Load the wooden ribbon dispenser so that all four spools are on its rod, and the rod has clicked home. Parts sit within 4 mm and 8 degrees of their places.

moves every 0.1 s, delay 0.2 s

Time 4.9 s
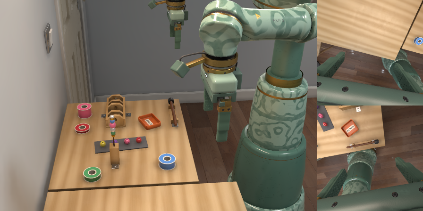C531 R518648607499600500489500599110e590589623 L533622426500600500488500599110e597572461

hold
B500497500
B501489499
L500499501 B502479498
B503469497
B504459497
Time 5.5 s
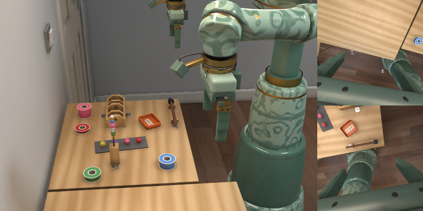C531 R518648610499600500489500599110e589589627 L532623429500600500488500599110e596572465

B504452496
B504448496
B505446495
B505445495
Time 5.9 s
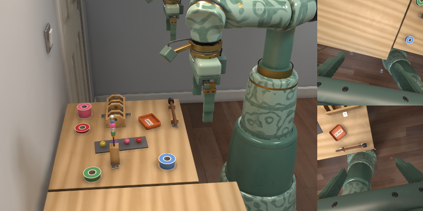C531 R514648631499600500490500600110e586589645 L526622450500600500490500599110e591572483

B505448495
B504453496
B503460497
B503468498
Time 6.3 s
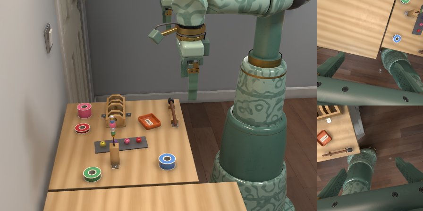C531 R511649654499600500492500600110e583589667 L520622473500600500491500600110e585572505

B502478498
B501489499
hold
hold
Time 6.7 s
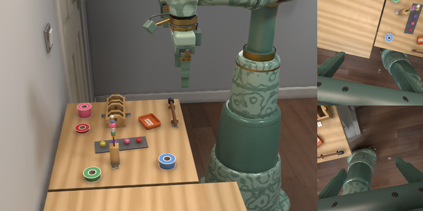C531 R509649664499600499492501600110e581589677 L518622483500600499492501600110e583572515

hold
hold
hold
hold
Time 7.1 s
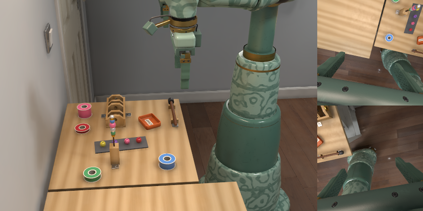C531 R509648663499600500492500600110e581589677 L518623482500600500491500600110e583572515

hold
hold
hold
hold
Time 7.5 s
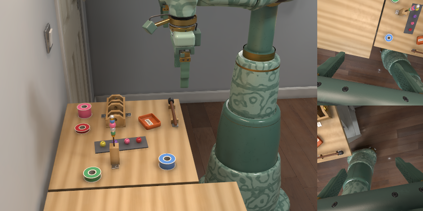C531 R509648664499600500492500600110e581589677 L518622482500600500491500600110e583572515

L501508507500501502466
L501518514501503504500
L502523517502507508500
L500523517502510512500
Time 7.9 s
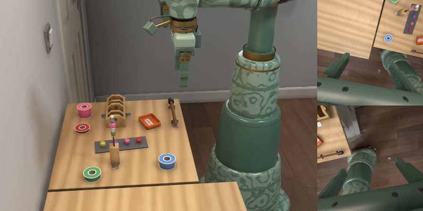C531 R509648664499600500492500600110e581589677 L518627486496600501494499600076e585574516

L500523518502511514500
L500524519502511514500
L500524519503511514500
L500524519503511515500
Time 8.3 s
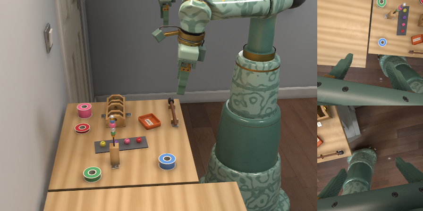C531 R509648664499600500492500600110e581589677 L518636492480598505509497600076e595578520

L500523519503511515500
L501523519502511514500
L501523519502511514500
L500523520503511514500
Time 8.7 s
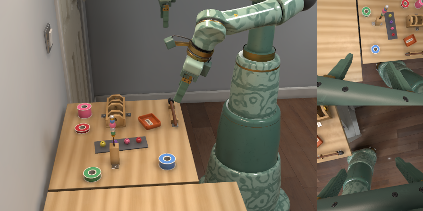C531 R509648664499600500492500600110e581589677 L518646500462591514525496597076e603581524

L500522519503511514500
L501520517502510512500
L502518515501507508500
L502516513500503505500
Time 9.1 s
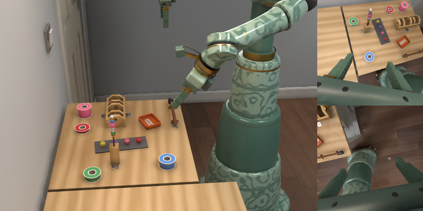C531 R509648664499600500492500600110e581589677 L518655508448582524540499591076e605583529

L501510508500501502500
hold
hold
hold
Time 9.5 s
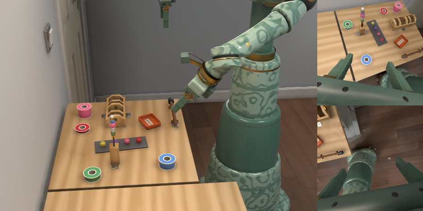C531 R509648664499600500492500600110e581589677 L518660511446580526543500590076e604584531

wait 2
R500503500 L500502500
R500508500e500508500 L500507500e501506496
R500513500e500515500 L500513500e503512493
R500518500e501521500 L501519500e504517492
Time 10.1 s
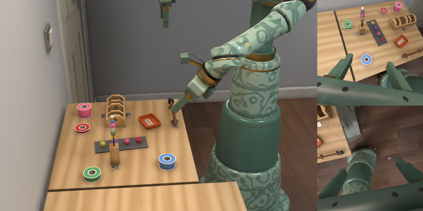C531 R509650664499600500492500600110e581589677 L518661511446580526543500590076e604585531

R500522500e500521500 L500523499e501519493
R501527501e499522501 L500528500e498520495
R500525501e500522501 L500525500e499520496
R500522500e500522500 L500521500e501520496
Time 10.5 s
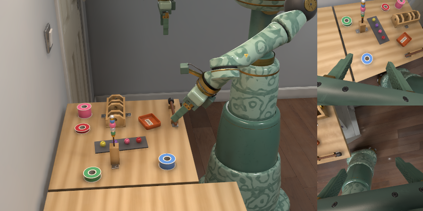C531 R509659664499600500492500600110e581598677 L518671511446580526543500590076e604593528

R500520500e500522500 L501520500e502520496
R501521500e500522500 L501521500e501520496
R500522500e500521500 L500522500e501520496
R500523500e500522500 L500522501e500520497
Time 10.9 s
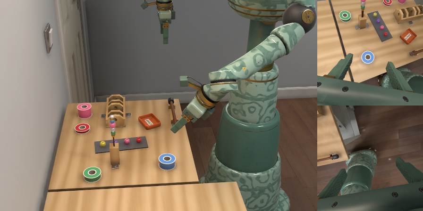C531 R509669664499600500492500600110e581607678 L519680511446580526543500590076e605601526

R500521500e500522500 L500521500e501520497
R500520500e500522500 L500520500e501520497
R501521500e500522500 L501521500e501520497
R500522500e500522500 L501522500e501520497
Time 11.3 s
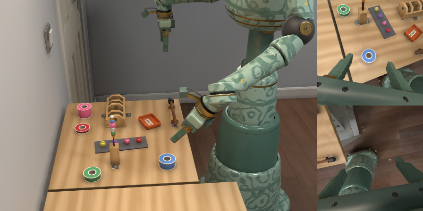C531 R509678664499600500492500600110e581616678 L518689511446580526543500590076e605609525

R500521500e500522500 L501521500e501520497
R500521500e500522500 L500521500e501520497
R501521500e500522500 L500521500e501520496
R500521500e500522500 L500521500e501520496
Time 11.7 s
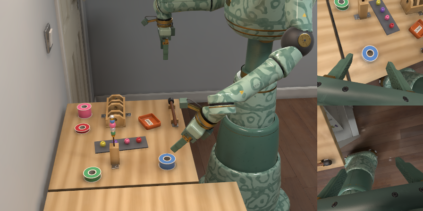C531 R509687664499600500492500600110e581625678 L519698511446580526543500590076e605618524

R500521500e500522500 L500521500e501520496
R500520500e500523499 L501520501e502520495
R500516500e501522498 L501516500e505518493
R500510500e501516498 L500510500e504512493
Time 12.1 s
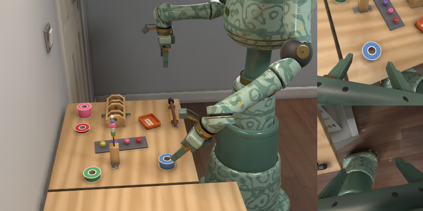C531 R509696664499600500492500600110e581635678 L518707511446580526543500590076e606626522

Le501504495
hold
hold
hold
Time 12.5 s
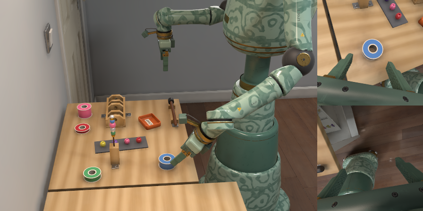C531 R509698664499600500492500600110e581639677 L518710511446580526543500590076e607629520

L500500500
hold
R500499500 L500499500
Re501508497 Le505505496
Re502514495 Le508510494
Re502518493 Le510512493
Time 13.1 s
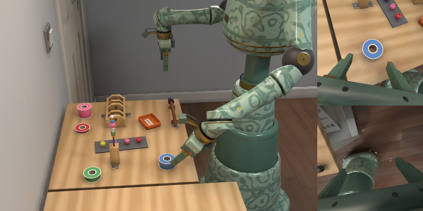C531 R509698664499600500492500600110e581640677 L518710511446580526543500590076e607629519

Re501517492 Le509511492
R500500500e500516493 Le508511493
Re500513494 L500500500e505509495
Le503505497
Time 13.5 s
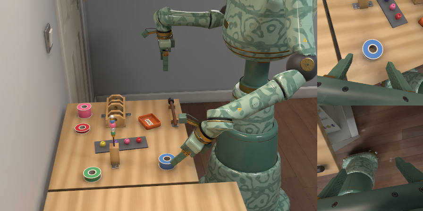C531 R509698664499600500492500600110e582647674 L519710511446580526543500590076e611634516

hold
hold
R501500498498496501460
R501499496497492503460
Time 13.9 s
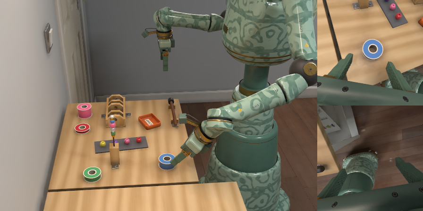C531 R509698664499600500492500600110e582649673 L519710511446580526543500590076e612635516

R501499495495488504460
R500499495494485505480
R500499496493483506500
R500498496492483506500
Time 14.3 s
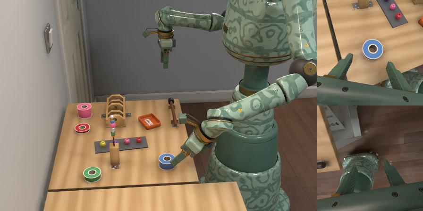C531 R510698662495600494479505598050e584649677 L519710511446580526543500590076e612635516

R500498495492482506500
R500498495492482506500
R501499495492483506500
R501498495493483506500
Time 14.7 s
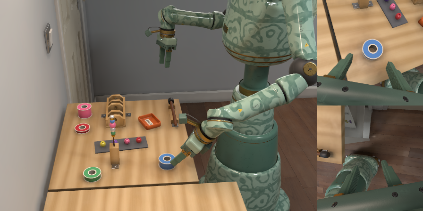C531 R509697660490598482454511588050e586649685 L518710511446580526543500590076e612635516

R501498495493483506500
R501498495492483506500
R501498495492483506500
R501498495492482506500
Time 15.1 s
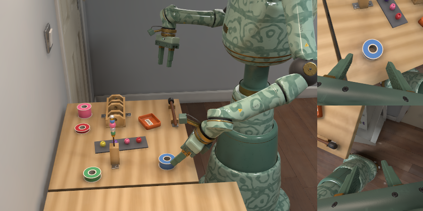C531 R510696658487594469433515573050e588648692 L519710511446580526543500590076e612635516

R501498495493482506500
R502498496493483506500
R502497496492483506500e499499507
R502497496492483506500
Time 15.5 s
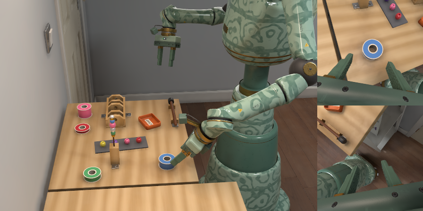C531 R510695656489589457416514552050e587647697 L518710511446580526543500590076e612635516

R502497495492483506500
R502498495493483506500
R502498496493482506500
R502497496493482506500
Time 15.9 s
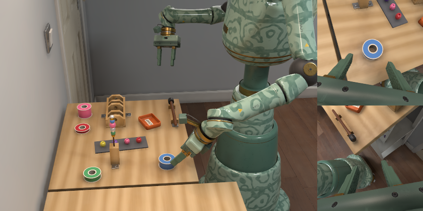C531 R511694654493583445405511528050e585647700 L519710511446580526543500590076e612636516

R503497496493484506500
R503497496493486505500
R502498496495488504500
R502498496497491503500
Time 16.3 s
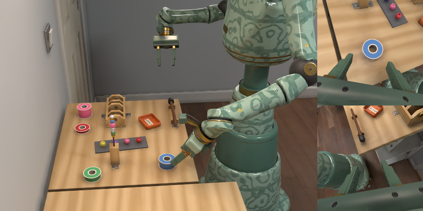C531 R512693652501577436400504503050e582646702 L518710511446580526543500590076e612636516

R501498497498495502500
R501499499
hold
hold
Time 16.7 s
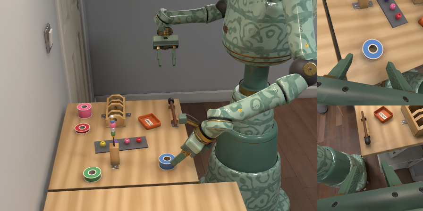C531 R512693650505574433400500492050e581646702 L518710511446580526543500590076e612636516

hold
R500499500
Re501503498
hold
Re500507501 L500499500e503504496
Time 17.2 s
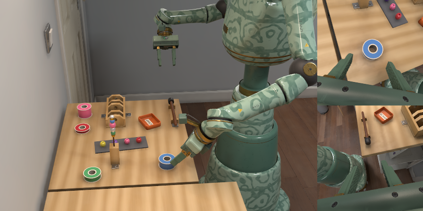C531 R512693651505574433400500492050e581646702 L519710511446580526543500590076e612636516

Re499509504 Le504506495
Re499512505 Le505508494
Re499511506 Le505508494
R500499500e498512507 Le505509494
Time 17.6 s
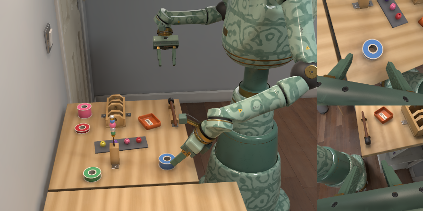C531 R512693651505574433400500492050e581649703 L519710511446580526543500590076e613638514

Re498514507 Le505509493
Re497515507 L500499500e506510492
Re496516509 Le506511492
Re495517510 Le505511491
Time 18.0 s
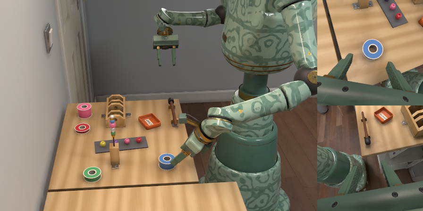C531 R512693651505574433400500492050e580655706 L519710511446580526543500590076e616642511

R499499500e495517510 Le505511491
Re494517510 Le504511491
Re494517510 Le504511491
Re493517511 Le504511491
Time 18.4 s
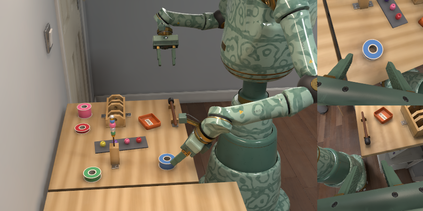C531 R512692651505574433400499492050e578662710 L519710511446580526543500590076e618647507

Re492516511 Le503510491
Re492515511 Le503510491
Re492515511 Le502509491
Re491515511 Le502509491
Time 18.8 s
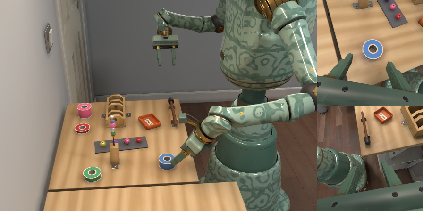C531 R512692651505574433400500492050e575669714 L519710511446580526543500590076e619651504

Re490515510 Le502509492
R500500501e490514510 Le501510492
Re489514510 Le501509493
Re488513510 Le501509493
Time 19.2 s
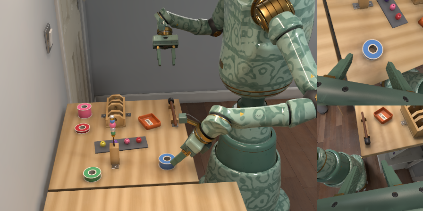C531 R512692651505574433400500492050e571675718 L519710511446580526543500590076e620655500

Re488513510 L499500500e501509493
Re487513510 Le500510494
R500500500e487513510 Le501510495
Re487512509 Le501510496
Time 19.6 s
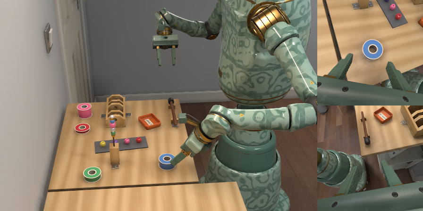C531 R513692651505575434400500492050e566680723 L518710511446580526543500590076e621658497

Re489510508 Le500509497
Re491508506 Le500507497
R500500500e493506505 L500500500e500506498
Re494505504 Le500505499
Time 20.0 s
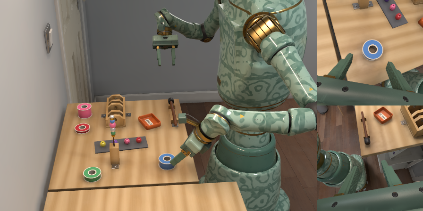C531 R513692651505574433400500492050e561685726 L518710511446580526543500590076e621662496

R500501500
Re497503502 L500501500e500503499
hold
hold
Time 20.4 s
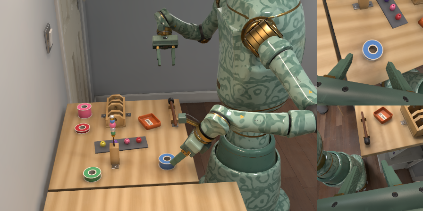C531 R512693651505574433400500492050e560686727 L518710511446580526543501590076e621664495

R500500500500501500500
hold
R500500500
hold
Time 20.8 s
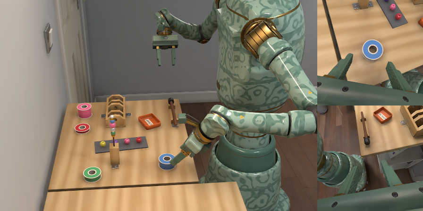C531 R513693651505574433400500493050e559686728 L519710511446580526543500590076e621664495

L499503502
L494512506501500500500
L489520509
L488521508
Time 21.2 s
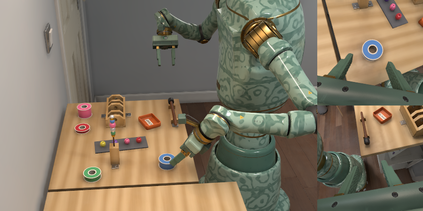C531 R512693651505574433400500493050e559686728 L517712512446580526543500590076e620665495

L489518507
L490515505
L492512504
hold
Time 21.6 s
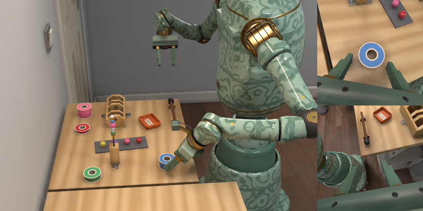C531 R512693651505574433400500493050e559686728 L512720515446580526543500590076e614669495

hold
hold
hold
L500500500500501500475
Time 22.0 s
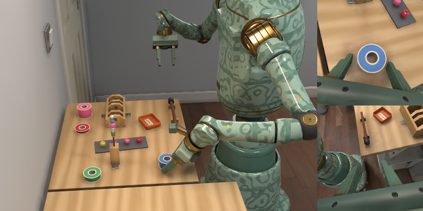C531 R512693651505574433400500493050e559686728 L511721516446580526543500590076e613670496

hold
L500500500500500500500
hold
L499497502
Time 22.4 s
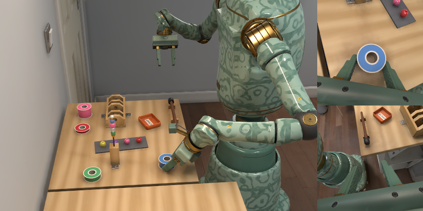C531 R512693651505574433400500493050e559686728 L511721516446580527544500590057e613669495

L497487507501499499492
L493477513502497497500
L488474521504494494500e477490487
L486478526506491490500
L487483525508488488500
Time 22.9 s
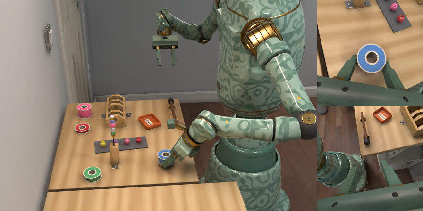C531 R512693651505574433400500493050e559686728 L509715520447581526541497591056e608666492

L489487523509487488500
L489488522509487488500
L489488522509487488500
L489489523509487487500
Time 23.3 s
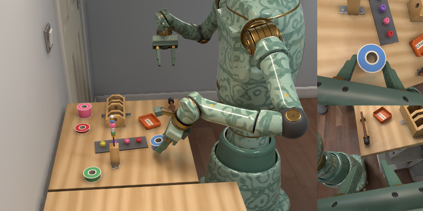C531 R512693651505574433400500493050e559686728 L504709530456586527523481595056e594663488

L489489524509487487500
L488488523508487488500
L488488523508487488500
L488489523509487488500
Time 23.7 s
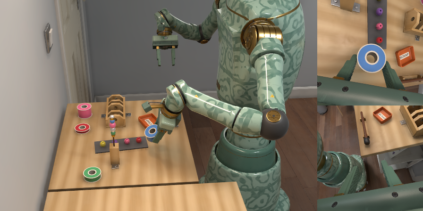C531 R512693651505574433400500493050e559686728 L499704539467589531500467594056e580665490

L488489524509488488500
L489489523508488488500
L489488524508487488500
L488489524509487488500e473504514
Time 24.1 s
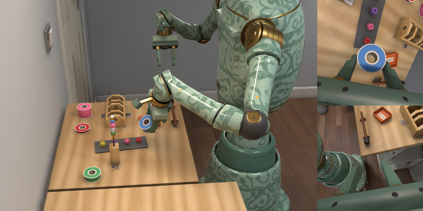C531 R512693651505574433400500493050e559686728 L494700549477590537477458588056e567667494

L488491525509487488500
L487493525509487488500
L487493525508487488500
L487494526508487488500
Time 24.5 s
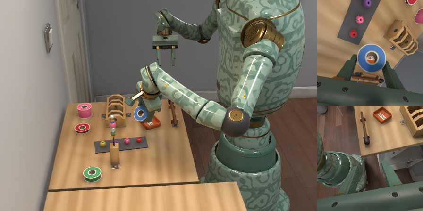C531 R512693651505574433400500493050e559686728 L489696559485589544453455576056e556668500

L487496526509487488500
L487497526509487488500
L487498525508487488500
L487499525508487488500
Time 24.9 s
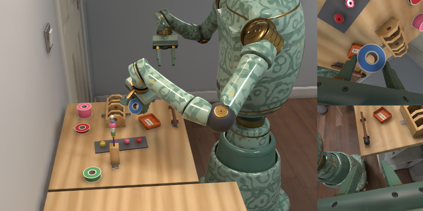C531 R512693651505574433400500493050e559686728 L484694570492585553432457560056e547668506

L487501526509487488500e486507519
L487502525509487488500e488508520
L486502525508487488500
L486502525508487488500
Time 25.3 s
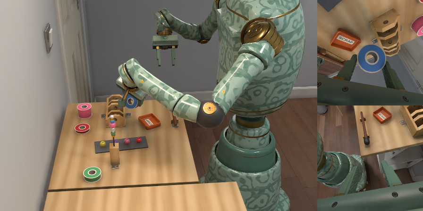C531 R512693651505574433400500493050e559686728 L477694582497578563414466538056e541670514

L486502525508487489500
L486502525508487489500
L486501525508487488500
L486501526508486488500
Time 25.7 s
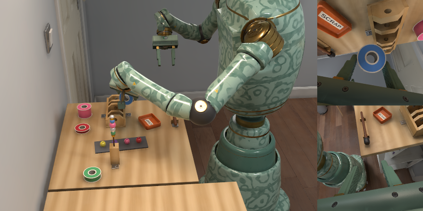C531 R512693651505574433400500493050e559686728 L471695592498571571404479518056e536672521

L485502527508487488500
L482503531508488490500
L481504532506490492500
L483503529503494495500
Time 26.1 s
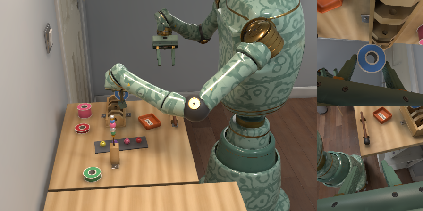C531 R512693651505574433400500493050e559686728 L465696604496562578400495499056e532673530

L487502521
L494501511
hold
hold
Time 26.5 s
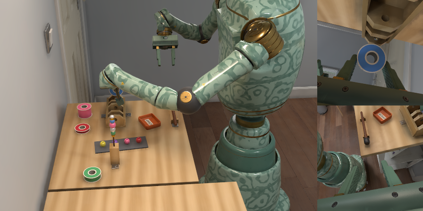C531 R512693651505574433400500493050e559686728 L459698613495560580400500494056e528672539

hold
L500499500
hold
L500501499500499500500
L500503497
L499505496501499500500
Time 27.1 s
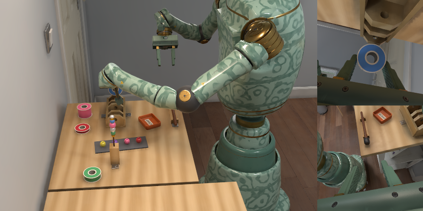C531 R512693651505574433400500493050e559686728 L459698613495560579400500493056e528672539

L499506496501499500500
L500506498500499500500
L500507499
L501509500
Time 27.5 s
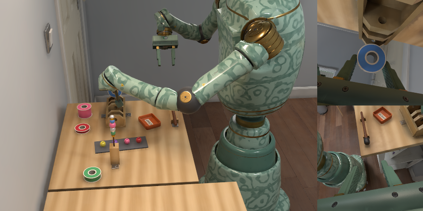C531 R512693651505574433400500493050e559686728 L459700612493560580400500492056e529673539

L501512500
L500515500
L500518500
L501517500
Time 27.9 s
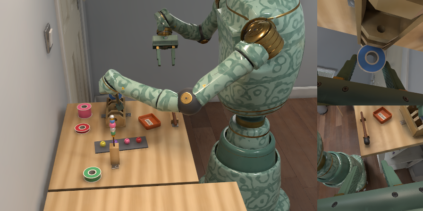C531 R512693651505574433400500493050e559686728 L459704612493560580400500491056e530675540

L501514500
L500508500
hold
hold
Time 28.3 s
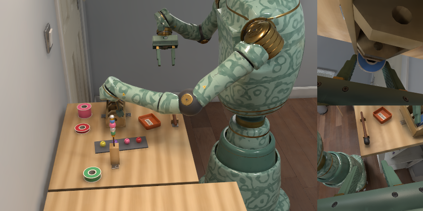C531 R512693651505574433400500493050e559686728 L459711612493560580400500492056e530676542

L501500500500500500520
hold
L500500500
L500500500
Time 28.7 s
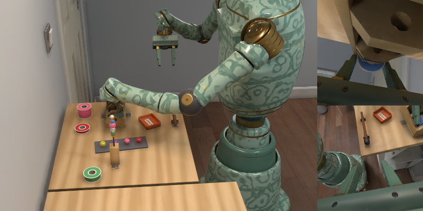C531 R512693651505574433400500493050e559686728 L459711612493560580400500491076e531677541

hold
L500496498498502501500
L500490496496504503500
L500488495494507507500
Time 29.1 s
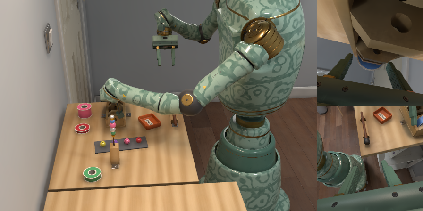C531 R512693651505574433400500493050e559686728 L459711612493560580400500492076e530676541

L500491495492510509500
L499492495491512510500
L499493496490513511500
L499494496490513511500
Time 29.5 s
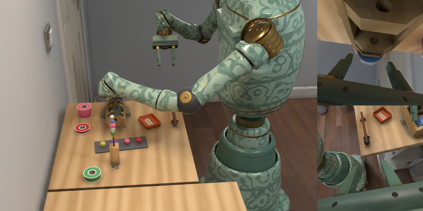C531 R512693651505574433400500493050e559686728 L459707610495567574401489504076e528672541

L498494495490513511500
L497494495490513511500
L497494495490513511500
L497494495490513511500
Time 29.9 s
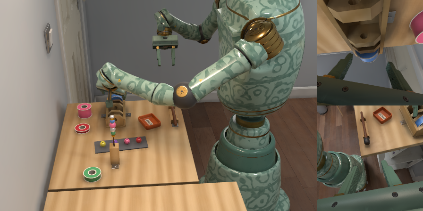C531 R512693651505574433400500493050e559686728 L458705608497576565406476524076e525668541

L496494495490513511500
L495494496490513511500
L494495496490513511500
L493496495490512511500
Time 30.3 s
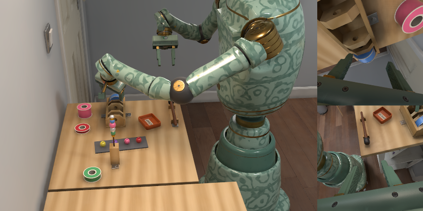C531 R512693651505574433400500493050e559686728 L456703606495584554417466545076e522664542

L493497495490512511500
L493497495490513511500
L492498495490513511500
L491499495490513511500
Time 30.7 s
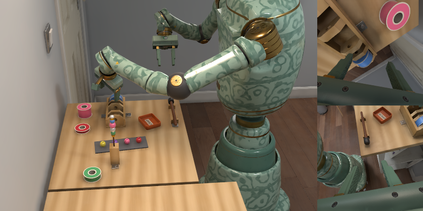C531 R512693651505574433400500493050e559686728 L453701604490590542433462564076e520661544

L491500495490512511500
L492502495490512511500
L492503495490513511500
L492503495490513511500
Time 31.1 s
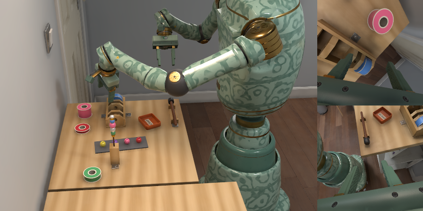C531 R512693651505574433400500493050e559686728 L449701602482593531453464580076e519660545

L492503495490512511500
L492504495490512511500
L492504496490513511500
L492504496490513511500
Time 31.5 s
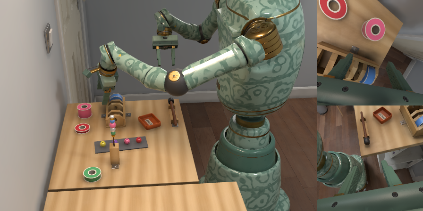C531 R512693651505574433400500493050e559686728 L446703600472594522474471592076e519660545

L493504496490513511500
L493505496490513512500
L493505497490513512500
L493505497491512511500
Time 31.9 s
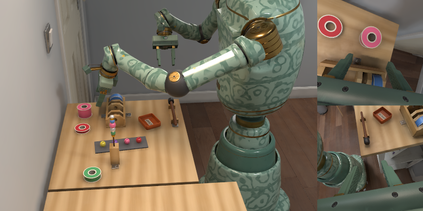C531 R512693651505574433400500493050e559686728 L442705598461591515496482598076e520661544

L493504497491511510500
L493506496493509508500
L492507496495506505500
L494506497497503503500
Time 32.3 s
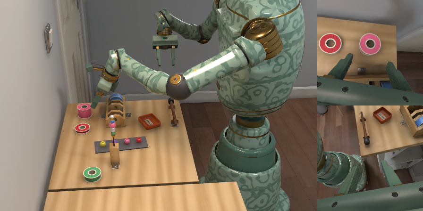C531 R512693651505574433400500493050e559686728 L439707597449586510514497599076e521663543

hold
hold
hold
L494509501501500500500
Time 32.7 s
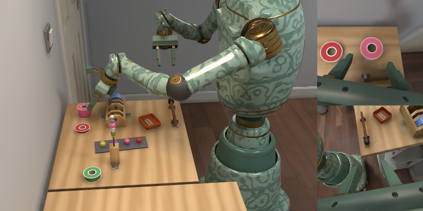C531 R512693651505574433400500493050e559686728 L437709596447584509519501598076e521663544

L488518502
L487520502
L489516502
L491514501
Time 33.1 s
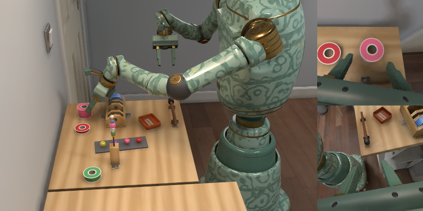C531 R512693651505574433400500493050e559686728 L434714597447584510519500598076e521664548

L492511501
L495506501
hold
L500500500
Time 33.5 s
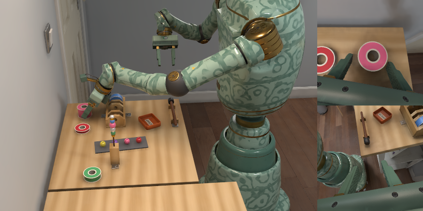C531 R512693651505574433400500493050e559686728 L430719597447584510519500598076e520664554

hold
hold
L501499500500500501474
hold
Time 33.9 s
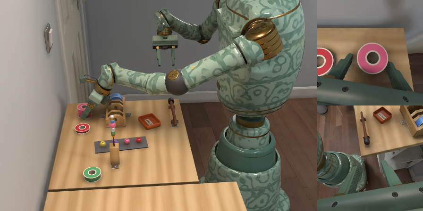C531 R512693651505574433400500493050e559686728 L430720597447584510519500598076e520664554

hold
hold
L500498500501500499500
L502492500502498497493
L503485500504495495500
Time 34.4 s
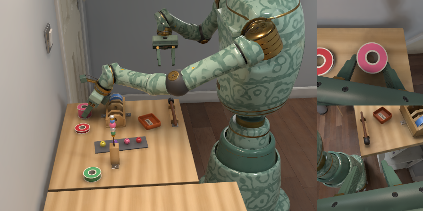C531 R512693651505574433400500493050e559686728 L430720597446584510519500598056e520664553

L505484499507492493500
L506487499509490490504
L506489499510488489500
L506490500510487488500
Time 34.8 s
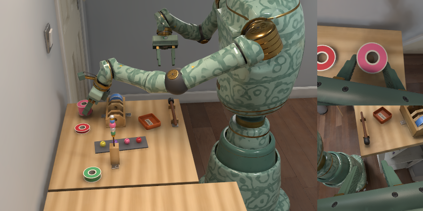C531 R512693651505574433400500493050e559686728 L431715597452587513510491599056e519662553

L507490500510487488500
L508490500511488488500
L508490499511488489500
L508490499510488489500
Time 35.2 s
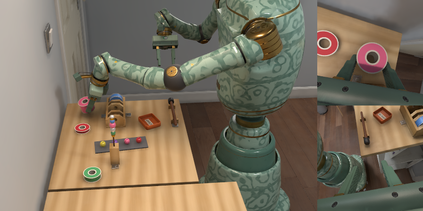C531 R512693651505574433400500493050e559686728 L434710597465592518489477597056e518659554

L508490500510488488500
L508490500510488488500
L508490500510488488500
L508490499511488488500
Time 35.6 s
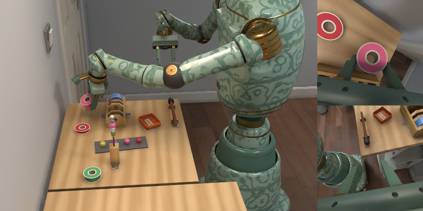C531 R512693651505574433400500493050e559686728 L437707597476593528468466588056e517657554

L508490500511488488500
L508490499510488489500
L509490499510487489500
L510491499510488488500
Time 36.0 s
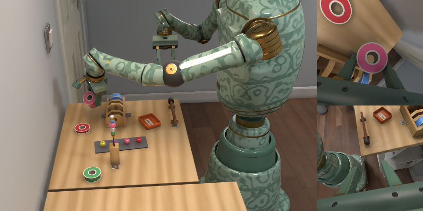C531 R512693651505574433400500493050e559686728 L440703597487591538447461575056e517655552

L510492499511488488500
L510492499511488488500
L510493499510488489500
L511494499510488489500
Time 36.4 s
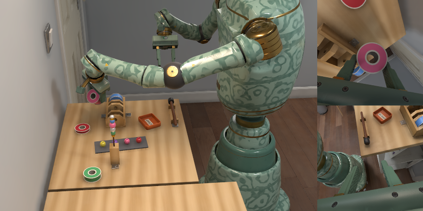C531 R512693651505574433400500493050e559686728 L444699596494586550429461558056e518657549

L511495499511488488500
L511496498511488488500
L511496498511488488500
L512497498511488488500
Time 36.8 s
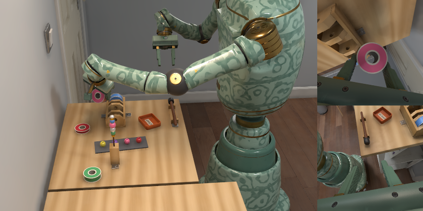C531 R512693651505574433400500493050e559686728 L448697596498579562414467539056e520661543

L511498499511488488500
L511499498510488488500e511512483
L510500498510488489500
L510500498510488489500
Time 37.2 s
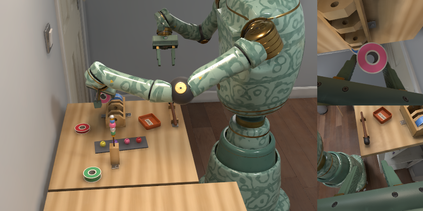C531 R512693651505574433400500493050e559686728 L453696595499569573404479518056e525666537

L510501498510489489500
L511502497509490490500
L512504497507492493500
L513505496505495495500
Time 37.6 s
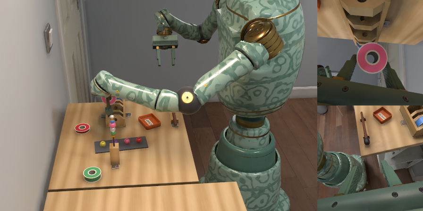C531 R512693651505574433400500493050e559686728 L457697594496558581400493500056e530672532

L509503498
L504500499501499499500
hold
hold
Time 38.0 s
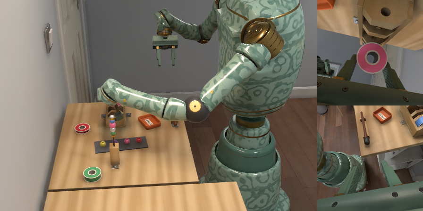C531 R512693651505574433400500493050e559686728 L461698593494554584400499493056e534675529

L499503500
L499507500499500500500
L499509500
L500509500
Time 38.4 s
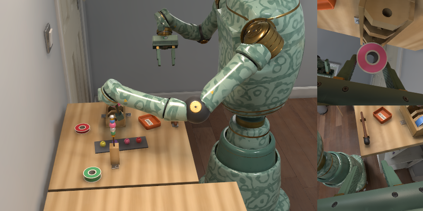C531 R512693651505574433400500493050e559686728 L460700593493554584400500492056e534676529

L500512500
L500515500
L501517500
L501517500
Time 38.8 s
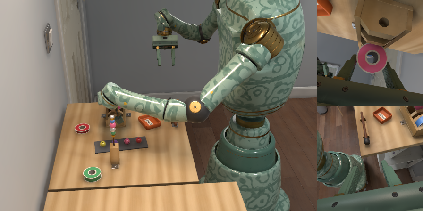C531 R512693651505574433400500493050e559686728 L460705593494554584400500492056e535677531

L501514500
L500510500
hold
hold
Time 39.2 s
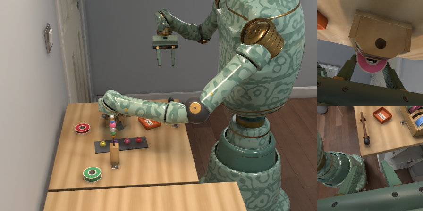C531 R512693651505574433400500493050e559686728 L460710593494554584400500492056e535679532

hold
L500500500500500500520
hold
hold
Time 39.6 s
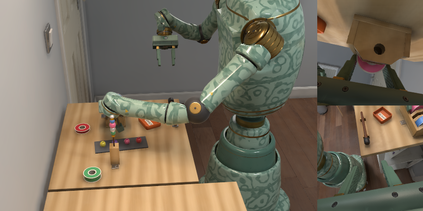C531 R512693651505574433400500493050e559686728 L460711593493554584400500492057e535679532

hold
L500497499498501501500
L500491496496504504500
L500488494494507507500
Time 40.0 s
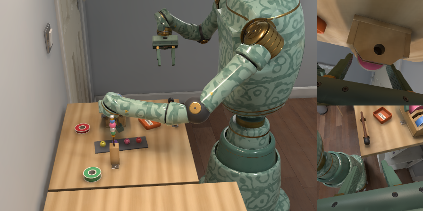C531 R512693651505574433400500493050e559686728 L460711593494555583400499493076e535678532

L500489494492509509500
L500492494490511511500
L499493494489512512500
L498494494489512512500
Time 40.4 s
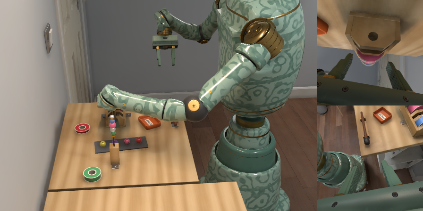C531 R512693651505574433400500493050e559686728 L460707590496563577401487506076e533675531

L498494494489512512500
L497494493490512512500
L497494493490512512500
L496495493489512512500
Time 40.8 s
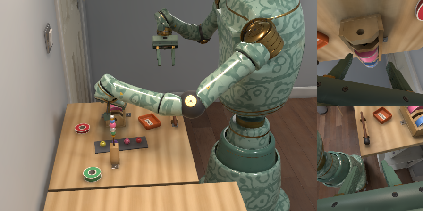C531 R512693651505574433400500493050e559686728 L459704588497574567407472526076e530671530

L495495493489512512500
L495495493489512512500
L494495493489512512500
L494496493489512512500
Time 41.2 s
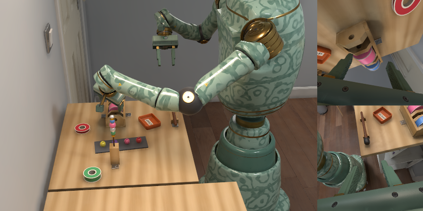C531 R512693651505574433400500493050e559686728 L457702585494583556419463546076e528668530

L493497493489512512500
L492498492489512512500
L492500492489512512500
L492501492489512512500
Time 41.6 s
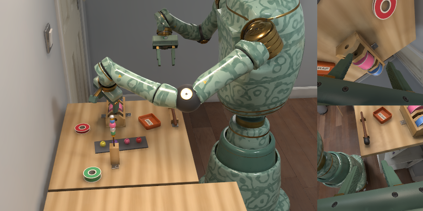C531 R512693651505574433400500493050e559686728 L454701582487589544436459565076e527666530

L492502492489512512500
L493503492490512512500
L493504492489512512500
L493504492489512512500
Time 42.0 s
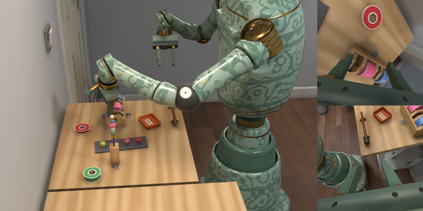C531 R512693651505574433400500493050e559686728 L450702578478592533456461581076e527666530

L493504493489511512500
L492505493489512512500
L492505494489512512500
L493504494490512512500
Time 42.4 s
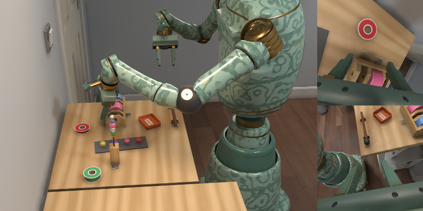C531 R512693651505574433400500493050e559686728 L447704575467592522477469592076e528667529

L494504494490512512500
L493505494489512512500
L493505495489512513500
L493505495490511512500
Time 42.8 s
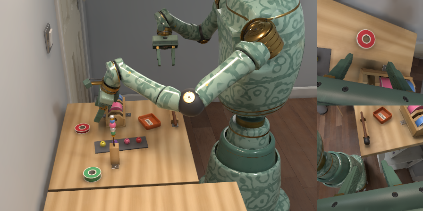C531 R512693651505574433400500493050e559686728 L444706573455588515498482598076e530669527

L494505495490511511500
L493506494492509509500
L493508494494506507500
L495507495497504504500
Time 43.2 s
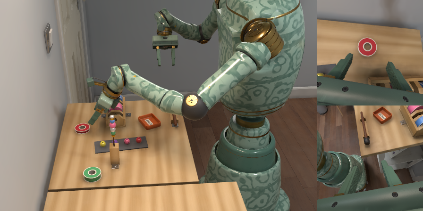C531 R512693651505574433400500493050e559686728 L440709570443581511516498599076e533671525

L498504497499502502500
hold
hold
L500499500
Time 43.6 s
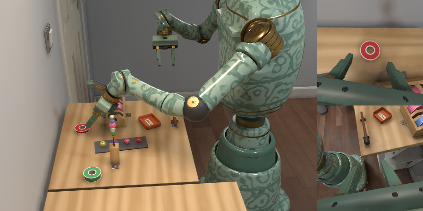C531 R512693651505574433400500493050e559686728 L439711569441580511519500598076e534672525

L496503500
L488511501
L485517503500499500500
L486517502
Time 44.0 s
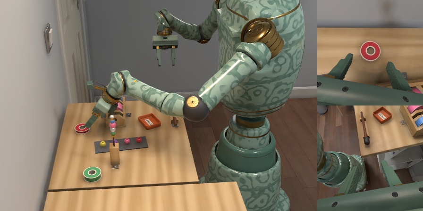C531 R512693651505574433400500493050e559686728 L436714569441580511519500598076e533672527

L489514502
L490512502
L493509501
hold
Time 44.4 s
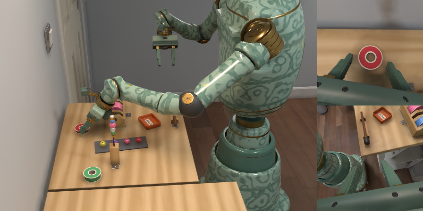C531 R512693651505574433400500493050e559686728 L432719570441580511518500598076e530672533

hold
hold
hold
L500500500500500500475
hold
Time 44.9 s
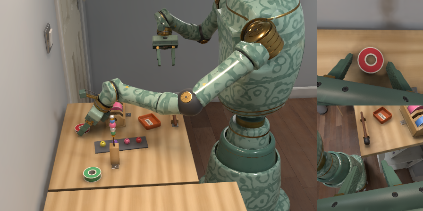C531 R512693651505574433400500493050e559686728 L431721570441580511518500598076e529672534

hold
hold
L501497501
L503490502502498498493
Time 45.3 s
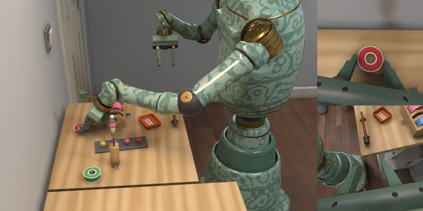C531 R512693651505574433400500493050e559686728 L431721570441580511518500598056e529672534

L505482504504496496504
L507481505507492493500
L508485507509489490500
L509488508510488489500
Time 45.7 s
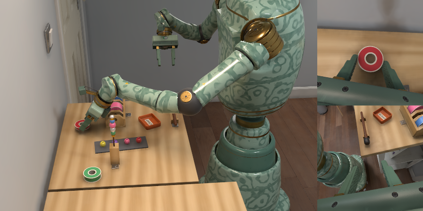C531 R512693651505574433400500493050e559686728 L433715572444582512512494599056e529671534

L509488508510488488500
L509489507510488488500
L509490508510488488500
L510490509511488488500
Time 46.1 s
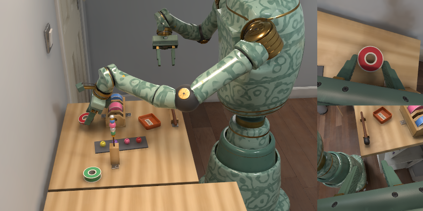C531 R512693651505574433400500493050e559686728 L436710575457589516493479598056e526668536

L510489509511488488500
L510489508511487488500
L510490509510487488500
L510490510510488489500
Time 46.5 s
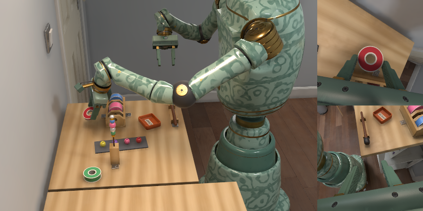C531 R512693651505574433400500493050e559686728 L441706579470592524468466589056e524666538

L510490510510488489500
L511490510511488488500
L510489510511488488500
L510489510511488488500
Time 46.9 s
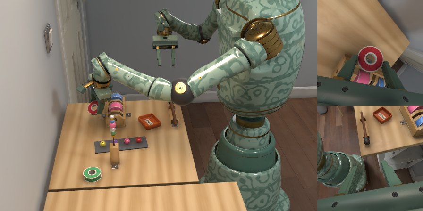C531 R512693651505574433400500493050e559686728 L444702583479592532450461577056e523665539

L510489510510488488500
L510489510510488488500
L509489510510487488500
L509489510511487489500
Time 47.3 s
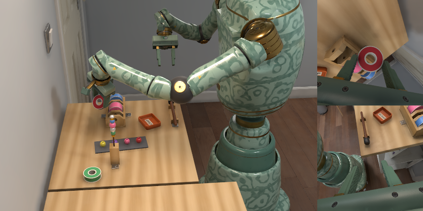C531 R512693651505574433400500493050e559686728 L448698587488589543431461561056e522663540

L510489510511488489500
L510489510511488488500
L510489510511488488500
L510490511511488488500
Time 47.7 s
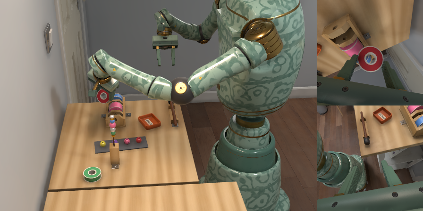C531 R512693651505574433400500493050e559686728 L452694591494583555415466541056e523664538

L510492511511488488500
L510494512510488488500
L510496512510488489500
L510500511511487489500
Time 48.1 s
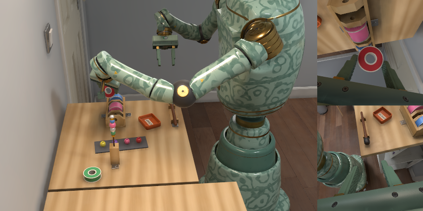C531 R512693651505574433400500493050e559686728 L456690595497575566405477521056e525666536

L508504510511487489500
L506509508510488489500
L504513506509490490500
L503516503507493493500
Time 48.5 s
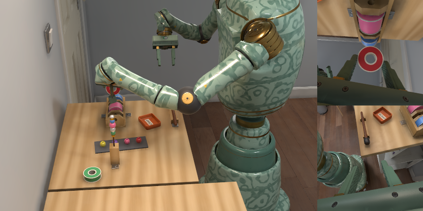C531 R512693651505574433400500493050e559686728 L459692600495565576400492501056e529672535

L502517502504495496500
L501512501502497498500
hold
hold
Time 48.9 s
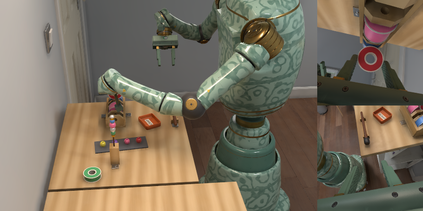C531 R512693651505574433400500493050e559686728 L460698601494560580400500492056e532677535

hold
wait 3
L501498500
hold
hold
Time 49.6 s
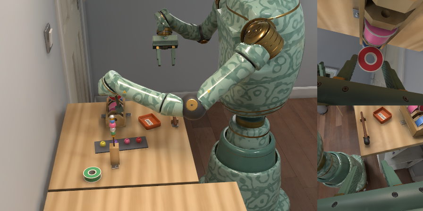C531 R512693651505574433400500493050e559686728 L460698601493560580400500492056e532677535

L500500500
hold
L499503500500501500500
L499506500
L499508500
L500509500
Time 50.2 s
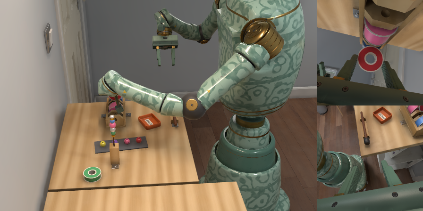C531 R512693651505574433400500493050e559686728 L460699601494560580400500493056e532677536

L501511500
L501515500
L500517500
L500516500
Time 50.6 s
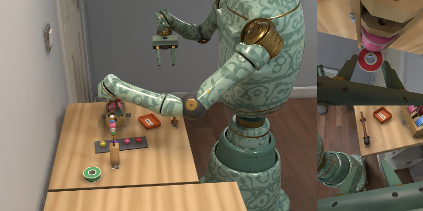C531 R512693651505574433400500493050e559686728 L460704601494560580400500493056e533678537

L501513500
L501510500500500500500
hold
hold
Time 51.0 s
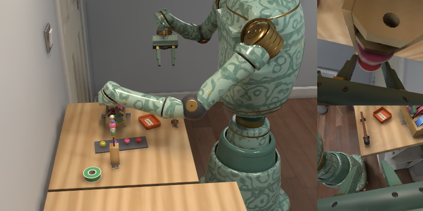C531 R512693651505574433400500493050e559686728 L460710601494560580400500493056e533679539

hold
L500500499500500500520
hold
L500500500
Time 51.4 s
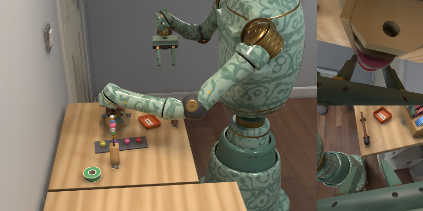C531 R512693651505574433400500493050e559686728 L460711601495560580400500493059e533679539

hold
L501492499
L501479495
L500465493499502502500
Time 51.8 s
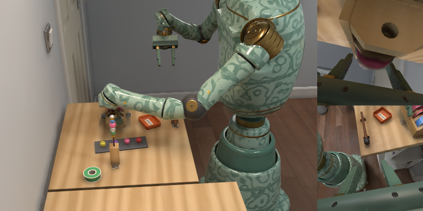C531 R512693651505574433400500493050e559686728 L460711601495560580400500493076e533679539

L501454494497505505500
L501449495494508508500e489481491
L501450497493510511500
L500453497492511513500
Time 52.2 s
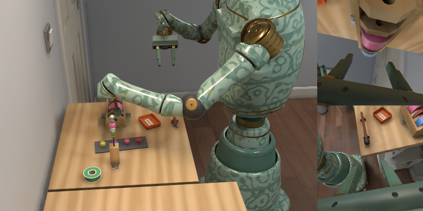C531 R512693651505574433400500493050e559686728 L460695598495562578400495497076e530673534

L501456496491512513500
L502459491491513513500
L503462483491513513500
L505470474491512513500
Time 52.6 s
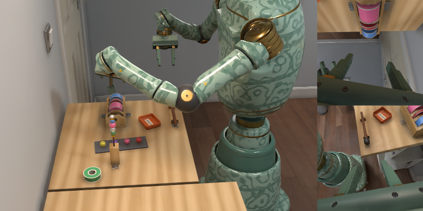C531 R512693651505574433400500493050e559686728 L460676596495570571404478515076e525663531

L506478466491512513500
L507487460491512513500e507491479
L508494457491512513500e511497479
L508499456491512513500e513500478
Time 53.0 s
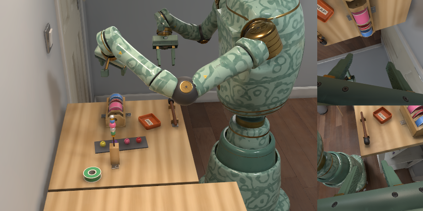C531 R512693651505574433400500493050e559686728 L462665585492578562414463535076e526656523

L508500456491512513500e515500478
L508501456491513513500e515500479
L507501456491513513500e516500480
L507501456491512513500e517502481
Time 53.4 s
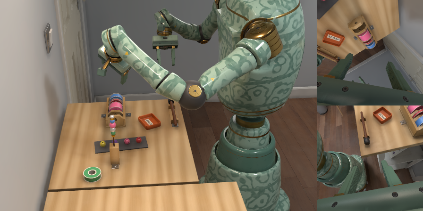C531 R512693651505574433400500493050e559686728 L465664566486583554430454554076e532656514

L507500456491512513500e517503482
L507500456491512512500e517503484
L507500456491512513500e518504485
L507499457491511513500e518505487
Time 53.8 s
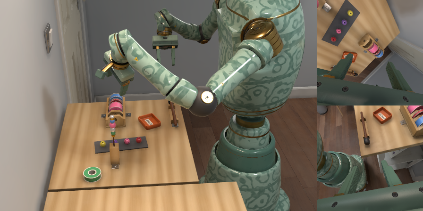C531 R512693651505574433400500493050e559686728 L468665548479586546450450571076e539657506

L507500456490512513500e518507488
L507500456490512513500e517507490
L506500457491512513500e517508492
L506500457491512513500e516509494
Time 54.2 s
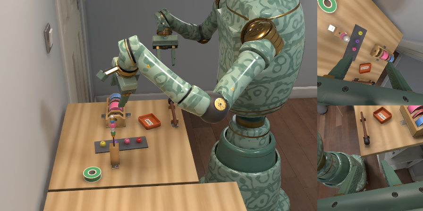C531 R512693651505574433400500493050e559686728 L470665529469587538473453584076e547660501

L506502457491512513500e514511497
L503508458490512514500e510516503
L500515461490512514500e506521510
L496524469490512513500e501526517
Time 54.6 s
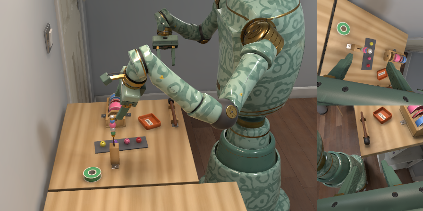C531 R512693651505574433400500493050e559686728 L473665511459585534497462592076e552665500

L492532478491511513500e497530524
L488538487491512513500e496531530
L486540494490512514500e496529532
L485542498490511514500e498526531
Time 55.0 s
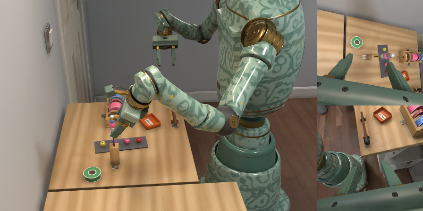C531 R512693651505574433400500493050e559686728 L471676499449580531519475595076e552676509

L485545499491511513500e500523527
L484547499492510511500
L483548500494507509500
L485543500496504506500
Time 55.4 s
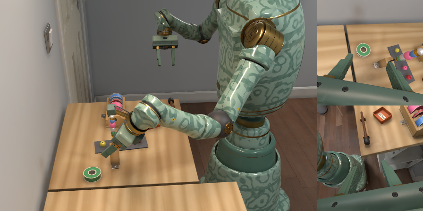C531 R512693651505574433400500493050e559686728 L465694497439573531539493592076e552685519

L488535500
L492522500
L496510501
hold
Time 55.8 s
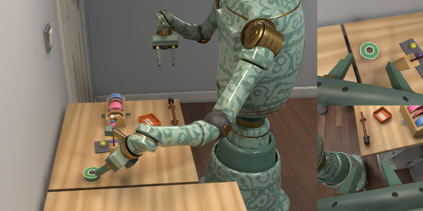C531 R512693651505574433400500493050e559686728 L459711497436571531544500590076e551687522

hold
hold
L493507504
L486514507499500500500
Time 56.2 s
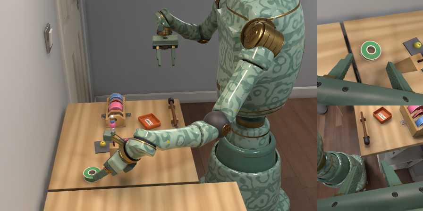C531 R512693651505574433400500493050e559686728 L459712497436571531544500590076e551687523

L484516509
L486513507
L489511505500499500500
L491510504
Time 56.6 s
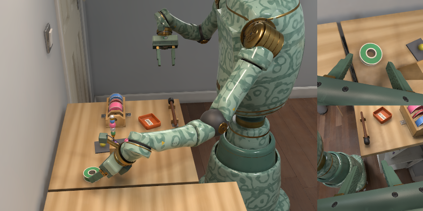C531 R512693651505574433400500493050e559686728 L453717500436571531544500590076e547685524

L495506503
hold
hold
hold
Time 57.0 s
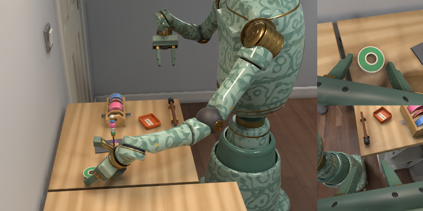C531 R512693651505574433400500493050e559686728 L450721501436571530543500590076e546684525

L500499500500500500475
hold
hold
hold
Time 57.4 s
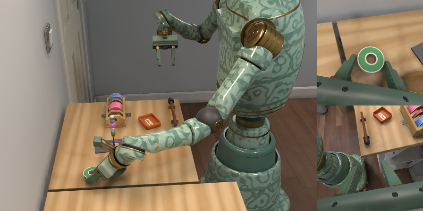C531 R512693651505574433400500493050e559686728 L450721501436571530543500590057e546684525

L501498500
L502487501500500500492
L503473501501499499500
L507460501503497497500e498498501
L510453501505494494500
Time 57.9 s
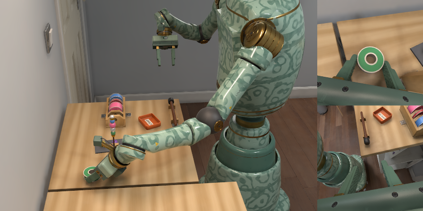C531 R512693651505574433400500493050e559686728 L451716502436571530542500591057e546685525

L512454502506491491500
L512457502508489488500
L512460502509488487500
L511463501509487487500
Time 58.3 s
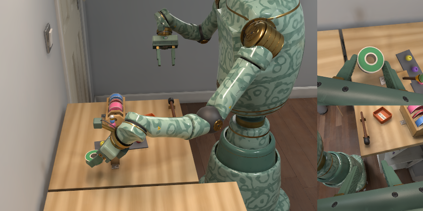C531 R512693651505574433400500493050e559686728 L455699502440575528533490594057e544682524

L512462501508487488500e486483495
L512462502509487488500e487481492
L512462502509487488500e494477481
L511462503509488487500e503472467
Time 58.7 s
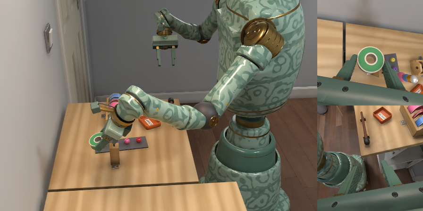C531 R512693651505574433400500493050e559686728 L459684502448581527512475596057e539676522

L511463508509488487500e509469461
L511465514509487487500e511466461
L509471522510487488500e511466467
L507476528510487488500
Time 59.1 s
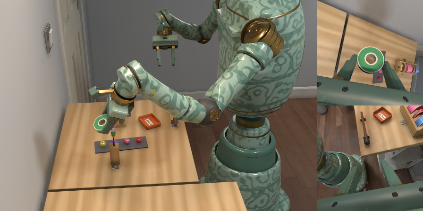C531 R512693651505574433400500493050e559686728 L464669505458586529489464593057e541664508

L504484534510487487500
L501490538509487487500
L499496540509488488500
L498498540509488488500
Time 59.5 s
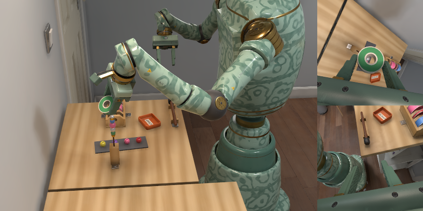C531 R512693651505574433400500493050e559686728 L466661517468589533465457583057e542654502

L498499540510487488500e488495509
L498499541509487488500e487496511
L498499541509487488500e487496511
L498498540509487488500e487496511
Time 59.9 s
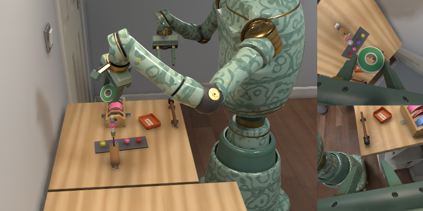C531 R512693651505574433400500493050e559686728 L465660534477589539443455569057e537651505

L498499540509487488500e488497512
L497498539508488488500e488497513
L497498540509488488500e488498514
L497500540509487488500e489501515
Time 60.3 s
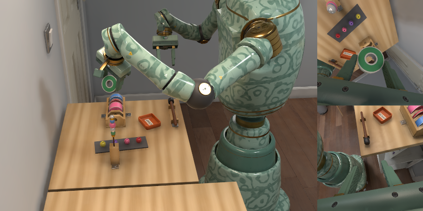C531 R512693651505574433400500493050e559686728 L464660551485587546424460551057e532649510

L498503540508487488500e490504516
L498507538508487489500
L498514534509487489500
L498522529509487488500
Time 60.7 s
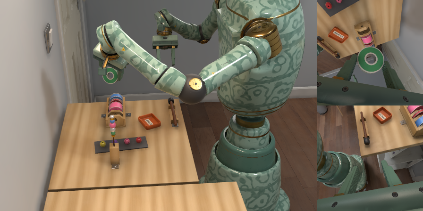C531 R512693651505574433400500493050e559686728 L463661567491584554410470532057e527650517

L499529521509488488500
L500533514508488489500
L500538507508487489500e510527505
L500541503508488489500e512528505
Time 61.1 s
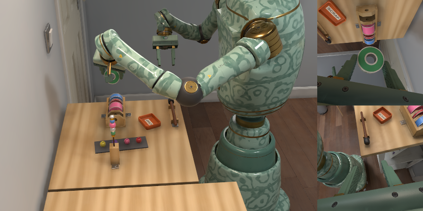C531 R512693651505574433400500493050e559686728 L462671578494577563402483512057e528658520

L501545501507490491500e512527506
L501545501504493493500
L501538500502496496500
L501528500
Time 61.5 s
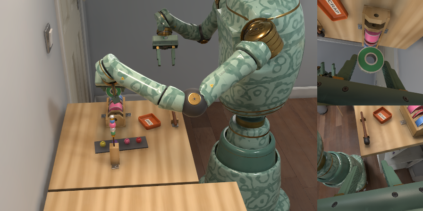C531 R512693651505574433400500493050e559686728 L462688580495571570400498495057e533669523

L500515500
hold
hold
hold
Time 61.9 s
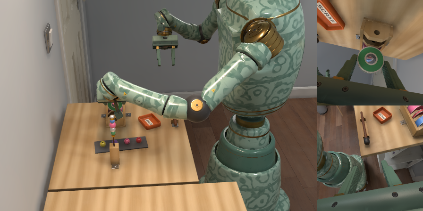C531 R512693651505574433400500493050e559686728 L462699580495570571400500493057e534672524

L500503500
L500506500
L500508500
L500509500
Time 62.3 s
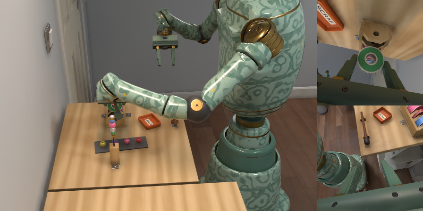C531 R512693651505574433400500493050e559686728 L462700580495570571400500493057e534672525

L501512500
L501514500
L501516500
L500517500
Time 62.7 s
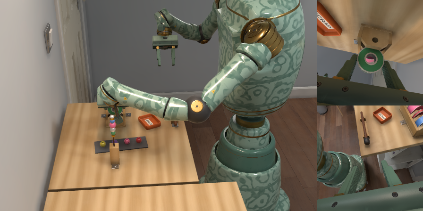C531 R512693651505574433400500493050e559686728 L462706580495570571400500493057e535674526

L500514500
L500509500500499501500
L501505500
hold
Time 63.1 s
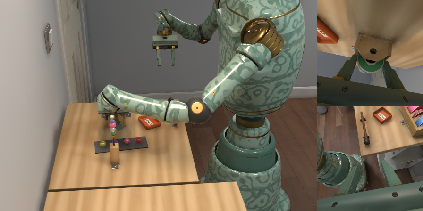C531 R512693651505574433400500493050e559686728 L461711580495570571400500493057e536676527

hold
hold
L500499500500500500519
hold
hold
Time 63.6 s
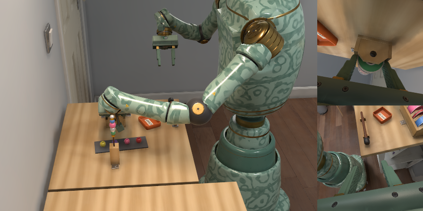C531 R512693651505574433400500493050e559686728 L462711580494570571400499492065e536676527

hold
R501504495 L502495498499500500500
R502511487 L506486495497500499500
R504519477 L514478492493500499500
R505525470e505522471 L524475491488501499500
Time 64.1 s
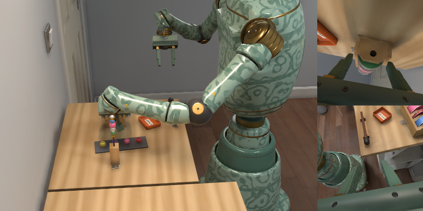C531 R512694649505574433400500493050e559688726 L462710579494571570400499492076e536675525

R506527467e508524467 L535478492485501499500
R506527468500499500500e509521467 L542482493484501498500e513490473
R505522473e509516472 L542486494485500498500e511488477
R503516481 L535489496487501498500e505477476
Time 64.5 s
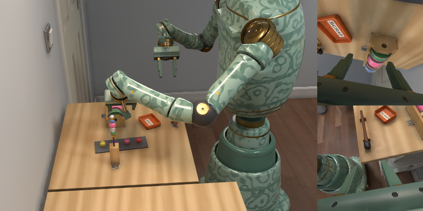C531 R514705637505574433400500492050e562697713 L473701576495582556400499492076e541672514

R502511487 L529491497489501499500e498454469
R501507493 L525492497492500498500e497444469
L522494496496500498500e500450476
L515496497498500499500e501469486
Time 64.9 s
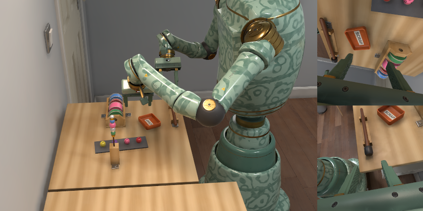C531 R515711629506574433400500492050e564701706 L486697574496591540400499493076e542656503

hold
L501499500
hold
hold
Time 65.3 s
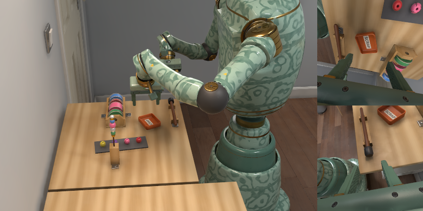C531 R515711629506574433400500492050e564701706 L491695573497593538400500492076e542648499

hold
R502505490500501500500
R503511480
R503514478
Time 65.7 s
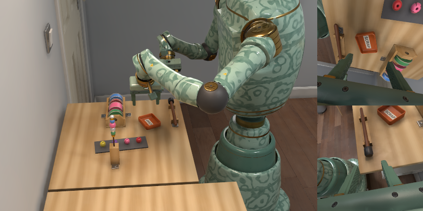C531 R515712628505574433400500492050e565701705 L491695574497593538400500493076e542648499

R502514483
R501513487
R502512490e508504486
R501507493
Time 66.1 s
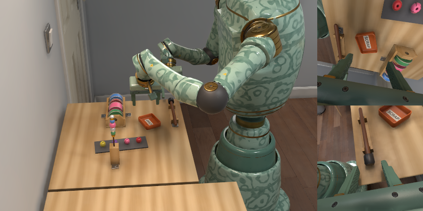C531 R516718620505574433400500492050e567704698 L491695573497593538400500493076e542648499

hold
hold
hold
hold
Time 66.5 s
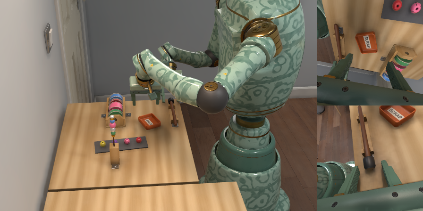C531 R516720618505574433400500493050e568704696 L491695573497592538400500493076e542648499

hold
R501499501
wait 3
R500500495
R500500492500500501500
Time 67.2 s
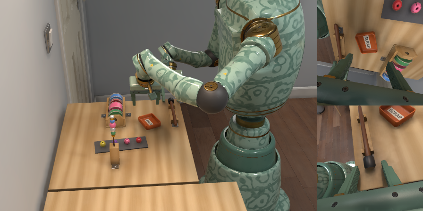C531 R516720619505574433400500493050e568704696 L491695573497592538400500493076e542648499

R500500493
hold
hold
hold
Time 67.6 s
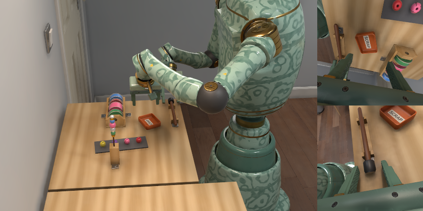C531 R516720616504574433400499493050e568705694 L491695573497592538400500493076e542648499

R500500500500500500460
R500500500500500500460
R500499500500500500464
hold
R501493500
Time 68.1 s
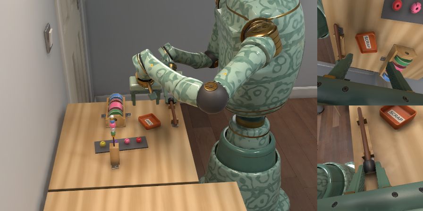C531 R516720616504574433400499493024e568705694 L491695573497592538400500493076e542648499

R501482500
R497472504
R490468512e474491513
R481473523e474488518
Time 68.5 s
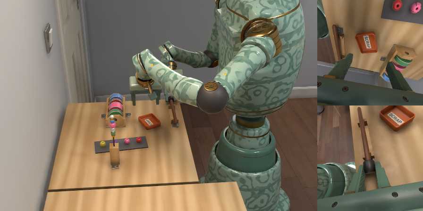C531 R516715616504574433400499493023e564704696 L491695573497592538400500493076e542648499

R472484533e479487522
R467494539e484486523
R465499541e486487521
R465500541e487487519
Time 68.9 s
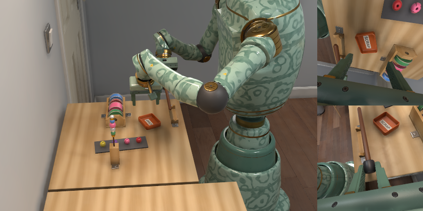C531 R507706627505574433400499493023e555698705 L491695573497592538400500493076e542648499

R465500541e486486517
R466500541501500500500e486486515
R466500541e484486512
R465500541e483486510
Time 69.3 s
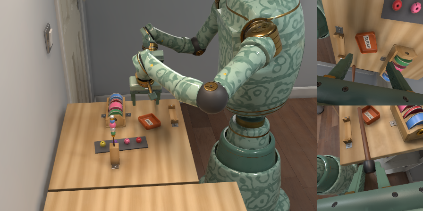C531 R493706644505574433400500492023e549693712 L491695573497592538400500493076e542648499

R464501540e482485507
R462504536e478485501
R459508530e474485493
R458513521e470487484
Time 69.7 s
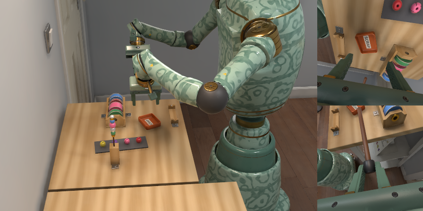C531 R478706661505574433400500492023e541686715 L491695573497592538400500493076e542648499

R458517510
R465518501
R474515496
R485510496
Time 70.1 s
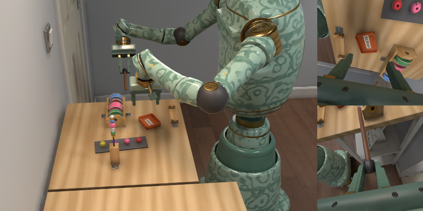C531 R460712669506574433400500492023e528680707 L491695574497593538400500493076e542648499

R493505497501500500500
hold
hold
hold
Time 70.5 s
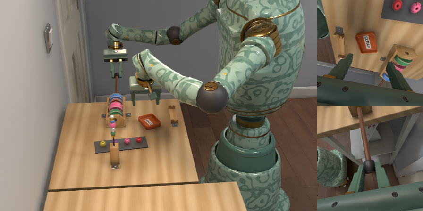C531 R455716667505574433400500492023e524678703 L491695574497593538400500493076e542648499

hold
R501499497499501500500
R502499494
R502499493499501501500
R501499493
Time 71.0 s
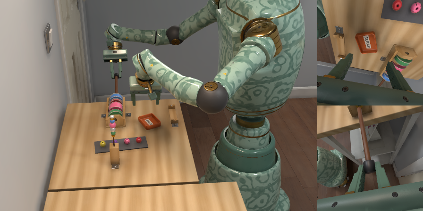C531 R455716666505574433400500493023e525679703 L491695573497592538400500493076e542648499

R501499493
R501499493
R501499493
R501500494
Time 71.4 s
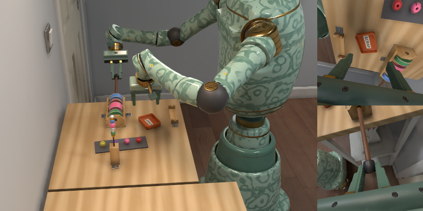C531 R455715664504574433400499493023e525680702 L491695573497592538400500493076e542648499

R501500496
hold
hold
hold
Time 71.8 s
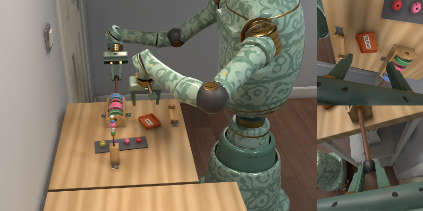C531 R455716662504574433400499494023e526680701 L491695573497592538400500493076e542648499

R501499492
R502499482
R503499474
R503499470
R502499468
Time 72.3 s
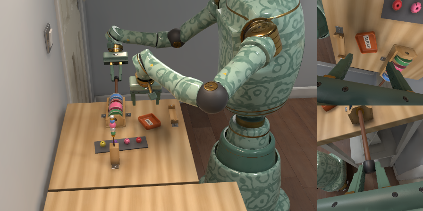C531 R456716657504574433400499493023e526682699 L491695573497592538400500493076e542648499

R502499467
R503499467
R503499467500500500500e499503480
R503499467e498503479
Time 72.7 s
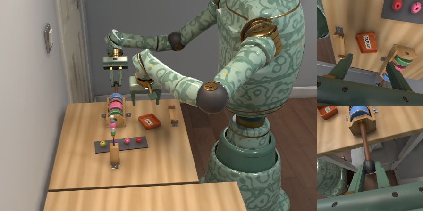C531 R456715643504574433400500493023e525683692 L491695573497592538400500493076e542648499

R503499468
R503500471
R502499476
R502499481
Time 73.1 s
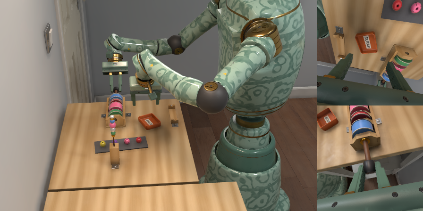C531 R457715630504574433400500493023e525684685 L491695573497592538400500493076e542648499

R502499485
R501499492
hold
hold
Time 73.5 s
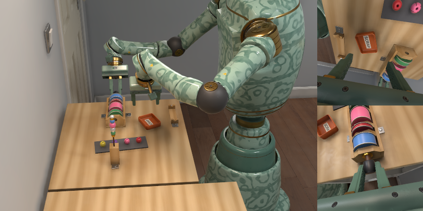C531 R458715622504574433400500493023e524684681 L491695573497592538400500493076e542648499

R501499500
R501499498
R501499496
R501499494
R501499494
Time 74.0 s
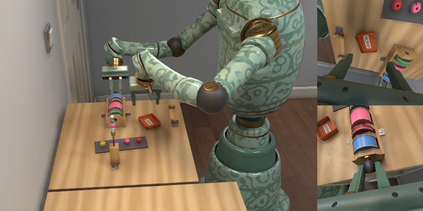C531 R458716621504574433400500493023e524684681 L491695573497592538400500493076e542648499

R501499495
R501499493499500500500
R501499491
R501498489
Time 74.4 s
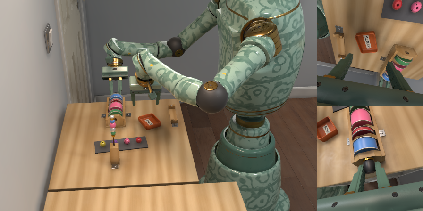C531 R458716621504574433400500493023e524684680 L491695574497593538400500493076e542648500

R501498487
R501498485498500500500
R500499499500500500500 B500500500
R500499499498500500500
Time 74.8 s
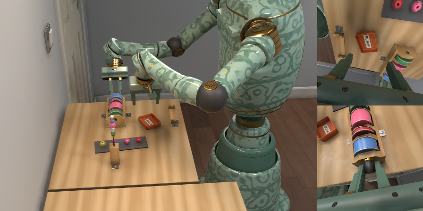C531 R458716620505575434400500493023e524683679 L491695574497593538400500493076e542648500

hold
hold
hold
hold
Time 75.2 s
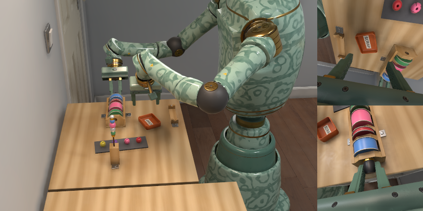C531 R458716620505574433400500493023e524683680 L491695574497593538400500493076e542648499

R500498500
R500498502
R500498502500500500500
hold
R500498501
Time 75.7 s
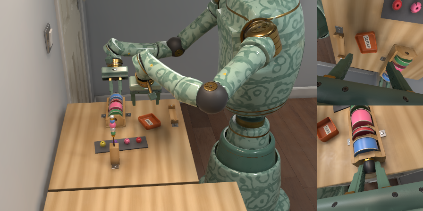C531 R458716620505574433400501493023e524684680 L491695574497592538400500493076e542648500

R500498500
hold
hold
R500498501500500500527
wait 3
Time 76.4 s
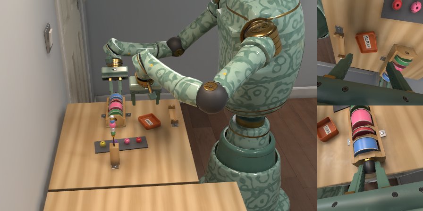C531 R458715620505574433400500493049e524683680 L491695574497592538400500493076e542648500

R500496503
R500489508
R499480514
R499473518
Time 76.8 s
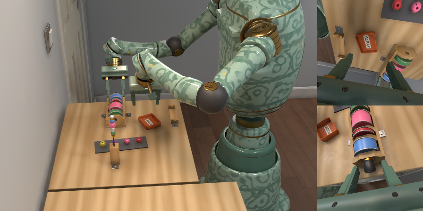C531 R458713622505574433400501493050e523683681 L491695574497592538400500493076e542648500

R499470518
R500470516500500500500
R500474513
R499480511
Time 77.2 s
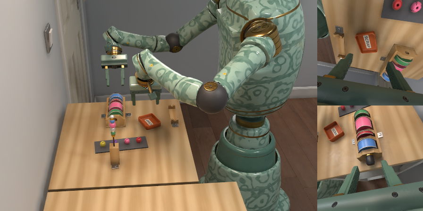C531 R458702629505574433400500493050e522680688 L491695574497592538400500493076e542648500

R500488506
R500494503
hold
hold
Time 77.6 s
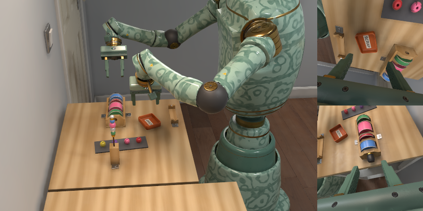C531 R457696632505574433400500493050e520678691 L491695574497592538400500493076e542648500

hold
hold
hold
hold
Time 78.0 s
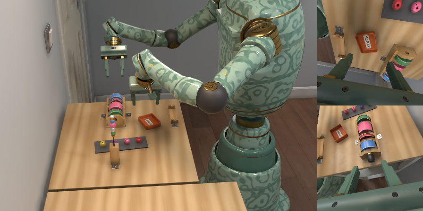C531 R457696632505574433400500493050e520678691 L491695574497592538400500493076e542648500

hold
hold
hold
hold
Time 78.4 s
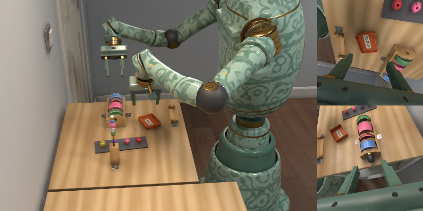C531 R457696632505574433400500493050e520678691 L491695574497592538400500493076e542648500

done
